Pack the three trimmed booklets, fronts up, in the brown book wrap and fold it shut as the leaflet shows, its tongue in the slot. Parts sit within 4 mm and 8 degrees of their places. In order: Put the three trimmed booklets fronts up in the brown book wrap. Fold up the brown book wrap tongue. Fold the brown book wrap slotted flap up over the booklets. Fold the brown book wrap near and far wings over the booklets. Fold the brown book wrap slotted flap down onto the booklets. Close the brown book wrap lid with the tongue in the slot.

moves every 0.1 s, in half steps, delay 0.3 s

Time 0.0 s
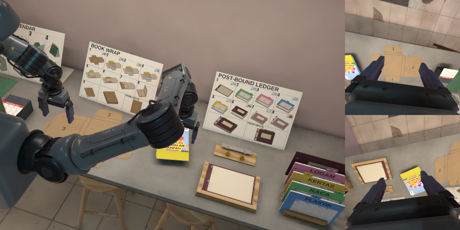C544 R526736464500600500404500528094e505649395 L410733478500600500404500529094e339638492

hold
R500496500 L500498500
R500490500e500490500 L500490500e500490500
R500478500e500478500 L500478500e500478500
R500468500e500468500 L500468500e500466500
R500460500e500462500 L500460500e500460500
R500452500e498456500 L500452500e498456498
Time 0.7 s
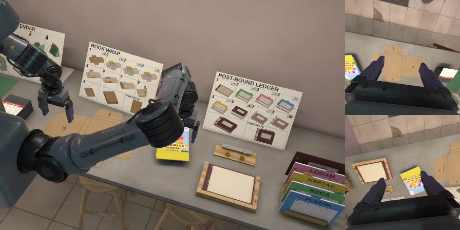C544 R526735464500600500404500528094e505648394 L410731478500600500404500529094e339637492

R502452500e498456500 L500450500e498456498
R502454500e498456500 L500454500e498456498
R500458500e500458500 L500458500e500458500
R498460500e500458500 L500460500e500460500
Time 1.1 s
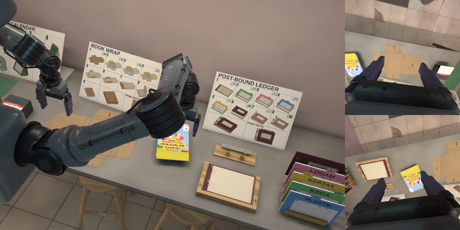C544 R526725464500600500404500528094e505639394 L410722478500600500404500529094e339628492

R498462500e500460500 L500462500e500462500
R500460500e500462500 L500460500e500460500
R500462500e502462500 L500460500e500460500
R500460500e500460500 L500460500e500460500
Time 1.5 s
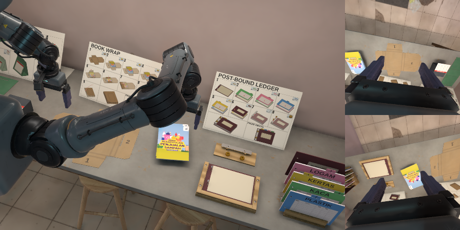C544 R526716464500600500404500528094e504630394 L410712478500600500404500529094e338619491

R500462500e500460500 L500462500e500462500
R500464500e500462500 L500464500e502462502
R500462500e500460500 L500462500e502460502
R500456500e500458500 L500456500e500458500
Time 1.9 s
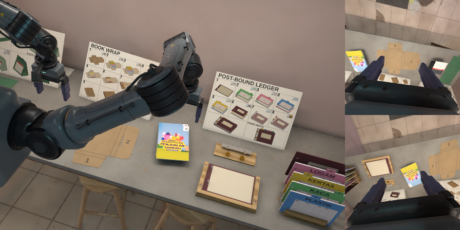C544 R526707464500600500404500528094e504621394 L410704478500600500404500529094e338610491

R500456500e500458500 L500458500e500458500
R500458500e500458500 L500458500e500458500
R500460500e500458500 L500460500e500458500
R500460500e500460500 L500460500e500458500
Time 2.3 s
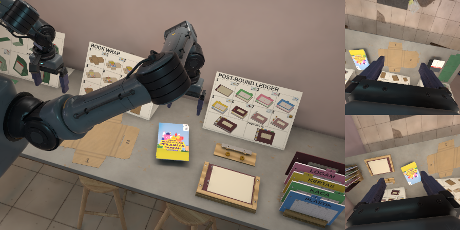C544 R526698464500600500404500528094e504612394 L410695478500600500404500529094e338601491

R500460500e500460500 L500460500e500460500
R500462500e500462500 L500462500e500462500
R500468500e502464500 L500468500e502464502
R500478500e504470500 L500478500e504470504
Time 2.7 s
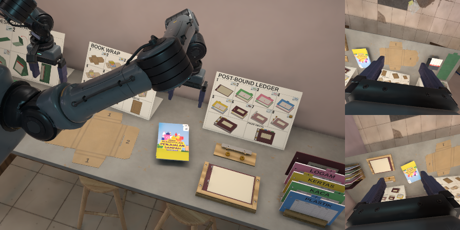C544 R526689464500600500404500528094e504603394 L410686478500600500404500529094e338592491

R500490500 L500490500
hold
hold
hold
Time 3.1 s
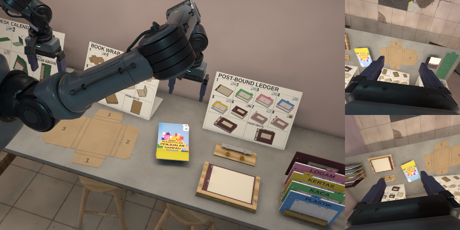C544 R526683464500600500404500528094e505595395 L410680478500600500404500529094e339584492

hold
hold
B503499497
B510496489
B520492477
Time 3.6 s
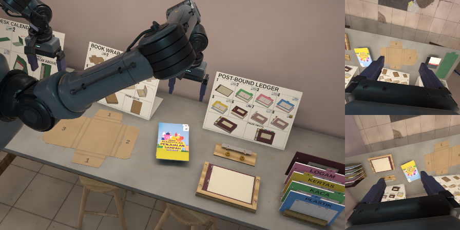C544 R526683464500600500404500528094e505595395 L410680478500600500404500529094e339584492

B530488466
B539484457
B547480448
B552477441
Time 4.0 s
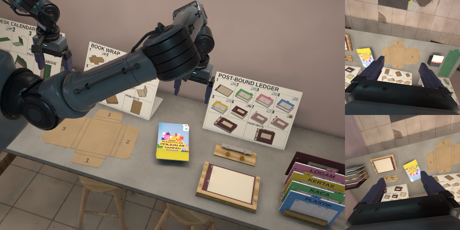C544 R533683461500600500406500533094e507595394 L417680481500600500406500533094e345584497

B557475436
B559474433
B560474432
B560474432
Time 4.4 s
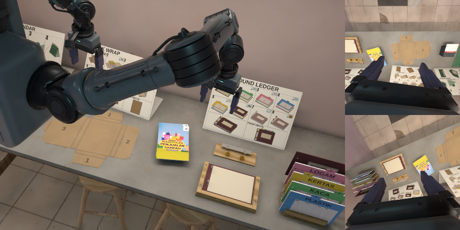C544 R555683452500600500412500548094e518595389 L444680490500600500412500548094e373584516

B557474435
B553476439
B548479445
B541483453
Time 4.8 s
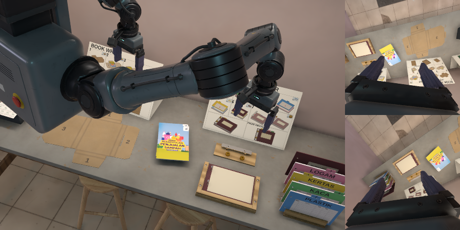C544 R580683434500600500424500565094e530595381 L479680495500600500424500565094e415584535

B533487463
B524490473
B514494484
hold
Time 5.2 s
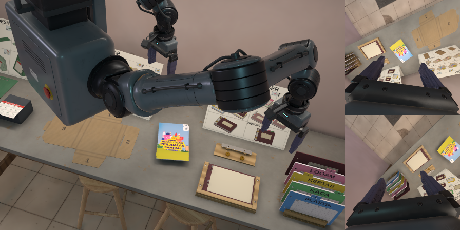C544 R596682417500600500435500576094e539595372 L506679493500600500436500577094e452584543

hold
hold
hold
hold
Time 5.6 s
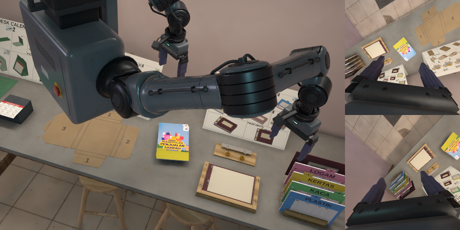C544 R600683412500600500439500579094e542595368 L513680492500600500439500579094e464584544

hold
R500502498
R500506494500502500500
R500514486502504500500
R501526476504506500500
R499538468504508502500
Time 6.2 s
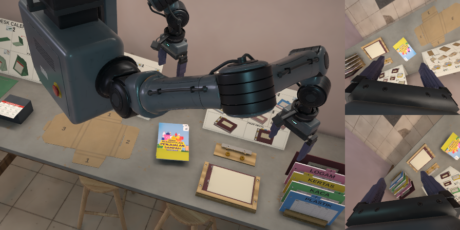C544 R600683412500600500439500579094e542595368 L513680492500600500439500579094e463584544

R495548464504508502500
R491562464504508502500
R487576466506510504500
R481588469506510506500e499566460
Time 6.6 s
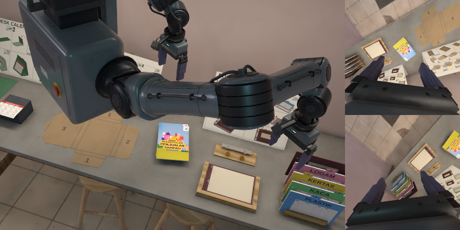C544 R600688407499600502442498582094e541600364 L513680492500600500439500579094e463584544

R473600479506508506500e501576462
R462612493508506506500e503584468
R454618510508502508500e505594474
R447624528508498510500e509602482
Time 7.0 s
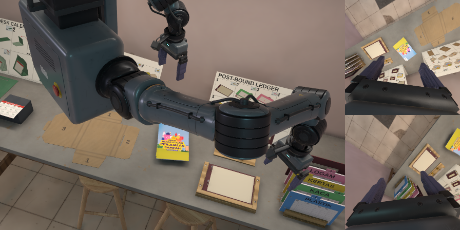C544 R597704400496600506448493585094e541612355 L513680492500600500439500579094e463584544

R438626548508496510500e514604498
R430624568506490510500
R421618587506486510500e523606525
R417608601506482508500e525602539
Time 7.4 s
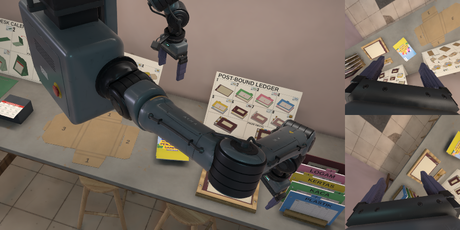C544 R587730402490599512451484585094e542632350 L513680492500600500439500579094e463584544

R416592613506476504500e528594553
R408582615506472502500e530584563
R408568617504468500500e532576575
R412554613504466498500e533566585
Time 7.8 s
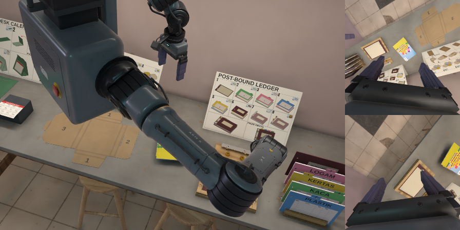C544 R571756420481597515444476579094e547656355 L513680492500600500439500579094e464584544

R416542609504464494500e531554591
R421534597502462490500e529542593
R429524586502462488500e527530595
R438518574502464486500e523520593
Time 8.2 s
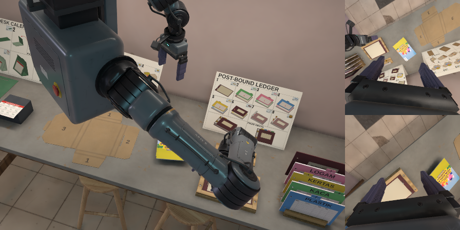C544 R551772446477596514427474563094e554673371 L513680492500600500439500579094e464584544

R448512562501464484500e521510589
R456508551501466484500e517504585
R467506541501470484500e514498574
R475504533501474484500e510494564
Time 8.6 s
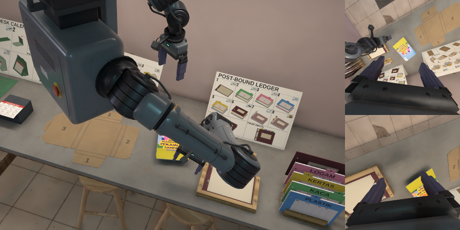C544 R535778465482598509410480539094e560680392 L513680492500600500439500579094e464584544

R481502527502478486500e506492556
R487500520500480488500e504492546
R494500514500484490500e503492538
R496500510500490492500e503494526
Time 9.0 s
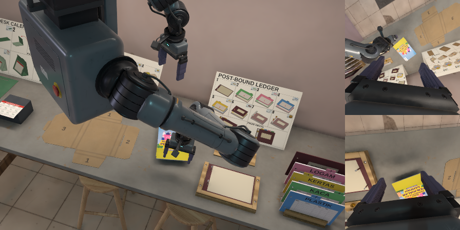C544 R527779474493600507402492516094e563680409 L513679492500600500439500579094e463584544

R498500504500494496500e502496514
R498500502
hold
hold
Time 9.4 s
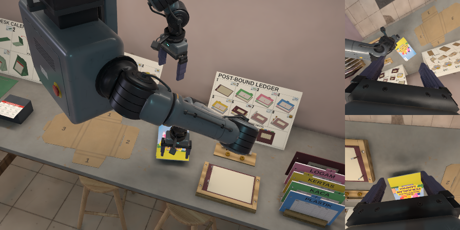C544 R525779478500600507400500504094e564678418 L513680492500600500439500579094e464584544

hold
R500502500500500500462 L502516510500482500500
R500504500 L505534522500460500494
R500506500 L507550532502442500500
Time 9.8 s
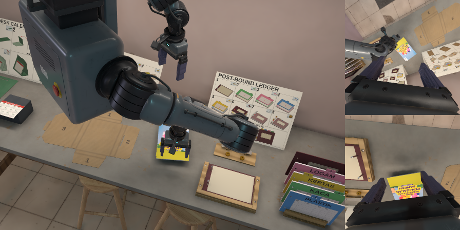C544 R525779478500600507400500503094e564678418 L513680492500600500439500579094e464584544

R500508500 L509560538502432500491
R500510502 L509564542502426498500
R500510502 L511564542502426498500
R500508502 L509564542500426498495
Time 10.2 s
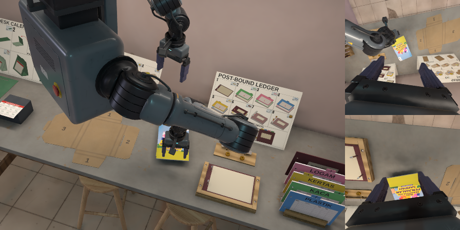C544 R525780478500600507400500503073e564679418 L514688497500600501416499554094e466589548

R500508500 L509564540500426498493
R500508502 L509562542502426500500
R500508500 L511564542502426500496
R500508502 L511564540502426500500e509548520
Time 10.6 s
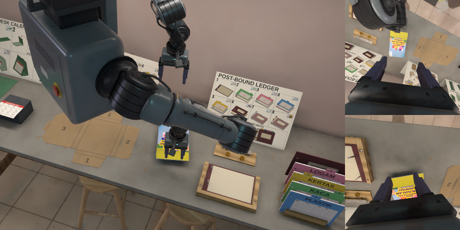C544 R525782479500600507400500503056e563680419 L516702506500600501400500500078e470600555

R500510502 L509564540502426500497
R500508502 L509562540502426500500
R500508502500500500488 L509564540500426500496
R500508502 L509564542500426500500
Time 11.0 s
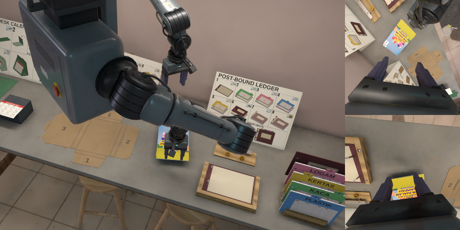C544 R525784479500600507400500503056e563681419 L518716515498600502416499446071e473612560

R500510500 L509564542502426500496
R500508500 L509562540502426500500
R500508500 L509564540500426502497
R500508502 L509564540500426502500
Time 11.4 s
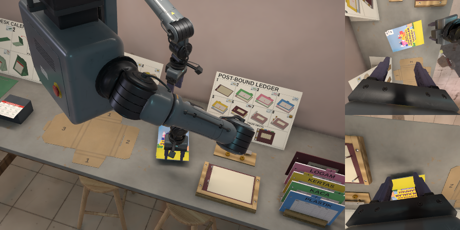C544 R525786479500600507400500503056e562682419 L520731525497600501458499409063e473624566

R500510502 L509564540500426500496e492550514
R500510502 L509564540500426500500
R500508502 L509562540500426500497
R500508500 L509562538500426500500
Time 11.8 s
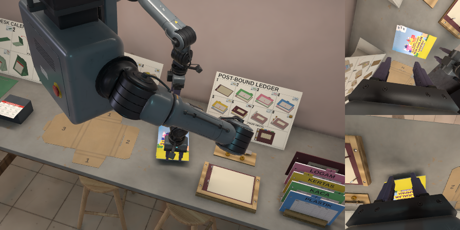C544 R525788480500600507400500503044e562683420 L522745533495600499514499401056e472638569

R500508500 L511564540500426500496
R500508500 L511564540500426502500
R502508502 L511564540500426500497
R500510502 L511564540500426500500
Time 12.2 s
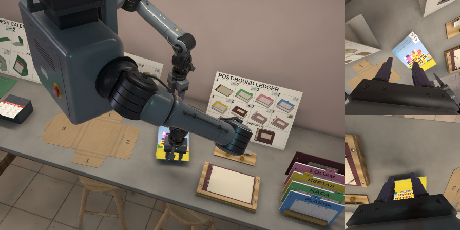C544 R525790480500600507400500503044e561684420 L524759542496600496565500424049e470650572

R498510502 L509566538498428500500
R500508500 L507576526500442500500
R500508500 L506586514500460500500
R500508500 L504582500500480498500
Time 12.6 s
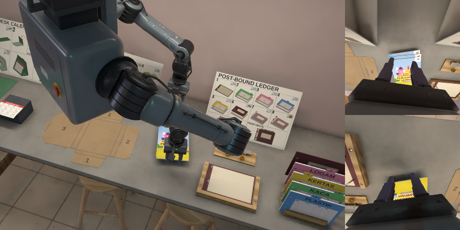C544 R525792480500600507400500503044e560685421 L526773551498600494596500471046e468663571

L500568494502494498497
R500502502 L500538494502500500497
L502512496500502500497
L502500500500502498497
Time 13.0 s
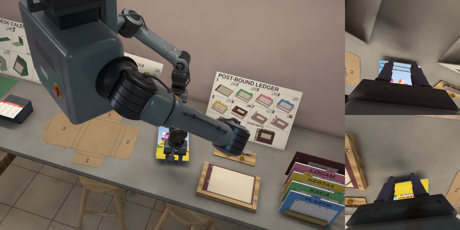C544 R525794480500600507400500503044e560686421 L527791554500600493600500497046e468676564

hold
L500498500500500500500
hold
hold
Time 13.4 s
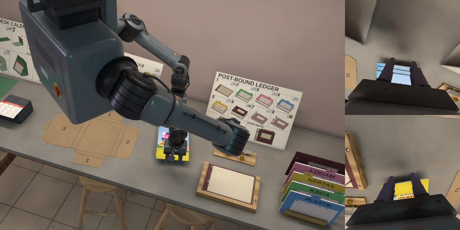C544 R525794481500600507400500503044e560686421 L527794553500600493600500497043e469679561

hold
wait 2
Re496504494
Re487522476
Re475540461
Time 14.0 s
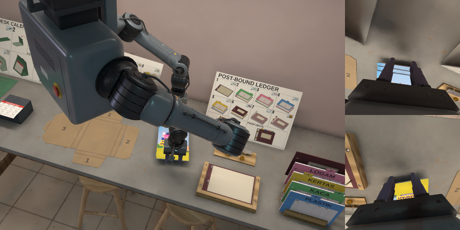C544 R525794481500600507400500503044e560686421 L527794553500600493600500497043e469679561

Re471546459
Re467544461
Re465542465
Re461542467
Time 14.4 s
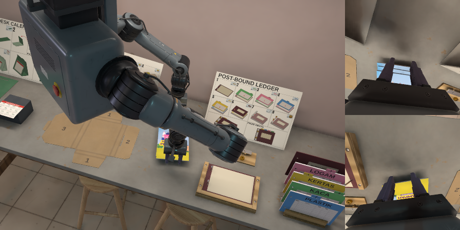C544 R525794481500600507400500503044e557690416 L527794553500600493600500497043e469679561

Re459542471
Re457540473
Re455540476
Re451538478
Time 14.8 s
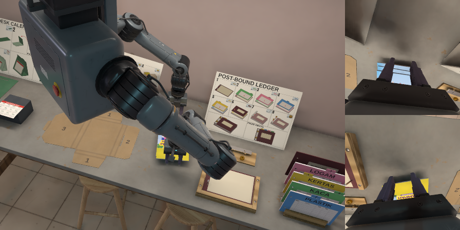C544 R525794481500600507400500503044e549700409 L527794553500600493600500497043e469679561

Re449538480
Re446536484
Re442536488
Re440534490
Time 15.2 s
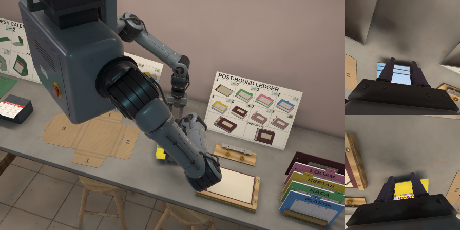C544 R525794481500600507400500503044e539709403 L527794553500600493600500497043e469679561

Re438532492
Re434530496
Re434526500
Re434524502
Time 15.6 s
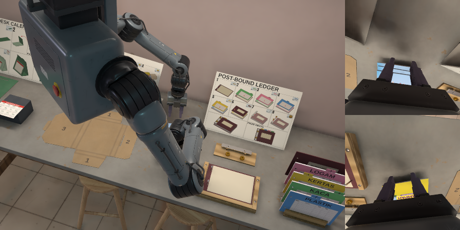C544 R525794481500600507400500503044e527716401 L527794553500600493600500497043e469679561

R500502500e440520502 L500504500
R500518502e472508495 L498518498
R500532504 L498534494500498500500
R504538504 L500538492
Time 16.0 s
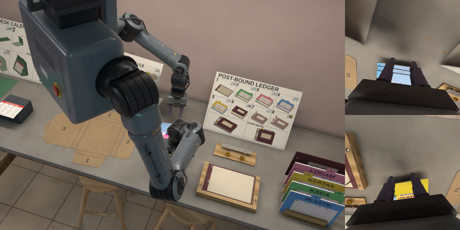C544 R525794481500600507400500503044e512722401 L527794553500600493600500497043e469679561

R504534508 L500534492
R501520524 L500520492
R501504536 L500508492
R501498540 L502500494
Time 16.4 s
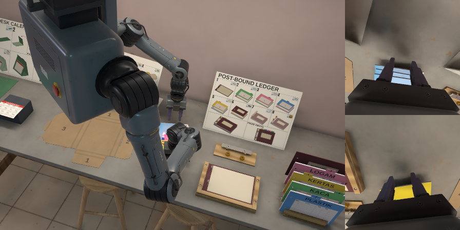C544 R525800481500600506400500503044e510723400 L527800552500600493600500498043e470683557

R501498536 L500500490
R499500528 L498500486
R499500524 L499500484
R499500520502500500500 L501500482
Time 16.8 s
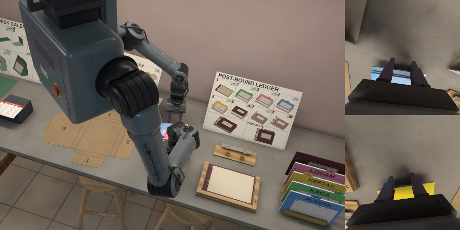C544 R525802488500600507400500503044e512723405 L527802550500600493600500497043e471685554

L501500480
R499496518 L501496480
R499488518 L501488480
R499476518 L501478480
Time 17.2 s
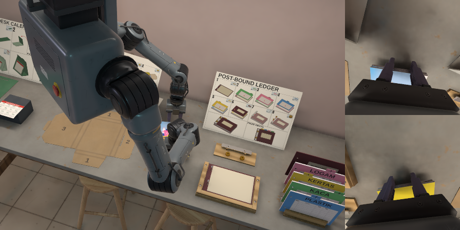C544 R525802490500600505400500503044e512723409 L527802550500600495600500498043e470684555

R497464516 L499470478
R480462511 L485468473e487476536
R458464509506502500500 L465472469494504500500
R434472504506504500500 L443478466494506500500
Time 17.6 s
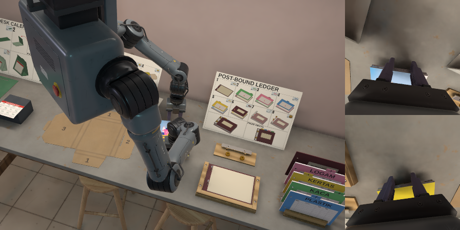C544 R525801491500600505400500503044e511724410 L527800550500600496600500498044e470683557

R414480503 L425486464492506500500
R394486504504504500500 L403494467492506502500
R380490512506506500500 L391498472492506502500
R373492522506506502500 L385500482492506500500e422490553
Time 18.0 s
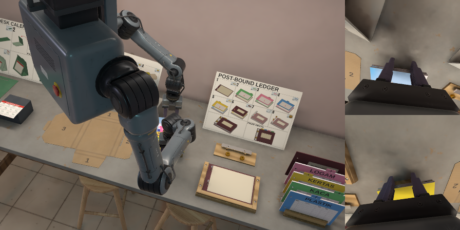C544 R517795489501600505400500504045e503725408 L520794548500600497600500496044e464678567

R377492528506506502500 L386500488492508500500
R377492534506506500500 L388498494494508500500
R379494534506506500500 L388502494494506502500
R377502534506506502500 L386512494492506502500
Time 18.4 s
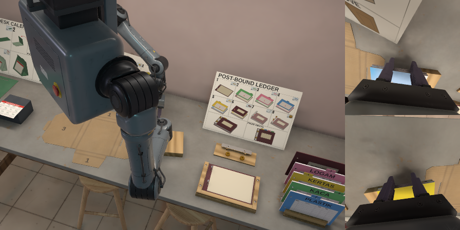C544 R493794488501600504400501508045e497726404 L497793547500600496600500492044e448676579

R379512536506506502500 L386522496492506500500
R377520534506506502500 L384528494492506500500
R379522532506506502500 L386528490492506502500
R395518529506504500500 L400526489494506502500e420508501
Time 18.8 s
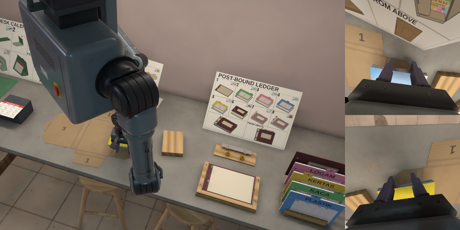C544 R466795492502600504401501513045e496727410 L474794551499600496599500487044e430673587

R415514527508504500500 L416522487
R437508524 L436516486492504500500
R457504523506502502500 L454512484
R477500519 L473506483
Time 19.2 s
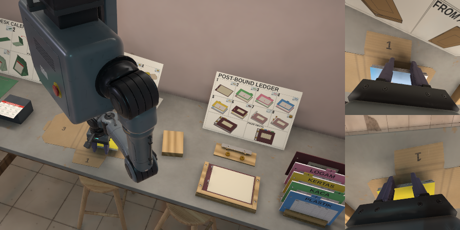C544 R441801495502600504401501517045e492726424 L451800554499600496599500483044e412674589

L487502480494500502500
hold
hold
R499492518
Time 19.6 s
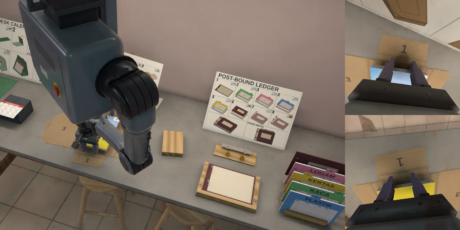C544 R430803497502600505402501519045e487726429 L441802555500600496598500481044e405674589

R499500516e509498516 L493508480
R502514514 L495522478
R504522514 L497528476
R504518514 L497524476
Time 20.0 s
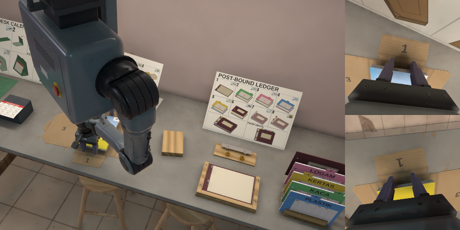C544 R430803496501600505402501519045e487726429 L441802555499600496598500482044e405674589

R502510514 L497516482
R498500508 L496506492
R498500502 L496500496
R496500498 L498500502
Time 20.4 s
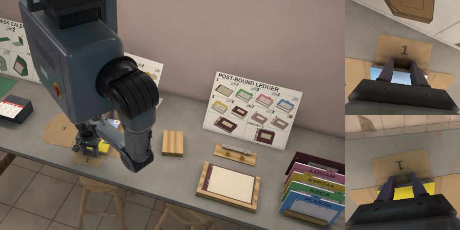C544 R431808496501600505402501519045e488725431 L442807554499600496598500482044e407677588

R496500492 L500500506
R496498486 L502496512
R498498488 L502496512
hold
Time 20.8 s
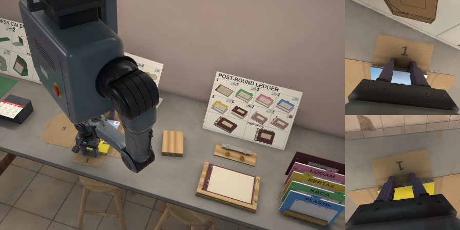C544 R430808496501600506402500519044e489725431 L441808554499600494598500481043e407678588

hold
hold
hold
hold
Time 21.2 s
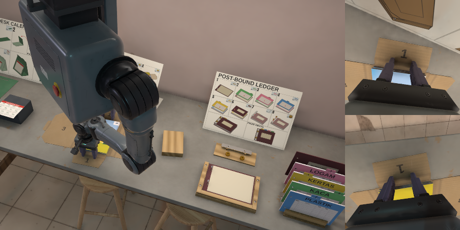C544 R430808494501600507402500519044e490726430 L442808556499600493598500481043e407677588

L498500500
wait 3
R500504500 L500504500
R500508500 L500508500
R500510500 L500510498
R500512496 L500510496
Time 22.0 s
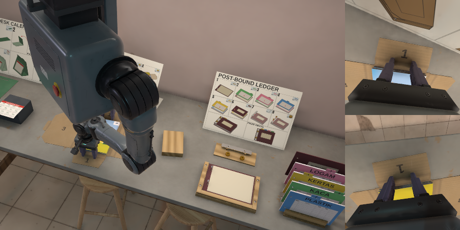C544 R430808494501600507402500519044e490726430 L441808556499600493598500481043e407677588

R497512484 L497512484
R493512468 L491510466
R488512450 L488510450e490520490
R488514442 L484512441e488520490
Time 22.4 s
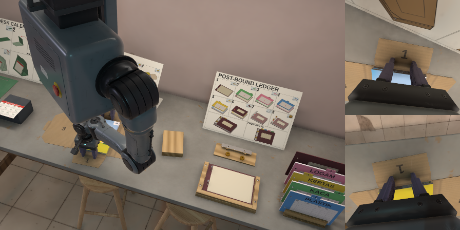C544 R430808494501600507402500519044e490725430 L441808556499600494598500481043e407677588

R493514456 L487512458
R499512470 L493510474
R499504478 L495500482
R501490482498498500500 L496488488
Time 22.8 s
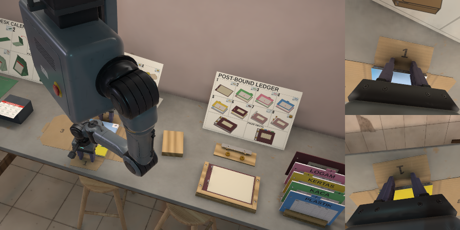C544 R428808488501600508402500519044e491726427 L440808550499600495598500481043e406680586

R499462484 L500460502
R498434492 L504432514
R498418494 L502416512
R498412494 L500412504
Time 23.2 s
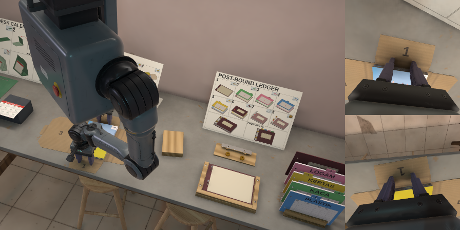C544 R427807484502600507402500518044e493726425 L439808546499600494598500481043e405680586

R498414496 L502416502
R500428500 L500426502
R502458500 L500456500
hold
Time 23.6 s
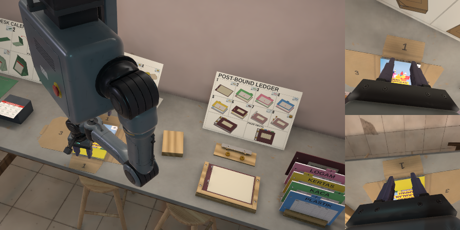C544 R427790482501600507402500518044e492727418 L439791549499600493598500481043e397670590

hold
hold
hold
hold
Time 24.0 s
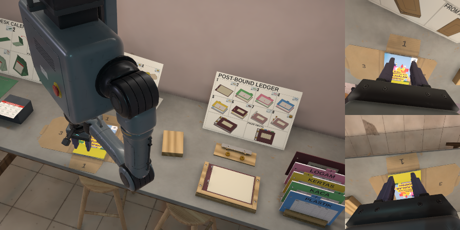C544 R427780482501600507402500518044e489727414 L439780549499600493598500481043e393665590

R498500500
R496500500
hold
hold
hold
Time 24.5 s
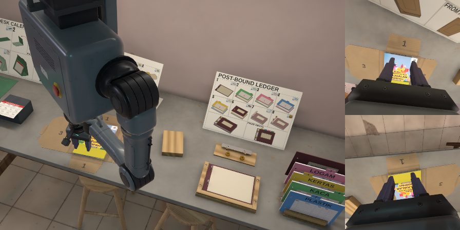C544 R427781482501600507402500518044e489727414 L439780549499600493598500481043e393665590

B499501503
B498502511
B498504523
B497506535
B496508546
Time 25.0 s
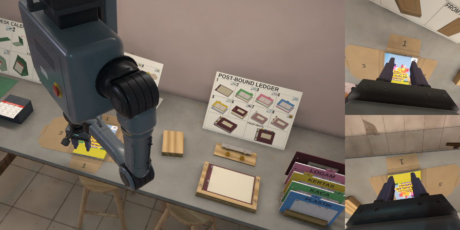C544 R427781482501600507402500517044e489727415 L439780549499600493598500482043e393665590

B494509556
L498500500 B493510564
B493512569
B493512573
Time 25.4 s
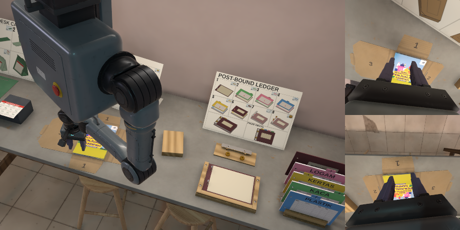C544 R421781481501600507400500506044e490727421 L425780549500600493600500494043e377665586

B493512576
B492512576
B492513575
B493512571
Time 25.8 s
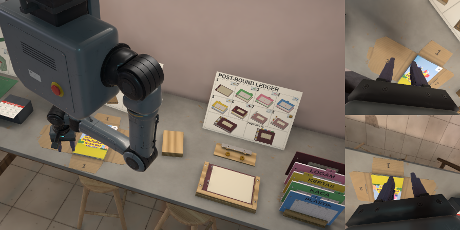C544 R410780478499600507401500484044e491727434 L399780546501600493599500515043e346665572

B494511565
B494509557
B495508548
B497506538
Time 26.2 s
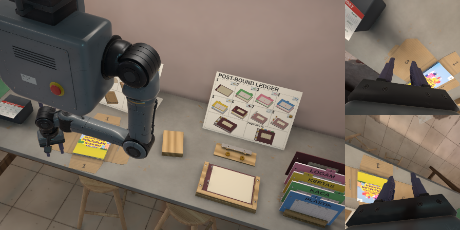C544 R399780472497600507407500463044e489727448 L374780536503600494593500537043e316665549

B498504527
R502500502 B499503515
hold
hold
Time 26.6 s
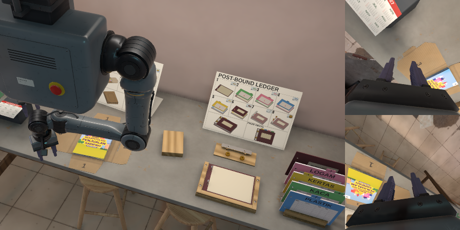C544 R394781468496600506413500450044e486727456 L360780527503600494587500549043e299665530

hold
hold
hold
hold
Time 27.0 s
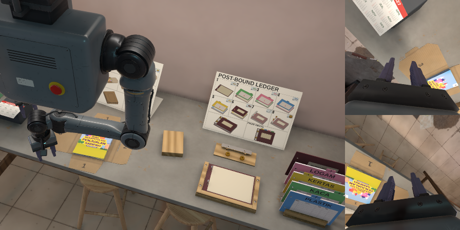C544 R394781468496600506414500449044e485727458 L359780526504600494586500551043e297665527

hold
R501502516500482498497 L504504486500510500500
R503506534502462496500 L509508470502522500496
R502508550502446496500 L515510456504532502500
R502510560502436496500 L518512449504540502493
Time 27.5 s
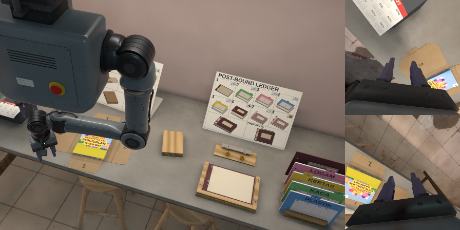C544 R394781468496600506415500447044e485727458 L359781526504600494587500550043e297665527

R506510566504432494490 L520514447504542500500
R504510566506430494485 L518514445504542500492
R502510566506430496500 L518514445504540500500
R504510564504430496495 L520514447504540500500
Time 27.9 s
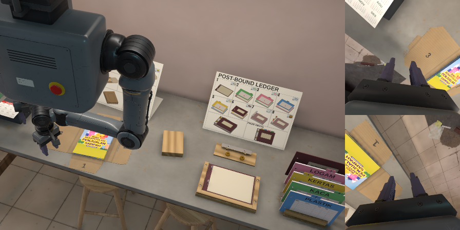C544 R394783479497600506445504417034e482727458 L362783516501600496597500526036e299668528

R504510564506432498500 L517514457504538500500
R502510564506432498496 L515514474502532500500
R502508568506430498500 L512516506502522498500
R500508566506430500495e501480582 L507518532500512496504
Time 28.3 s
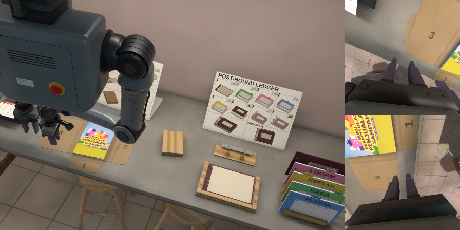C544 R395785494496600509495508400021e479727464 L366786504500600499600500495033e303675529

R502510566506432502500 L502518552500504496500
R504510566506432502496 L502516566500500496507
R502510564506430502500 L500516568498500496500
R500510562506430502500 L500518568498500496503
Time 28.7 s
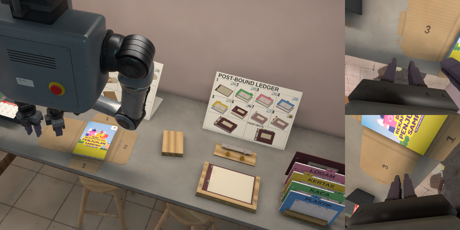C544 R395787508491599510547513413012e478724478 L368790507501600499598499480033e306677531

R500510562504432504500 L500522564
R502516558504436506494 L500526556500500498500
R503540544504450504500 L501534544
R501562530502466502500 L499544530500500498500
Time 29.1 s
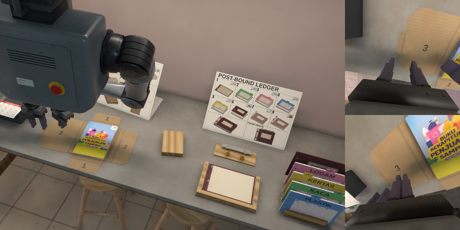C544 R395789522485598508584518449006e481715498 L369794522504600499598496480043e307675533

R500568514500484502500 L496544512
R500562504 L498538504
R500542498 L500528500
R500522498502500500500 L502518498
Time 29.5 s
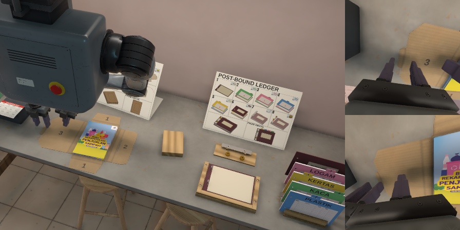C544 R396799531480598504596520480000e480709508 L368802530505600499598494480043e310678535

R500514500 L500512500
R500514500 L500512500
R500510498
hold
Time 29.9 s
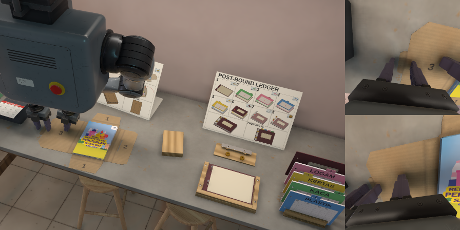C544 R396808531480598504596520481000e477710506 L368808530506600499598494480043e313681535

hold
R500508498 L512504496
R500510496 L524504493e518508511
L532504491
L534504491
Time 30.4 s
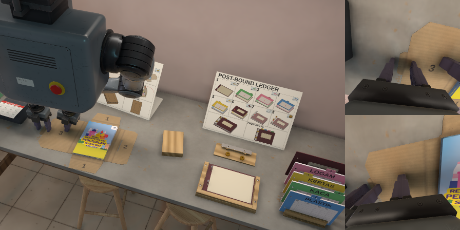C544 R396808531480598505596520481000e476710506 L368809530505600499598495480043e314682535

L522504493
R500510496 L520502495
L520498495
L520496495
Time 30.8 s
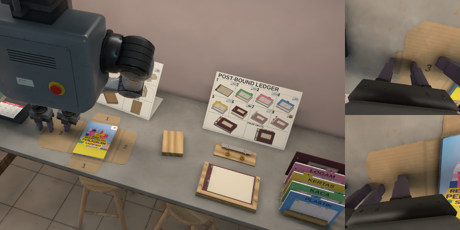C544 R396808531480598505596520481000e476710506 L371809530503600499598497480045e317684537

L520492495
L520490495
L520488495
L520488495
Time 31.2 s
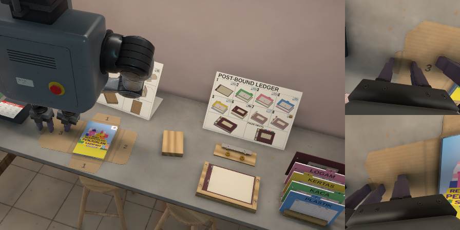C544 R396808531481598504596520481000e476710506 L371809530503600499598497480045e317684537

L522490495498500490500
L522494495497500484500
L510498496497500484500
L506498496496500486500
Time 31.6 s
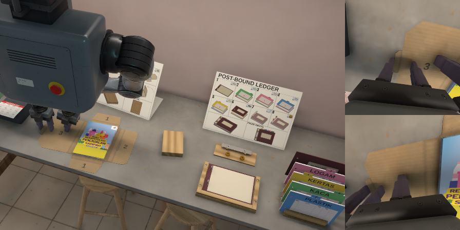C544 R396808531481598504596520481000e476710506 L372807529503600499598497480045e316683537

L510500496496500486500
L512500498498500486500
L510502498498500488500
L510502496498500490500
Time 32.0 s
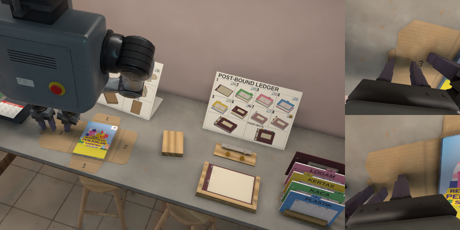C544 R396808531480598505596520481000e476710506 L376806529514599497597486481043e313682535

L506502496
L500502498500500500500
L494500500502500508500
R502506496 L484498501503500518500
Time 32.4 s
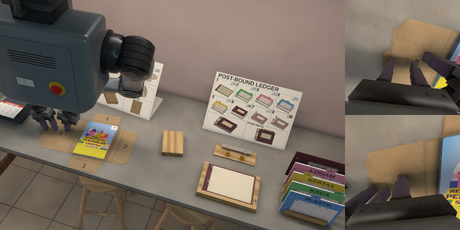C544 R396808531480598505596520481000e476710506 L378806528523597496595477481043e311682534

R504484494500498500500 L476502503503500524500
R514462492500492500510 L472508505505500526467
R542454489500478496500 L472510507505500522500
R575462480502462492522 L472510507503500516460
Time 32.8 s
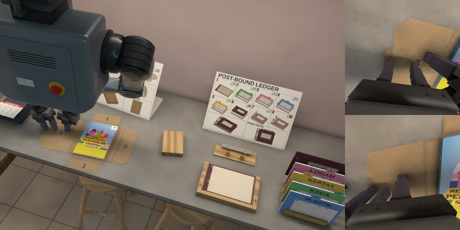C544 R396808531480598505596520481000e477710506 L377806528517598497597483481043e313682535

R597478473502446488500 L482506503502500508461
R611492468502438486534
R617496468504436486500
R619496468504436486525
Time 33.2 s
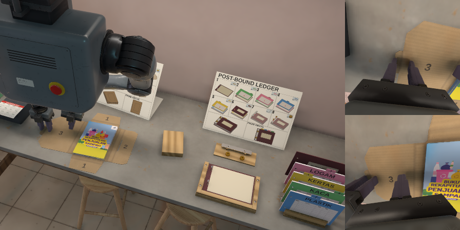C544 R405800528482598503598518497000e487708509 L371808530501600500598499480025e316683537

R619498468502434486500
R617498468502436488504
R617502470502440490500
R617506470500444492500
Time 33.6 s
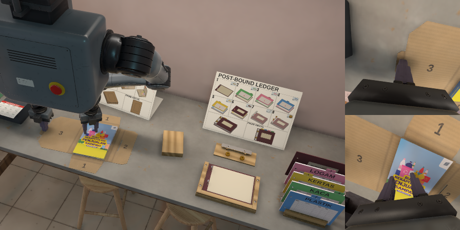C544 R429798522492600500590507543046e505702513 L370808530500600500598500480000e316683537

R615510470500446496500
R613512470500448498500
R607516470498452498500
R597522473498456498500
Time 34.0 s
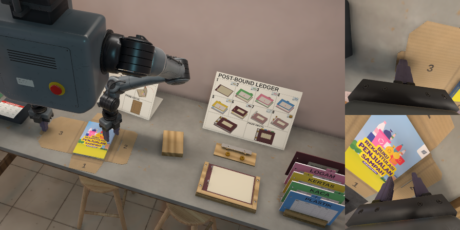C544 R455799515500600500561500579050e522693512 L370808530500600500598500480000e316683537

R569530480500468500500
R536536489500482500500
R512528494
R500518500500498500500
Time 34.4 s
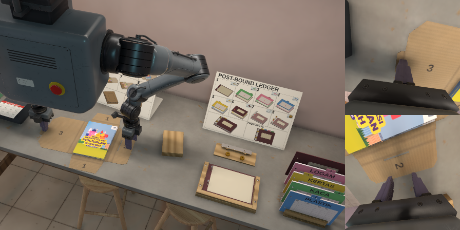C544 R479802508502600500528500596050e537685506 L370808530500600500598500480000e316683537

R500512502
R500510502
R498506500
hold
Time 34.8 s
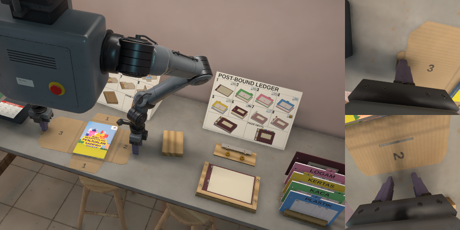C544 R483808507502600500520500598050e538686504 L370808530500600500598500480000e316684537

hold
R494480500500502500500 L498498500500500500510
R486458504500508500500 L498494500500500500520
R457456517500522500500 L500490502
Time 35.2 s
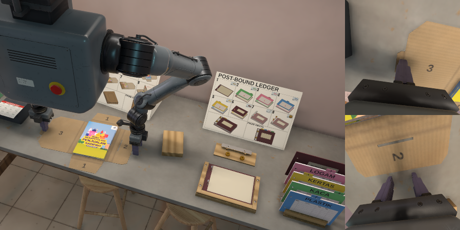C544 R484809507502600500520500598050e538686504 L370808530500600500598500480000e316684537

R423468523500536500500 L502488502500500500527
R395478527500546502500 L498488502e500490506
R389486530500550502497 L498492500498500498521
R389490530500552502500 L500496500
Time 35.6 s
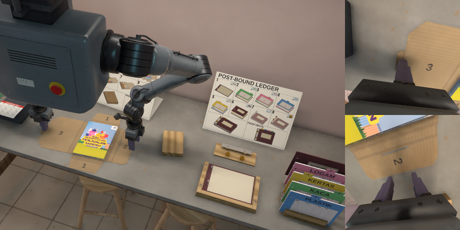C544 R477801509501600500531500595050e538685505 L370807530500600500598500480005e316683537

R385492530500554504500 L498498500500500498504
R385496530498558506500
R385500530498560510478 L498500500500500496506
R385504530498562512500 L498496500498500496500
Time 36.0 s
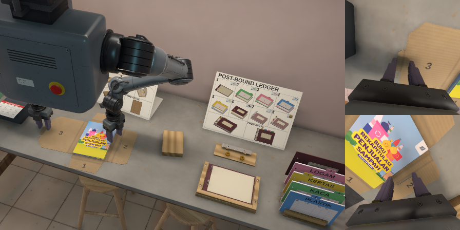C544 R453798516499600499565501576048e523693511 L370805530501600500598499480037e315681537

R385504532496564512480 L496494500498500496500
R385504532496564514500 L500498502
R385504532498562514494 L498504502500500498500
R391510528498560512500 L500508500
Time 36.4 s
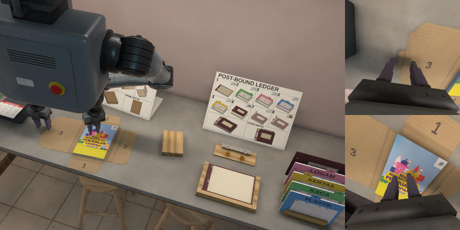C544 R427799522491600499592508539018e505702512 L369805530504600499598496480043e314680536

R403516527498554512495 L498508500500500498500
R437530520500536508500 L500508500
R472540511500518504500 L500508500
R492532504 L502510500
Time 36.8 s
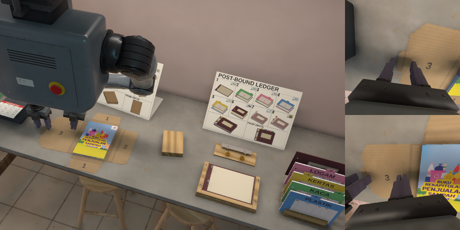C544 R402800529482598502598518493000e487708509 L369805530505600499598495480043e313680536

R498520500 L500510500
R500514500 L500512500
R502514502 L500512500
R502510500
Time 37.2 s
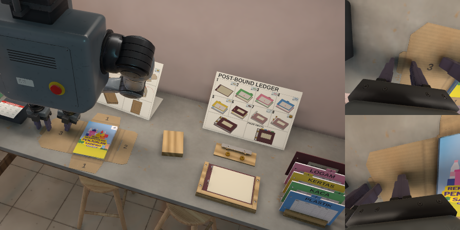C544 R396807531480598504596521480000e478710506 L369808530506600499598494480043e313681536

hold
hold
R500512500 L510504496
L518504493
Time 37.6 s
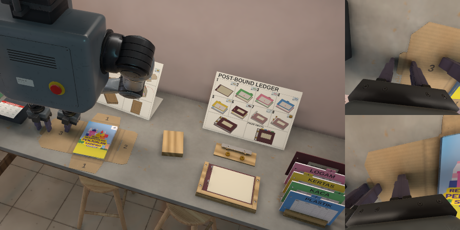C544 R396808531480598504596521481000e477710506 L369809530505600499598495480043e314682536

R500512498 L526502491
L530502491
L524500493
L522498495
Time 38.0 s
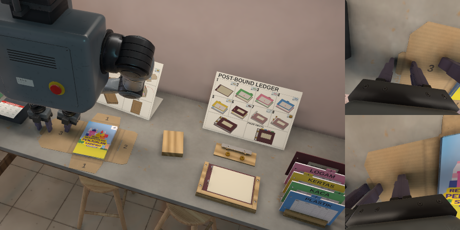C544 R396808531480598504596520481000e477710506 L370809530504600499598496480043e315683536

L524496493
L524492493498500494500
L524490493
L524492493
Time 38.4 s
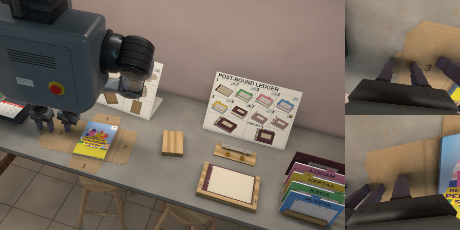C544 R396808531480598504596520481000e477710506 L371809529503600500598497481045e317684536

L526494493496500488500
L526494493497500484500
R500512498 L528496493497500480500
L528500493495500480500
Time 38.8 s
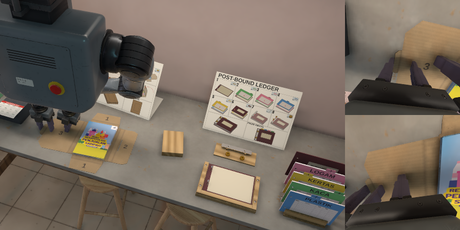C544 R396808531480598504596520481000e477710506 L372807529503600500598497481045e316683537

L514500494497500484500
L514498494497500484500
L514500494497500484500
L514502496498500488500
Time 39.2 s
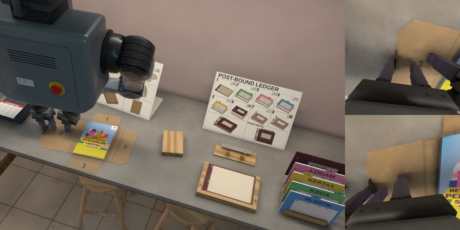C544 R396808531480598504596520481000e477710506 L376806529514599497597486481043e313682535

L510504496498500494500
L508502498
hold
L500502500500500498500
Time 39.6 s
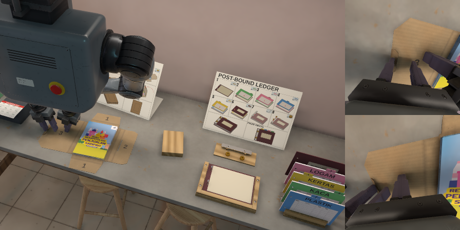C544 R396808531480598504596520481000e477710506 L378806528523597496595477481043e311682533

hold
hold
R500512500 L490498502502500510500
R500506500 L482498503503500520500
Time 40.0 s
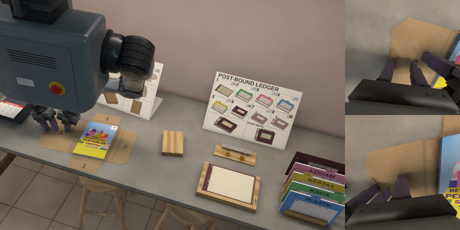C544 R396808531480598504596521481000e477710506 L379806528524597495595476481043e311682533

R504484498500496500500 L476504505505500524500e523502521
R514460496502492498510 L470510505505500526467
R542452489502476496500 L470510507503500522500
R575464480502460492522 L472508507503500516460
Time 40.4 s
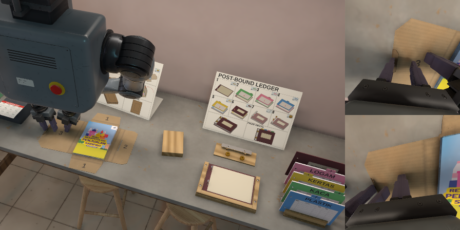C544 R396808531480598504596520481000e477710506 L376806528514599497597485481043e313682534

R599480473502446488500 L482506503502500508460
R613492468504438486518 L492504500500500502460
R619498468504436486500 L498500502500500500464
R621498468502434486511 L500500500
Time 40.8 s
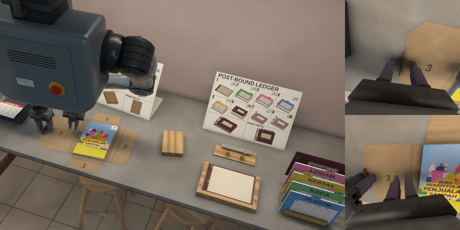C544 R407799528483599502599516503022e487708509 L370808530500600500598500481042e317683537

R617498468502434486500
R617498468502436488505
R617502470502440490500
R617506470500444492500
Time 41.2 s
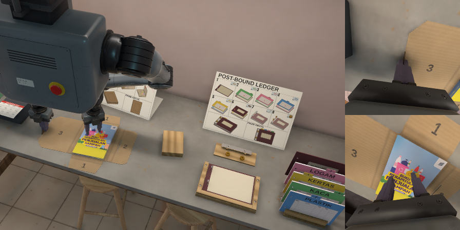C544 R433798521494600500586506550045e505702512 L370808530500600500598500481001e317683537

R613510470500446496500
R611512470500448498500
R607516472498452498500
R597522473498456498500e557462476
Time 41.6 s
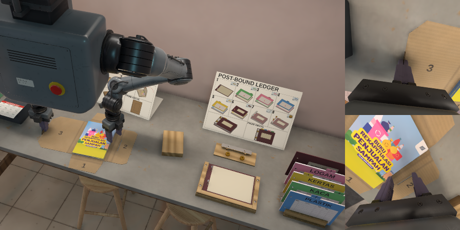C544 R458799514500600500556500583051e522694511 L370808530500600500598500481001e317683537

R567530482500468500500e533480483
R538536491500482500500
R514530494
R502518498
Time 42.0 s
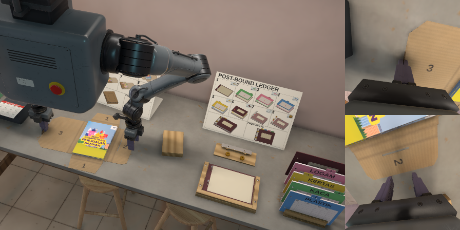C544 R481803508502600500524500597051e537685506 L370808530500600500598500481001e317683537

R498512500
R498510502
R498506500
hold
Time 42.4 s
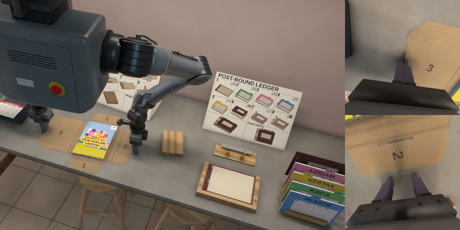C544 R484808507502600500519500598051e538686504 L370808530500600500598500481001e317683537

hold
R492504502
R484502503 L502500500
R478502505 L506500500
R480502503 L510500498
R490504502
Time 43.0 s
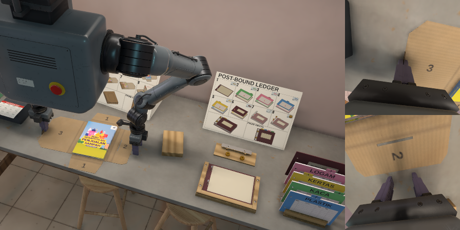C544 R484809507502600500520500598051e538686505 L370808530500600500598500481001e317683537

R490502502
R490500502
R490496502
R490492502
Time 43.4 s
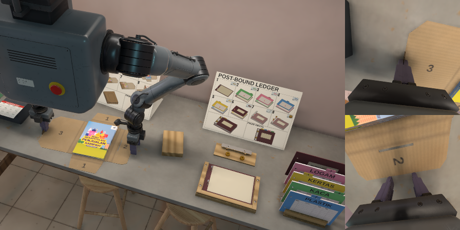C544 R481809508503600500519500598050e535687506 L370808530499600500598501481001e318684538

R488488502
R488484502
R490484502
R500492500 L504500498
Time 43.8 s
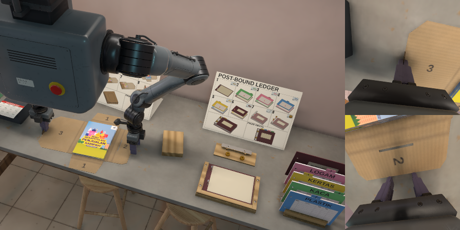C544 R481808508503600500519500598050e536687506 L370808530499600500598501481001e318684538

R512502498 L500500500
R518512497 L492502500
R506514498
R498514500
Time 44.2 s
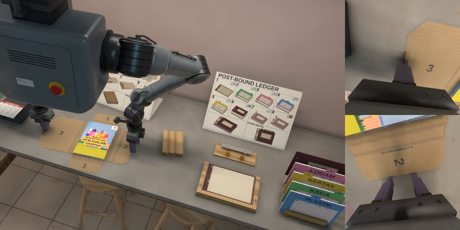C544 R481806508502600500520500598051e537686506 L371808530500600500598500480001e318684538

R496510502
R490506502 L502500500
R482500503 L506500500
R480486503
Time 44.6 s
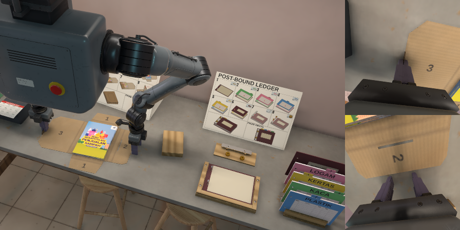C544 R483809508502600500520500598051e537686505 L370808530500600500598500481001e317683537

R486470504
R484460503
R478456505
R468458507 L504500500
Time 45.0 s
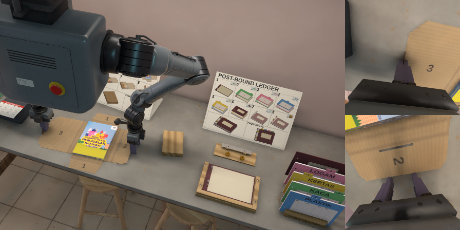C544 R481807508503600500520500598051e536687506 L370808530499600500598501481001e317683537

R458464509
R448474512 L504500500
R440484512 L506500498
R442496510
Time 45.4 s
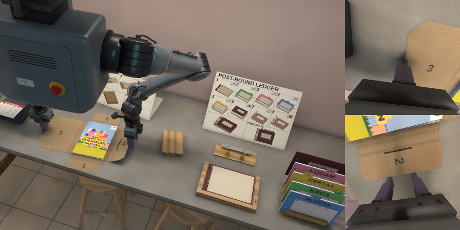C544 R477798508503600500519500598051e537684507 L370808530499600500598501481001e317683537

R456504509 L504500498
R476504503
R492502502
hold
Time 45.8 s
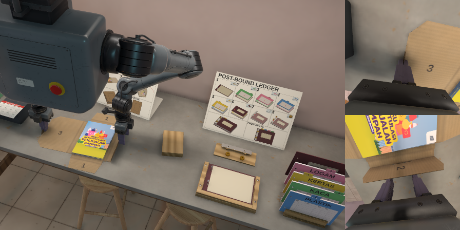C544 R466795511502600500519500598050e530685512 L369808530499600500598501481001e317683537

hold
hold
R500524500
R500548500
R498552498
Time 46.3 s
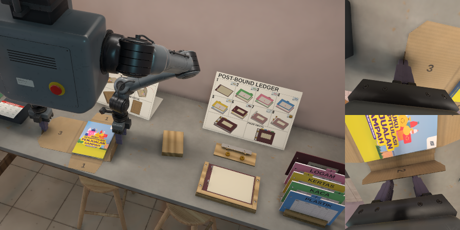C544 R464795511502600500520500598051e528686513 L369808530500600500598500481001e317683537

R502550496
R498526500
R496510502 L504500500
R494502502 L508500498
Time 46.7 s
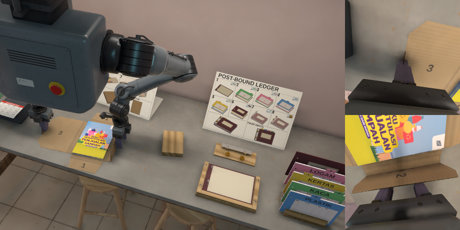C544 R464804511502600499520500598050e526690512 L370808530500600500598500481001e317683537

R492500502 L512500498
R492496502
R492492502
R492490502
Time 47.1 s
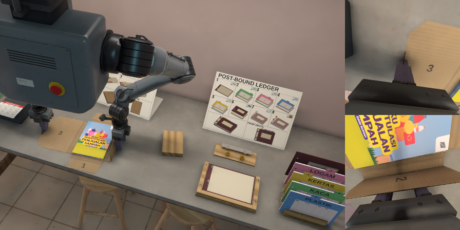C544 R464807511502600500519500598051e524692512 L370808530499600500598501481001e317683537

R492490502
R492490504 L508500498
R494492502 L506500498
R502496500 L504500500
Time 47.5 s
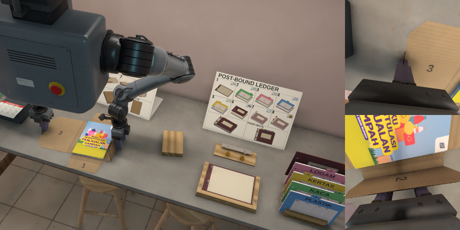C544 R463805511503600499519500598051e523692512 L370808530499600500598501481001e317684537

R510504498 L502500500
R510514498
R504518500
R494514502
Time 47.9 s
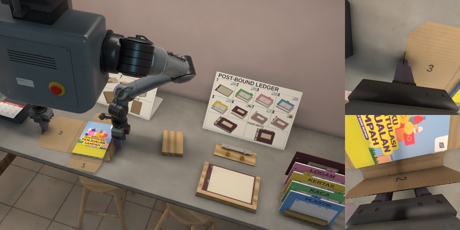C544 R464805511502600500519500598051e524691512 L370808530499600500598501480001e317683537

R492506502
R490496502 L504500500
R488490502
R484486501
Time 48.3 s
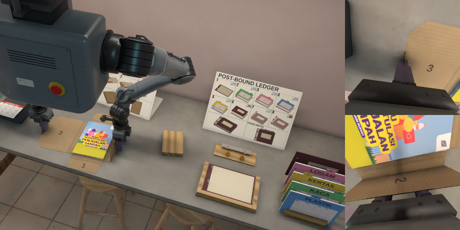C544 R464808511502600500519500598050e524692511 L370808530500600500598500480001e317683537

R480486503
R476488505
R472490507 L508500498
R468492507
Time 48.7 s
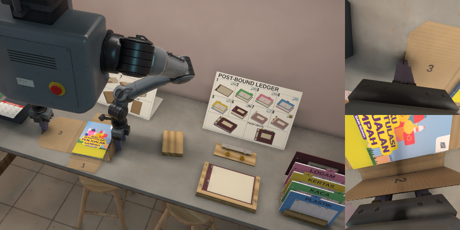C544 R463806511503600500520500598050e523692512 L369808530499600500598501480001e317683537

R466494507
R474498505
R480502503
hold
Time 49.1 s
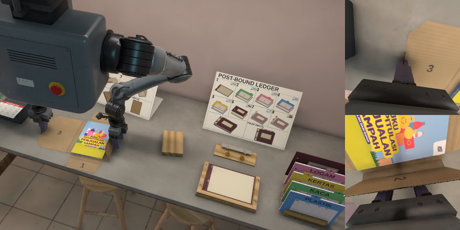C544 R460804512504600499519500598051e521692513 L369808530498600500598502480001e317683537

hold
hold
R508502498 L506500498
R522500495500500502496 L506498498500500500500
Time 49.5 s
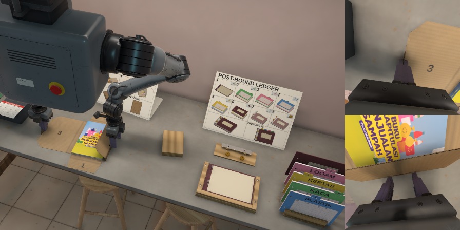C544 R458804513503600500519500598050e519693514 L369808530499600500598501480001e317683537

R544490495 L506486498502500508500
R560478504500502502487 L508468498503500518500
R567472526502510502500 L512448496505500532500e565506538
R567472546500518502486 L516434497507500542500e606514552
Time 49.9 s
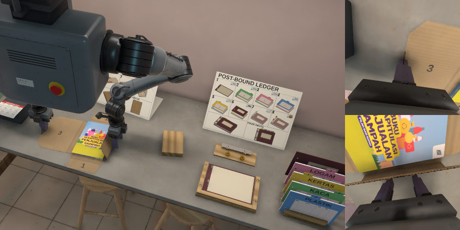C544 R461804512502600500519500598051e522692513 L369808530498600500598502480001e317683537

R548478558500524502500 L522434499509500542500e628518548
R526488557500528500500 L522444499507500538500e635512540
R510496554500530500500 L524450495505502536500e663482547
R510498556500530500500 L524450495507502536500e687452546
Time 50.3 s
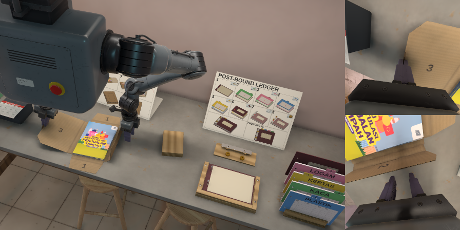C544 R475798519500600500529500596037e534684510 L372796529474596505595527482001e330685544

R510496572500540500500 L536438497505502528500e671432532
R503496594500554500500 L552422494503500518500e639422519
R483496595500564500500 L564422490502500506500e616418508
R461498581500566500500 L574432486500500498500e600416499
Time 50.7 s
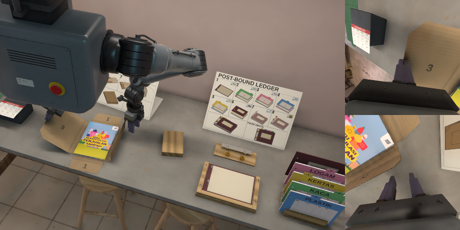C544 R478797531500600500550500586037e534682511 L378785528451586510585550483001e363681554

R444500566500566500500 L577446485498500496500e584422493
R438500562500566498500 L570460486498500494500e568442486
R430502560502564498500 L542478491e540466489
R418508553502560500500 L504494498500500500500
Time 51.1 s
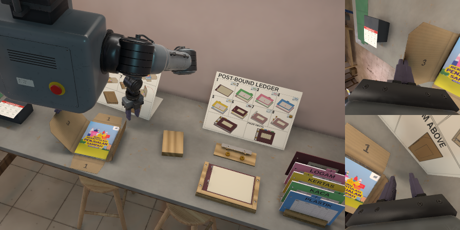C544 R472797551500600499585501553037e526685516 L393770525448585510583553484001e389664557

R404514545502554500500 L460520507502500504500
R395518539502548500500 L423542515502500506500
R403518529504538500500 L409560519502500508500
R423514523504528498500 L415572517502502510523
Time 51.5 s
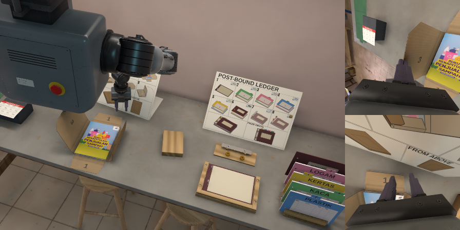C544 R456798563500600500600500508037e508690521 L399766524450586510584551484001e399656555

R457510515502518498500 L446556510
L478522503
hold
R502500500
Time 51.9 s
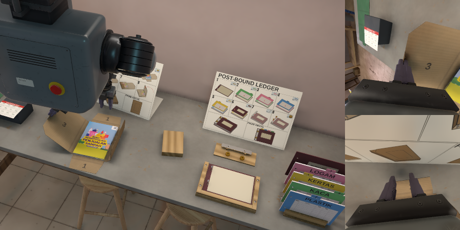C544 R437801569501600502598500482037e484694523 L381780528444582511581557484001e391665556

hold
L500500500500500500523
L512488492500500498500
L529474479498500494526
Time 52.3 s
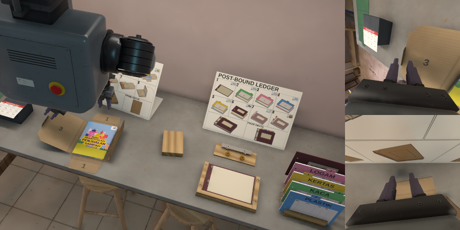C544 R436801569501600502598500480037e481694523 L379781528444582511581557484024e390667555

L542478447497500484500e512484500
L549494414495500470515
L550508390493500462500
L548514382491500458512e474554491
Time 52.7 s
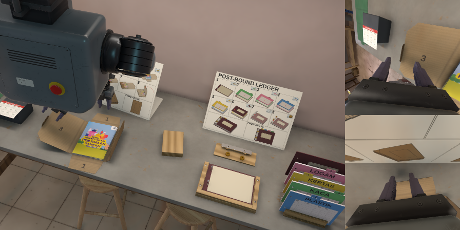C544 R436801569501600502598500481037e481694523 L383778524448584511583554483064e391665556

L550516380489500456500e466570485
L550516382489500458506e455588474
L562520392491500464500e465592463
L571526406495500472500e480592449
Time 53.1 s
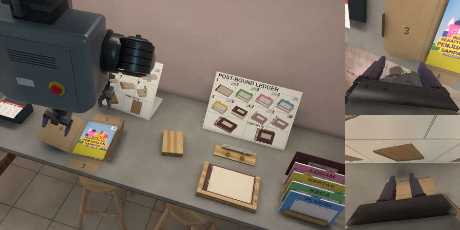C544 R436802569501600502598500481037e481694523 L394779500474596505595526481088e390670554

L587534425497500482500e514574442
L598540441
L608544450498500496500e548552432
L608544450e527564421
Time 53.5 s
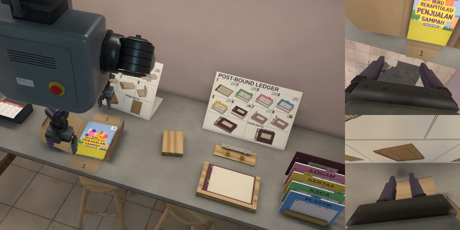C544 R436801569501600502598500481037e481694523 L409784478498600500598502480094e384690546

L600548453e511568414
L593554459498500500500e507560412
R500514500 L565558476e494546432
R500534500 L532558495e485530457
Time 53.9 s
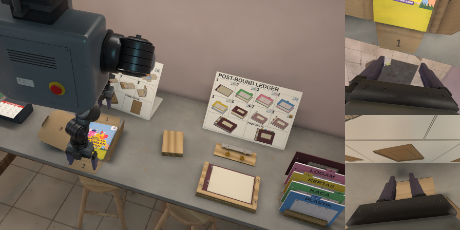C544 R436802569501600502598500481037e481694523 L432794466501600499598499480094e393702531

R498534500 L508544504e485518481
R498522500 L502524504e486510494
R502516500 L502512504e486508496
R500512498 L500508502e486506496
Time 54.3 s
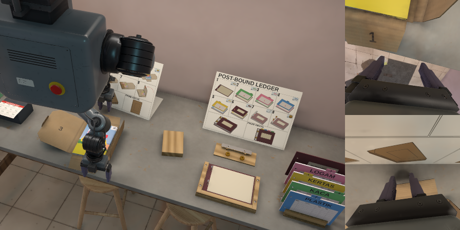C544 R436806569501600502598500481037e478695522 L444806462500600498598500480094e393713515

R498508498 Le490504498
R500504500
hold
L498500500
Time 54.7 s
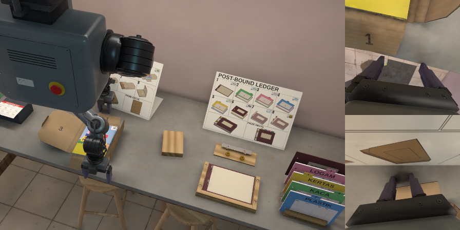C544 R436809569501600502598500481036e473696521 L444809463501600498598499480094e390715513

hold
hold
hold
L500500502
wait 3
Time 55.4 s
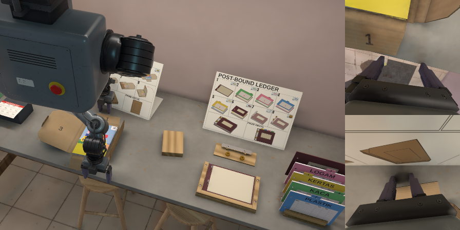C544 R436809569500600501598500481036e473696521 L444809463501600498598499480094e390715513

L500498504
R498504500 L500498508
L502500510
R498504498 L502500510
R498504496 L500502508
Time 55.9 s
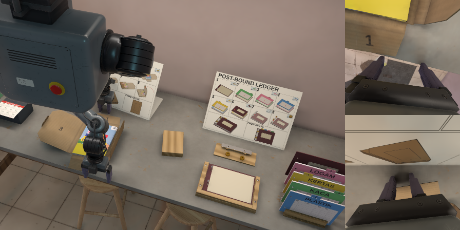C544 R436809569500600501598500481036e473696521 L444809464501600498598499480094e390715514

L500506506
R496504492 L500506504
R496504486 L500504506
R495504480 L502504512
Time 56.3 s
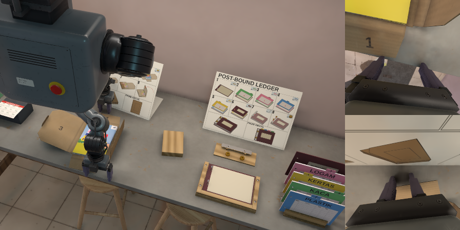C544 R436809569501600502598500481036e473696521 L445809465501600498598499480094e389714515

R497504478 L503504520
R497504480
R497502482 L501502518
R497500482 L501500518
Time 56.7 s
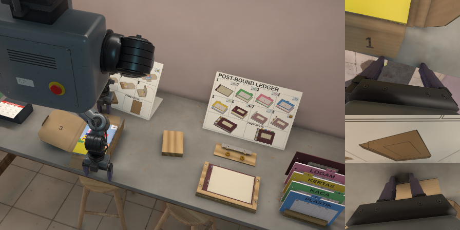C544 R436809568501600503598500481036e476696520 L445809466500600497598500481094e390714515

R497498482 L501496518
R497496482 L501494518
R497494482 L501494518
R499492482 L499492520
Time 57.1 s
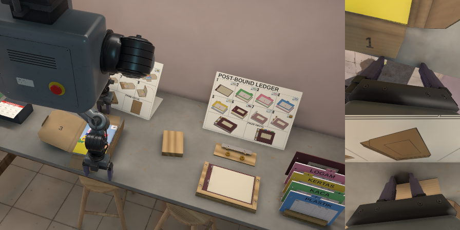C544 R436808567501600504598500481036e478697520 L445809466500600496598499482094e389714515

R499490482 L499490520
R499490482 L499488520
R499488482 L499486520
R498482492 L502480508
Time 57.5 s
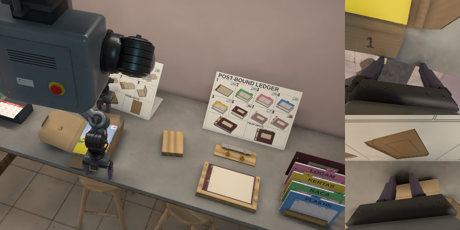C544 R435806567501600504598500481036e480696521 L445806466501600496598499483094e389714516

R498478492 L504478508
R496478488 L502480512
R498480486 L503480516
R497482482 L503482520
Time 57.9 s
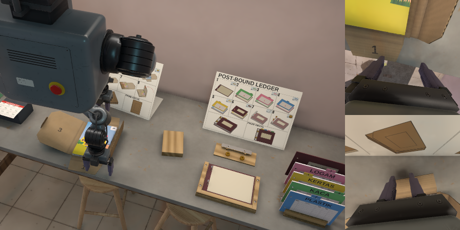C544 R435803564501600502598500481037e483696521 L445803469501600498598499481094e388713517

R497484480 L503484520
R497488478 L503488520
R495490476 L505490520
R497496478 L505496522
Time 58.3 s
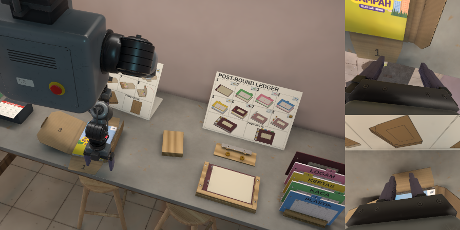C544 R434798561501600502598500481037e488696521 L446798473501600498598499480094e388712520

R497500482 L503500518
R496502490 L502502510
hold
R500500500
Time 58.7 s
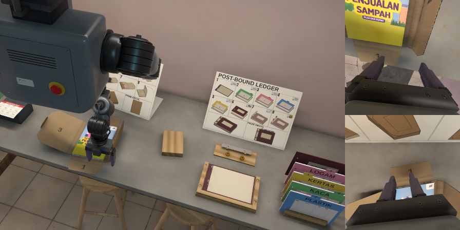C544 R434797556501600502598500481037e491697520 L447797478501600498598499480094e388711522

hold
hold
hold
R502500502
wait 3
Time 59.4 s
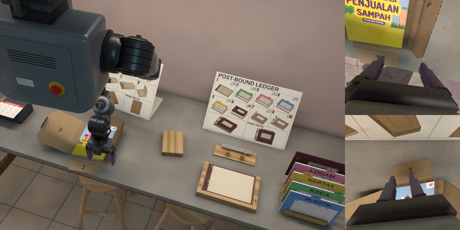C544 R433797555500600502598500481037e492697520 L447797478501600498598499480094e388710523

R504502512 L497502482
R505502526 L491504464
R507506536 L490512448
R507510540 L488520444
R509516540 L490528446
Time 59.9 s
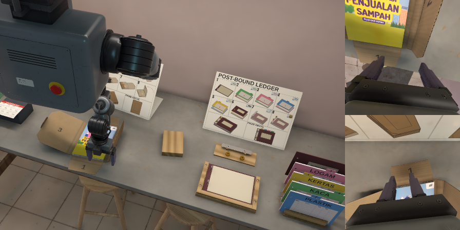C544 R434797556501600502598500481037e491697520 L447797477501600498598499480094e388711522

R507520536 L492532454
R507524530 L493534472
R503524522 L496530488
R502522512 L500522500
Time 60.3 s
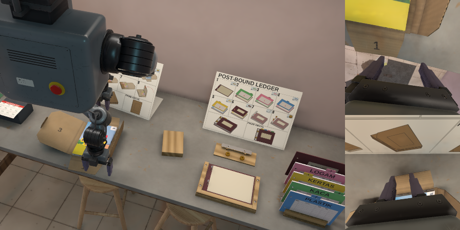C544 R435799565501600502598500481037e486695522 L444801465501600498598499480094e389714515

R502520504 L502512506
R502518502 L504504510
R500514502 L503500516
R498510500 L503500516
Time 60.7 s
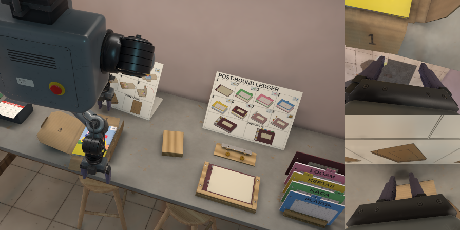C544 R436804570501600502598500481037e478694522 L443808462500600498598499480094e389715513

R500508500 L502500514
R500508500 L502500510
R500506500 L502502508
R498504500 L502506504
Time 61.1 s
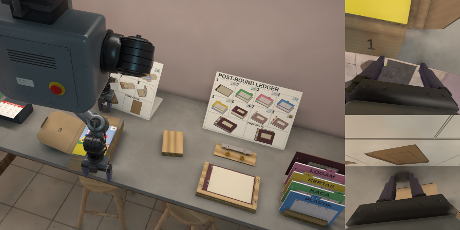C544 R436808570501600502598500481037e474695521 L444808464501600498598499480094e389715514

R500504500 L500508502
R500504500 L500508502
hold
hold
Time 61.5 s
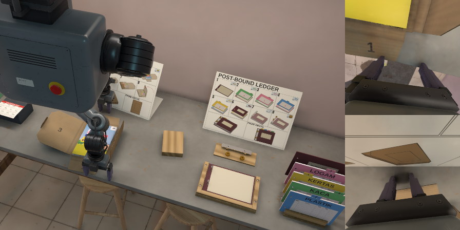C544 R436809570501600502598500481036e472695521 L445808466500600498598499480094e389714515

L500508504
L502508508
L502508512
L503508518
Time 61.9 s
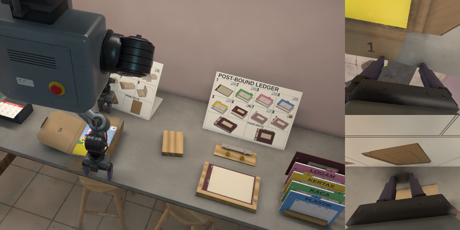C544 R436809570500600501598500481036e472695521 L445809466499600499598500480094e390714514

L503508522
L503508522
L501508518
L501508516
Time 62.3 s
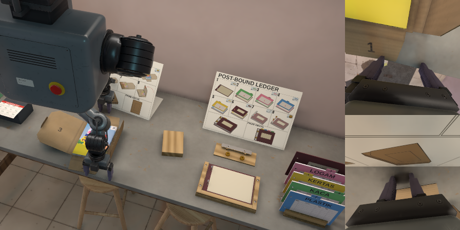C544 R436809570500600502598500481036e472695521 L445809467499600498598501481094e390714515

L502504512
L500502508
hold
hold
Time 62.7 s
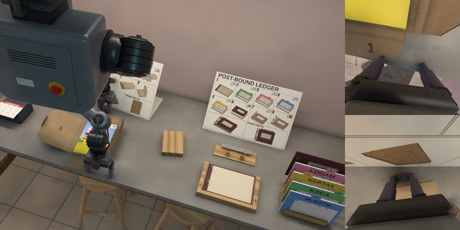C544 R436809570500600502598500481036e472695521 L445809469499600498598501481094e390714516

R490498504500496500500 L502496502500496498500
R480494505500492500500 L506490500500492498500
R482492501 L502490488
R496496496 L499494478
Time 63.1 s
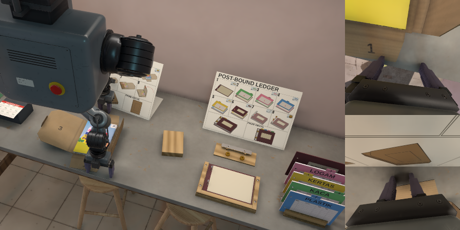C544 R436809570500600501598500481036e472695521 L446809470500600498598500481094e389714517

R504500494 L499500476
R500502496 L499504484
R498504500 L498508494
R498504500 L500510498
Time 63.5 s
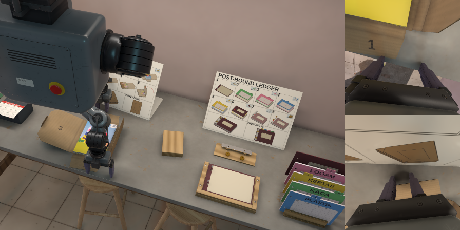C544 R433808570500600501599500484037e469695521 L446807468501600498599499484094e389714515

R500506500 L500510500
R502508500 L500510500
R500504496 L500506504
R498504490 L502506510
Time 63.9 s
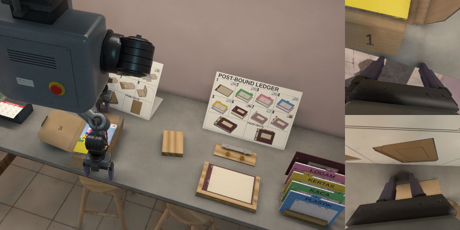C544 R433808570500600501599500484037e469695520 L446808466501600498599499484094e389715514

R497504484 L503506516
R497504480 L503504522
R499504482 L503504520
R499504484498498500500
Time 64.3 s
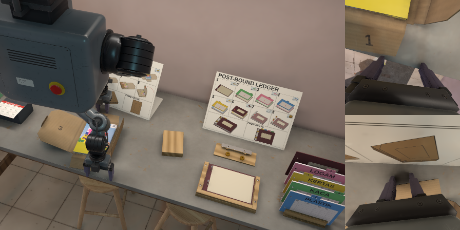C544 R433809569500600502599500484036e469695520 L446809466500600498599500484094e390715514

hold
hold
L501504518
R499502484 L501502518
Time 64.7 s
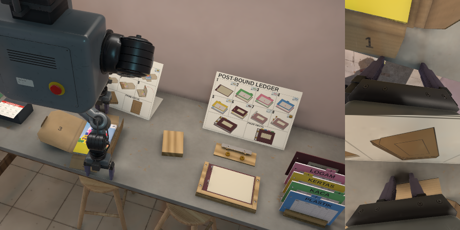C544 R433809568501600504599500484036e473696520 L446809467500600496599499486094e389715514

R499498484 L501500518
R499496484 L501496518
R501494484 L499492518
R501494484 L499492520
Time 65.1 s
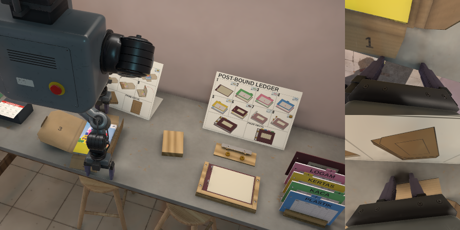C544 R433809568501600504599500484036e473696520 L446809467500600496599499486094e389715515

R501492484 L499490520
R499490484 L499488520
R499490484 L499488520
R499488484 L499488520e508492512
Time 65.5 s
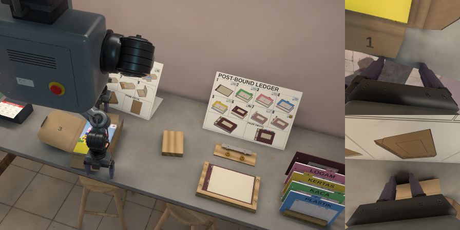C544 R433807568501600504599500485036e476696521 L446807467501600496599498486094e389714515

R499488484 L499488520
R500492486 L499490518
R502500496 L498498508
R504506508 L496506494
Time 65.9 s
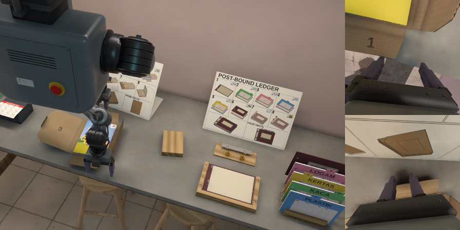C544 R433803567501600503599500485036e479695522 L446803468501600496599499486094e389714516

R503514516 L494514486
R503516520 L497518482
R502512512 L498512488
L500504496
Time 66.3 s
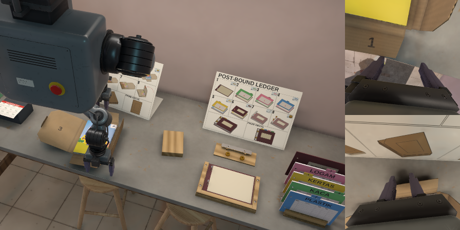C544 R433803568501600502599500485037e479695522 L446803467501600498599499485094e389714516

hold
hold
R500506502 L500506498
R502512502 L500512498
R500514500 L500514498
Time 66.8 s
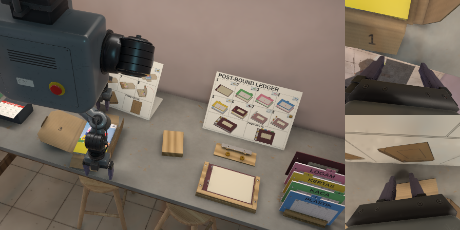C544 R434805570500600502599500485037e473694522 L446806465501600498599499484094e390714515

R500514500 L502512498
R498510500 L502510500
R498508496 L500508502
R498504490 L502504510
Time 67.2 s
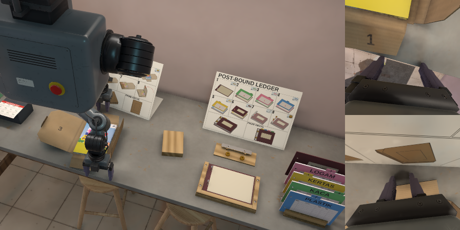C544 R434807570501600502599500485037e470694521 L446808465501600498599499484094e390715514

R499502484 L501504518
R501502484 L503502522
R498500486 L503502520
R499496484 L501496516
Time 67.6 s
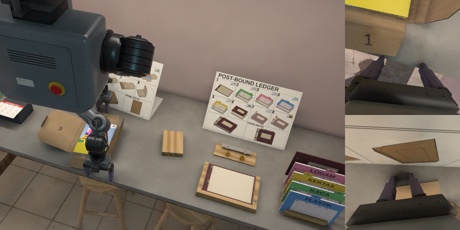C544 R433809569500600502599500485037e469695520 L446809465500600498599499484094e390715514

R499490484 L501488516
R499484482 L499484518
R499482482 L499480520
R497482478 L501478522
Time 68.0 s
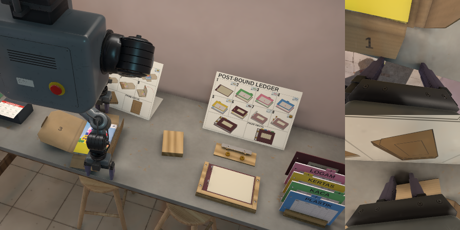C544 R433808568501600504599500485036e474696521 L446808467501600497599499486094e390714515

R497480476 L501480524
R497482472 L501482526
R497486472 L501484528
R497488470 L501486528
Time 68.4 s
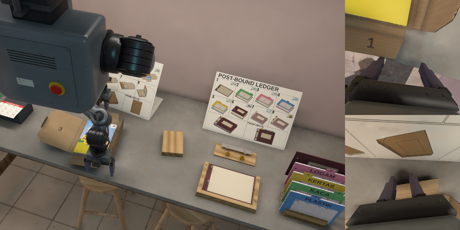C544 R433803567501600504599500485036e480695522 L447803468501600496599499486094e389714517

R495490470 L503488526
R497490472 L503488524
R497492474 L503490524
R497496478 L503494522
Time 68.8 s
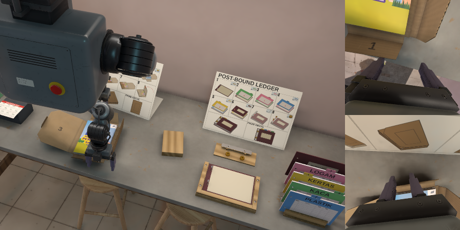C544 R433799563501600503599500485037e485695522 L447799473501600498599499485094e389712519

R497500480 L503500518
L502500510
L500500504
R500500500
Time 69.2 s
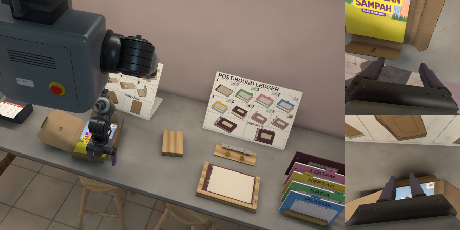C544 R432797557501600502599500485037e489696521 L448797478501600498599499485094e388711522

hold
R500502500 L500504500
R502520500 L502520500
R502538498 L504536500
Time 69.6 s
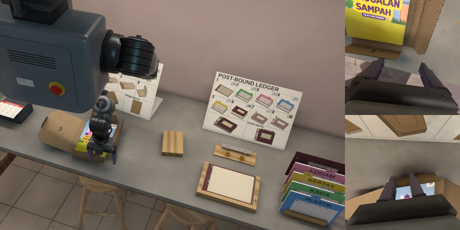C544 R432797556501600502599500485037e489697520 L448797479501600498599499484094e388710523

R500544494 L502544502
R500540496 L500540502
R502530498 L500534500
R500518500 L502518502
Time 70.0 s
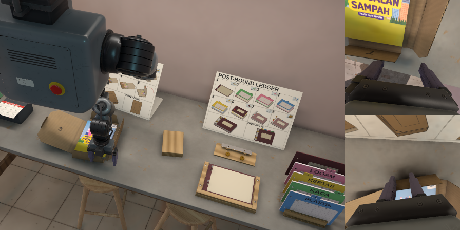C544 R432802556501600502599500485037e488698520 L449802480501600498599499484094e388711522

R498508494 L502508508
R496502488 L502502512
R498498490 L502498514
R498494488 L502494514
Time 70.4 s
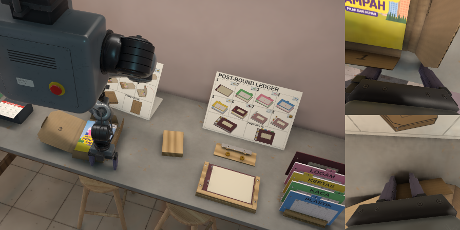C544 R432808555501600502599500485036e484700518 L449808480501600498599499484094e389712520

R498492488 L502490514
R498492486 L501490516
R499492484 L499490518
R499494484 L501490520
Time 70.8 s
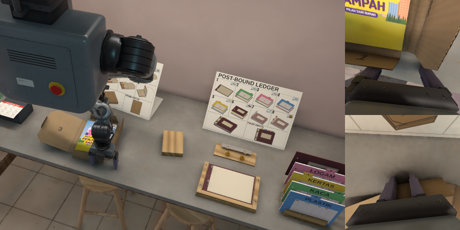C544 R432807555501600503599500485036e486700518 L449808480501600497599499485094e388711521

R499496482 L501494522
R497496480 L501496524
R497500478 L501500524
R499500482 L501502524
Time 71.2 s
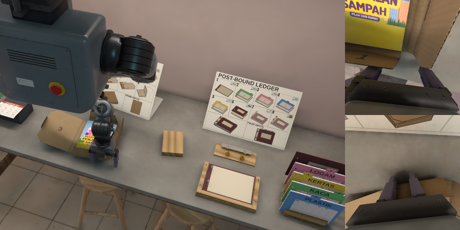C544 R431805553501600503599500485036e488700518 L449805482501600497599499486094e388711522

R498498486 L501502518
R498494490 L500498510
R498490488 L500492508
R498486488 L502486514
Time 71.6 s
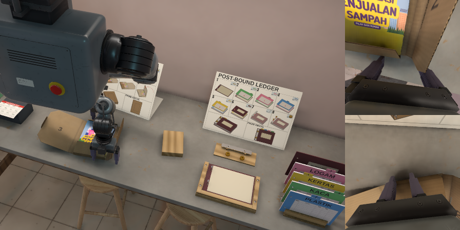C544 R431804549501600502599500485036e490700517 L450804485500600498599500485094e388710524

R499486484 L503486520
R497490480 L503488520
R497500480 L503498520
R497510484 L501508516
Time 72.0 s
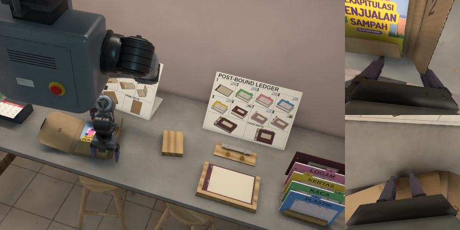C544 R431802548500600502599500485037e491700517 L450802487501600498599499485094e388709525

R498512492 L494504510500500496500
R500512498 L484496505498500492500
L476492505497500484500
L470490505497500478500
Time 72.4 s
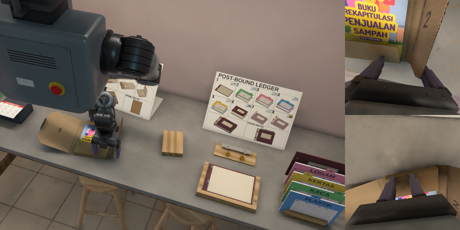C544 R430802544501600502599500485037e492701516 L450802492501600498599499485094e387708527

L466492505497500482500
R500502502 L468494503498500490500e449486524
L468498503
L466502505500500502500
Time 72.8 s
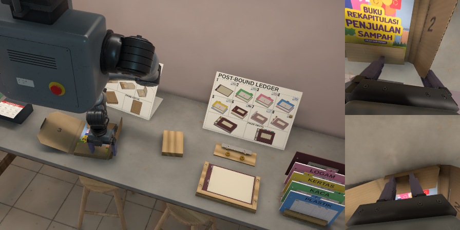C544 R430803543500600502599500485036e492702515 L446800493512599497598488485094e376707533

L464508507502500510500
L468510507503500516500
L474514505503500520500
L480514503503500524500
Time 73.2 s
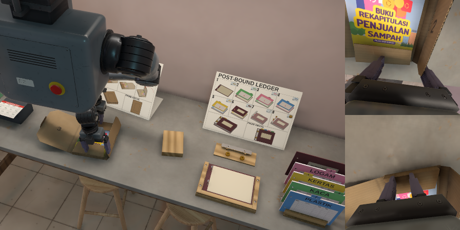C544 R430803544500600502599500485037e492702516 L439799493516599496598484485094e367705536

L488512500503500522500
L494510500501498516500
hold
L498506500500500504500
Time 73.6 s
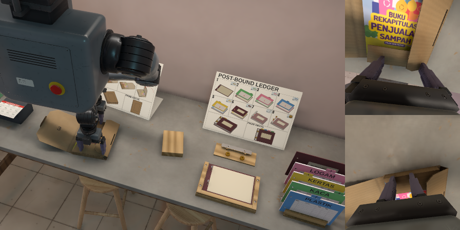C544 R430803544500600502599500485037e492702515 L433801495502600498599497484094e371706534

hold
hold
R504498500500500500540
R518488499498500500540 L500502498
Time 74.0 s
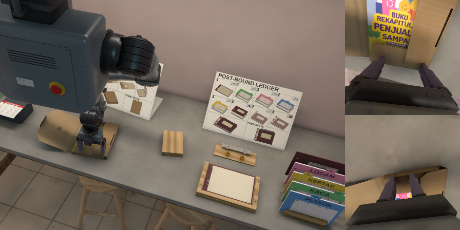C544 R430803544500600502599500485037e492702515 L433802495496600499599504484094e375707532

R540478499494500502540
R574482498490500502540
R606492496486500502540
R620500494484500503538
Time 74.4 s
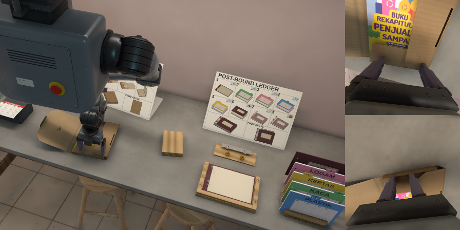C544 R432802543500600501599500485037e494701516 L433802495496600499599504484094e375707532

R618504496484500503500
R598508495490500502500e558480488
R572510494494500500500
R538514493
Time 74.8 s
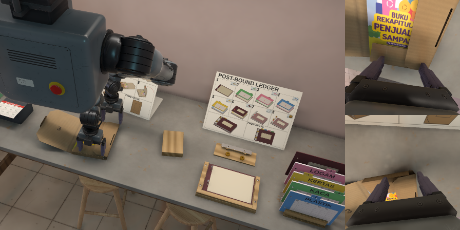C544 R453800543499600492599500485077e510698514 L433802495496600499599504484094e375707532

R512516498
R500512498
R498506500 L498500500
L494478502
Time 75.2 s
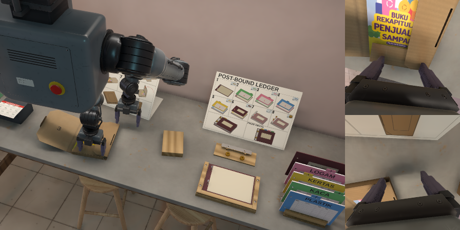C544 R469802542498599486599500485094e519695511 L433802495496600499599504484094e375707532

L484454505e493486520
L457446519500500500500e474464545
L427448530500500498500e442456554
L407454539502500498500e410456547
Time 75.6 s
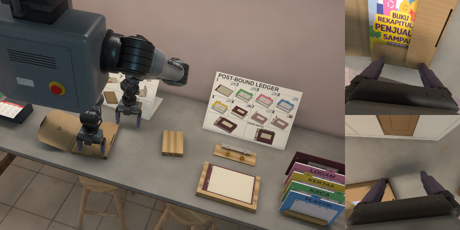C544 R469803542497599486599501485094e519696511 L432800495495600499599504484094e375707533

L403458539500500496500
R496506500 L401460539500500496500
L399466537500500494500e364454503
L397478531498500490500e341450481
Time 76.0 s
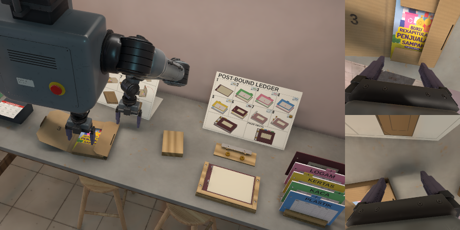C544 R469803542497599486599501485094e519696511 L419789501497600500599503484094e363698543

R494506500 L393490524496500488500
L397502519497500484500
R494506500 L409518515499500482500
L438550510498500486500
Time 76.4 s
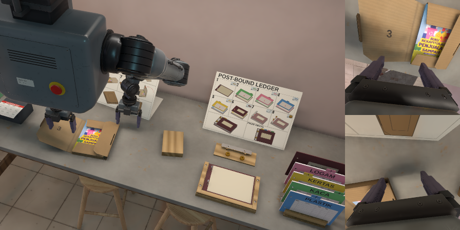C544 R469803542497599486599501485094e519696511 L397782509502600499599497485094e332688544

L472580505500500490500
L494582502500500492500
L498566498e518526501
L500536500500500498500
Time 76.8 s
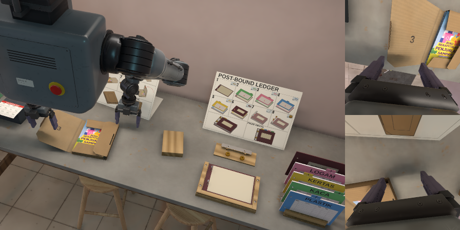C544 R468803542497599486599501485094e519696511 L378786512513599497598487485094e304677530

L502512500
hold
hold
L512484498
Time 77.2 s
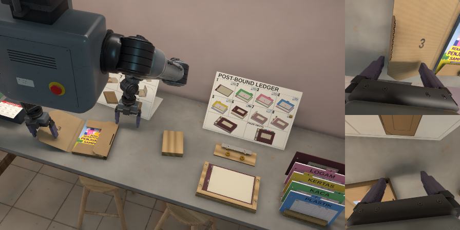C544 R468803542497599486599501485094e519696511 L377800512517599497597483485094e307682529

L524468495
L528458497
L528452497
L538442495500500504500
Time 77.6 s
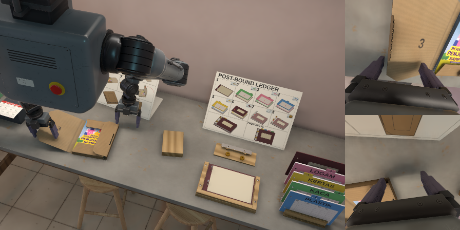C544 R468803542497599486599501485094e519696511 L378799512517599497597483485094e307682529

L552436490500500508500
L566436488502500512500
L580436487502500514500e634530574
L590446487501502516500
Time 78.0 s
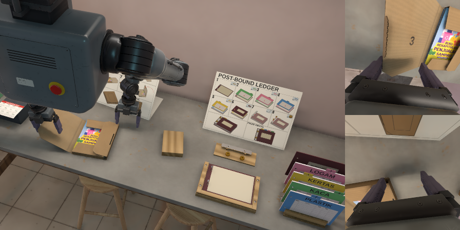C544 R468803542497599486599501485094e519696511 L385788511515599498598485485094e309681532

L596458487503502516500e692518562
L605468485502500510500e698482553
L613478484502500506500e691452544
L609496484e673444522
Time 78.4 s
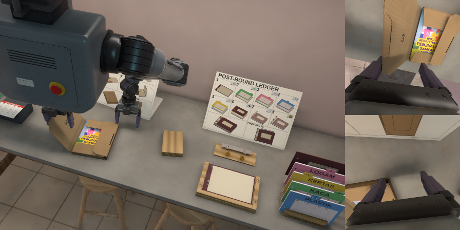C544 R468803542497599486599501485094e519696511 L401775508505600499599494484094e335686546

L603510481e646448503
L595526483e609478484
L591536485e579510469
L582552487e553538460
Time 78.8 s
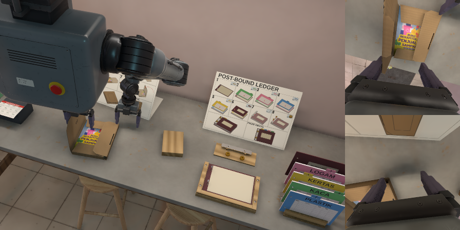C544 R468803542497599486599501485094e519696511 L424770505499600500599501485094e375679554

L572564488e542548453
L556568490e530548455
L542568491e513554456
L526558495e503546466
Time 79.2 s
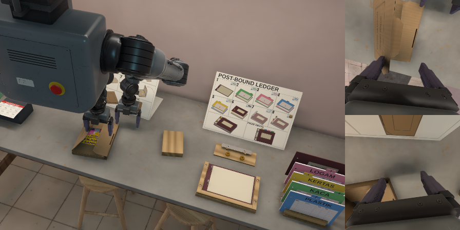C544 R468803542497599486599501485094e519696511 L444778502499600500599501484094e395680548

L516546497e495536474
L508534498e493528480
L504528498e491524484
L502518500
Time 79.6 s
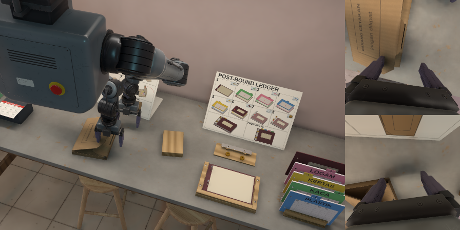C544 R468803542497599486599501485094e519696511 L453792500499600500599501484094e399691538

hold
hold
hold
R504506498
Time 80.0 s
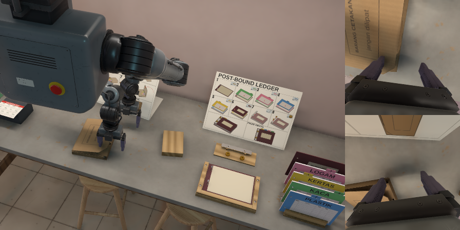C544 R468803542497599486599501485094e519696511 L455798500500600500599500484094e398696535

R506506496
R506506496
hold
hold
hold
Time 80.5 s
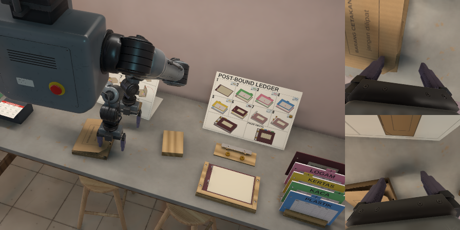C544 R469803542497599486599501485094e519696511 L455798500500600500599500484094e398696535

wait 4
L500504500
L500506500
L500508498
L500508498
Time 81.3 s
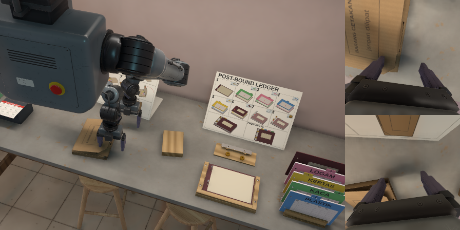C544 R469803542497599486599501485094e519696511 L455798500500600500599500484094e398696535

R498506498 L500506498
R496506498 L500504498
R494506498 L500504498
R492504500 L500506498
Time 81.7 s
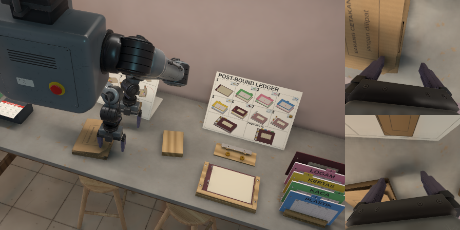C544 R469803542497599486599501485094e519696511 L455800500500600500599500484094e399696534

R490504500 L500506498
L500506498
R494506498 L498508500
L496510500e488512496
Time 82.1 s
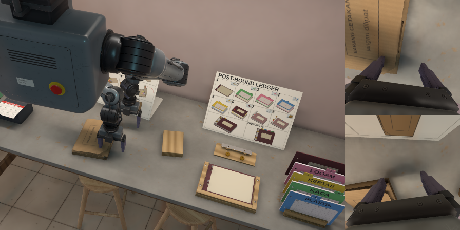C544 R469803542497599486599501485094e519696511 L455801500500600500599500484094e399696534

L496510500e484518493
L494508500e486514494
L494510500
hold
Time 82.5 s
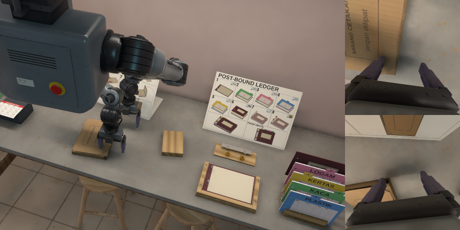C544 R468803542497599486599500485094e518696512 L455802500500600500599500484094e398698533

hold
hold
R498496498 L496498500
R498486498 L496486500
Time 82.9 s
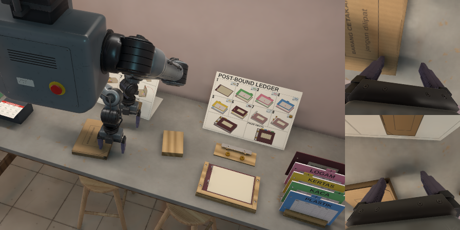C544 R468803542497599486599500485094e518696512 L455803500499600500599501484094e397699532

R500466506 L500464502
R502448512 L502448502
R502442512 L502444502
R502448506 L500448500
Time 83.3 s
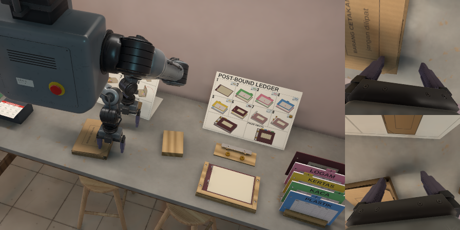C544 R468801542498599486599500485094e519696512 L454800500499600500599501484094e396699532

R502466504 L502464500
R500482502 L502480500
L500492498
hold
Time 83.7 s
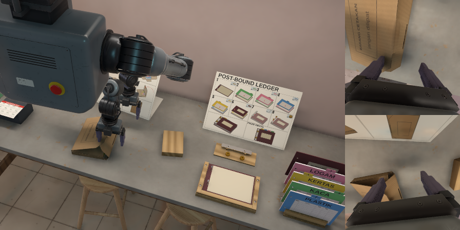C544 R468789544498599487599500485094e522691513 L454789500500600500599500484094e396695536

hold
hold
hold
hold
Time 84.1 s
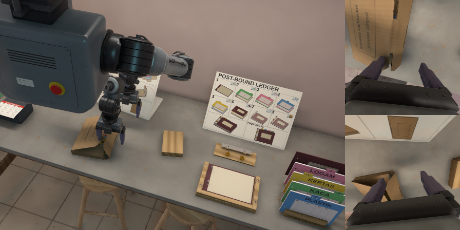C544 R468788544498599486599500485094e523690514 L455787500500600500599500484094e396695537

hold
hold
R520504497
R540512491
R542526487 L502502500
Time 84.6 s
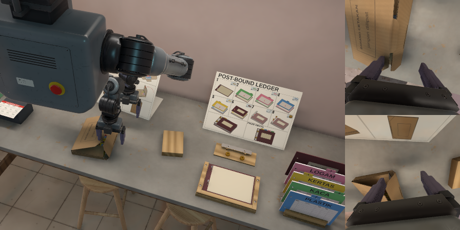C544 R468788544498599486599500485094e523690514 L455787500500600500599500484094e396695537

R527538485
R508542488
R496538492
R484528497
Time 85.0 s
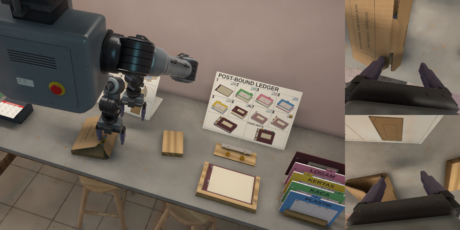C544 R475792542498599486599500485094e527690511 L455787500500600500599500484094e396695537

R482516501
R484508503
R486504502
R486506502
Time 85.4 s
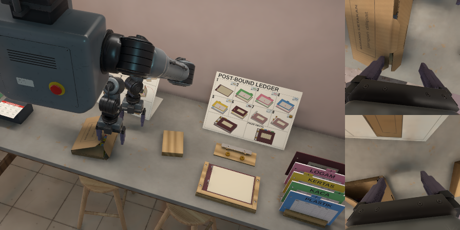C544 R473800541498599486599500485094e524694510 L455787500500600500599500484094e396695537

R486508502
R486508502
R488510502 L500502498
R492512502 L500512500
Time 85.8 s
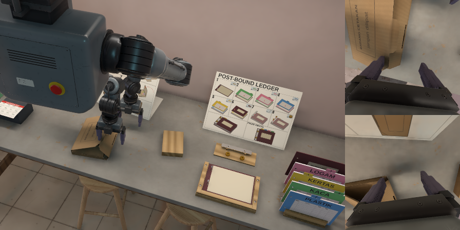C544 R471800541498599486599500485094e522695510 L455787500500600500599500484094e396695537

R496512500 L500524500
R498510500 L500530500
R500510500 L500534500
R500510500 L498532500
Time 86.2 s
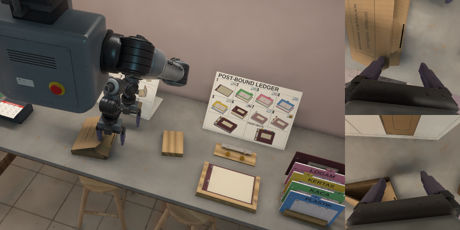C544 R468802542498599486599500485094e519696511 L455789500500600500599500484094e396695537

L498528500
L500520500
L502514500
hold
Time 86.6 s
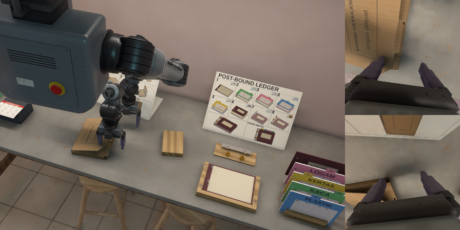C544 R468803542497599486599501485094e519696511 L455796500500600500599500484094e396697534

hold
hold
hold
R504506498 L500502500
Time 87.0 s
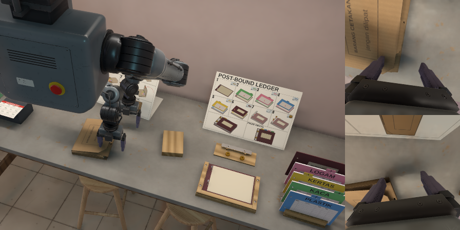C544 R468803542497599486599501485094e519696511 L455799500500600500599500484094e396698533

R506506498 L500504500
L500504498
hold
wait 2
R506506498
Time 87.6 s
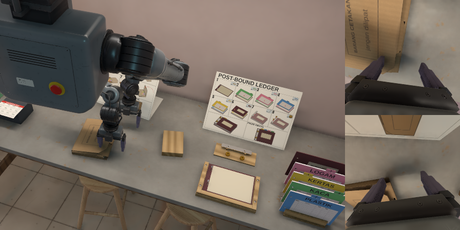C544 R468803542497599486599501485094e519696511 L455799500500600500599500484094e396699533

hold
hold
hold
hold
hold
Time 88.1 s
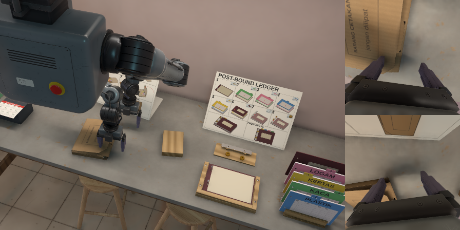C544 R469803542497599486599501485094e519696511 L455799500500600500599500484094e396699533

hold
L500504500
L500506500
L500506500
L500506500
hold
R498504500 L500502500
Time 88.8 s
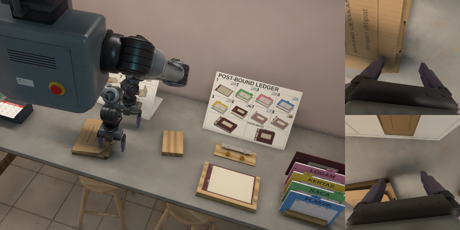C544 R469803542497599486599501485094e519696511 L455800500500600500599500484094e396699533

R496504500 L500502500
R494504500
R492504500
R492504500
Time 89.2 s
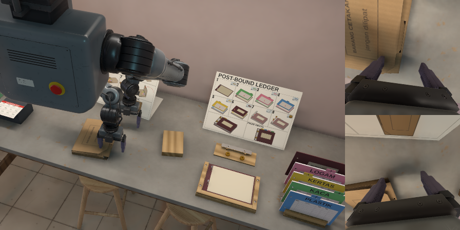C544 R469803542497599486599501485094e519696511 L455800500500600500599500484094e396699532

hold
hold
L498502500
hold
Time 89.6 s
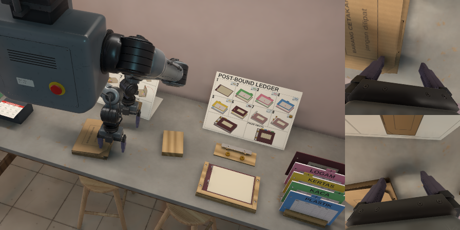C544 R468803542497599486599500485094e518696511 L455801500500600500599500484094e396699532

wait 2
L500500500
hold
R498504500
R496504500
L500502500
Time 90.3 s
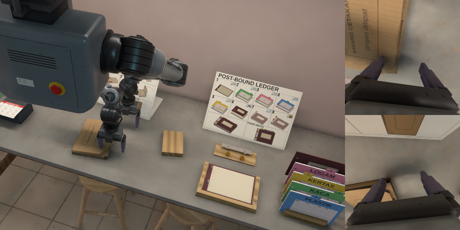C544 R467803542497599486599500485094e518696511 L455801500500600500599500484094e396699532

R496504500 L498506500
L498506500
L498506500
L498508500
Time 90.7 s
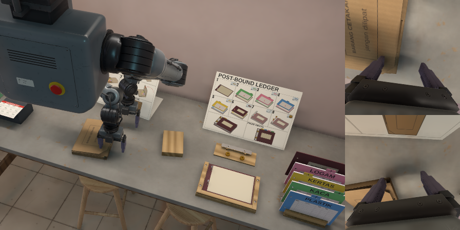C544 R467803542497599486599500485094e517697511 L455801500500600500599500484094e396699532

L498510500
L498510500
L498512500
L498512500
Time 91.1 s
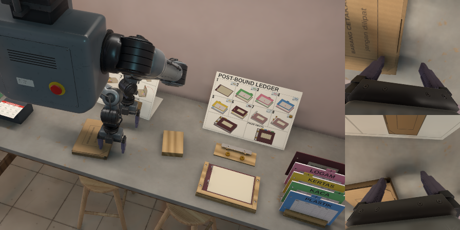C544 R467803542498599486599500485094e517697512 L455802500500600500599500484094e396700532

L498512500
hold
hold
hold
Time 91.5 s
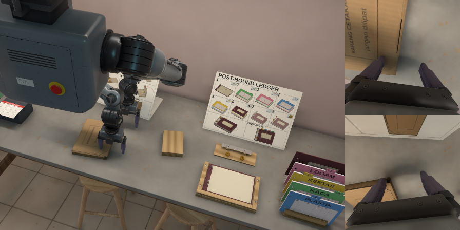C544 R467803542498599486599500485094e517697512 L455803500498600501599502484094e398700531

L498504500
L500496500
L500490500
L500488500
L498492500
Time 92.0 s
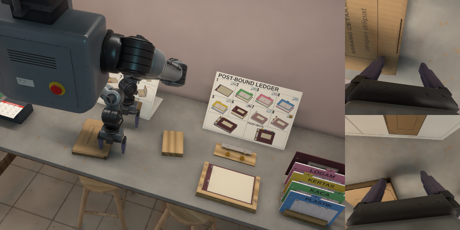C544 R467803542498599486599500485094e517697512 L455803500498600501599502484094e398700531

hold
R500504498
hold
hold
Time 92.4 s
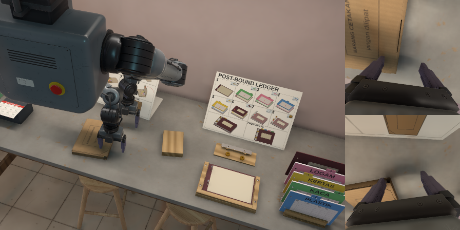C544 R467803542498599486599500485094e517697512 L455801500500600500599500484094e396699532

R500498498
R502490498
R502484502 L500498500
R502482506
R500486506 L500498500
R502492504
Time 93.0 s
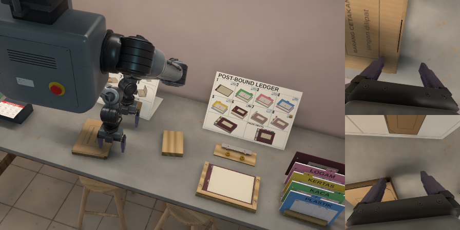C544 R467802542498599486599500485094e518696512 L455801500500600500599500484094e396699532

hold
hold
L500500500
hold
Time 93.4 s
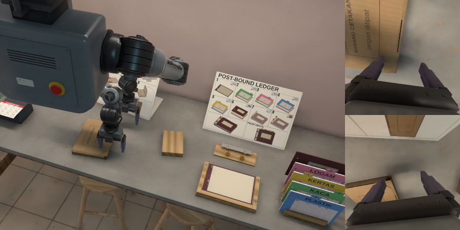C544 R467799543498599486599500485094e519695512 L455800500500600500599500484094e396699532

R498496500 L500496500
R500476500 L500476500
R500452500 L500452500
R500430502e528464513 L502430502
R500418500e529442527 L500418502
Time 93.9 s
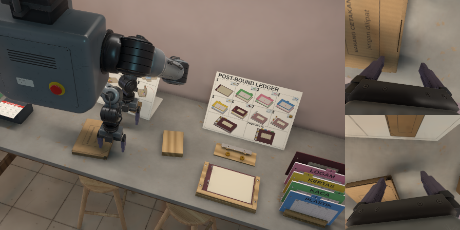C544 R467798543498599486599500485094e519695512 L455799500500600500599500484094e396699532

R502424500e525438531 L500426502e513460528
R502442498e517450523 L500442500e519454527
R500468498e508472512 L500468498e514472514
Re502490504 L500490498e506490504
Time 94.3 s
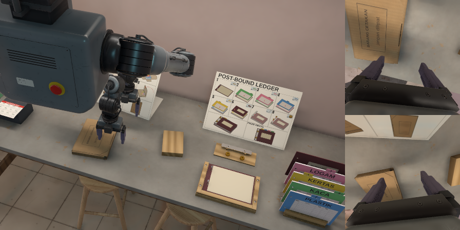C544 R467783543498599487599500485094e524687515 L455784500500600500599500484094e396695537

hold
L500500500
hold
hold
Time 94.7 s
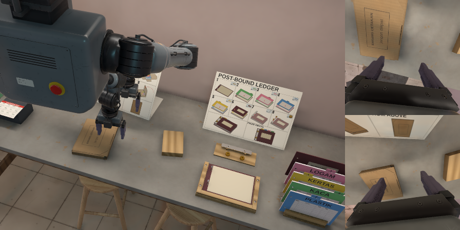C544 R467777543498599486599500485094e526680518 L455778500500600500599500484094e398688541

hold
hold
hold
hold
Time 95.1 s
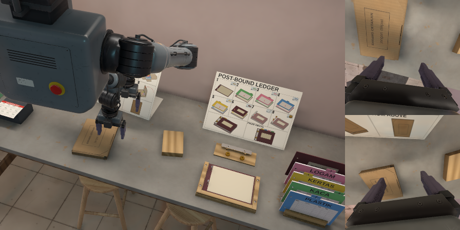C544 R467777543498599486599500485094e526680519 L455778500500600500599500484094e399688541

hold
hold
hold
hold
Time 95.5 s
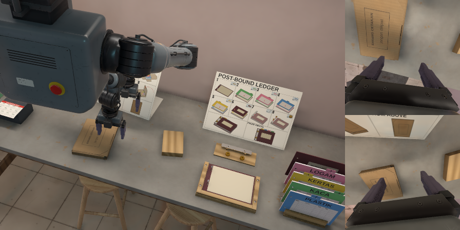C544 R467777543498599486599500485094e526680519 L455778500500600500599500484094e399688541

done
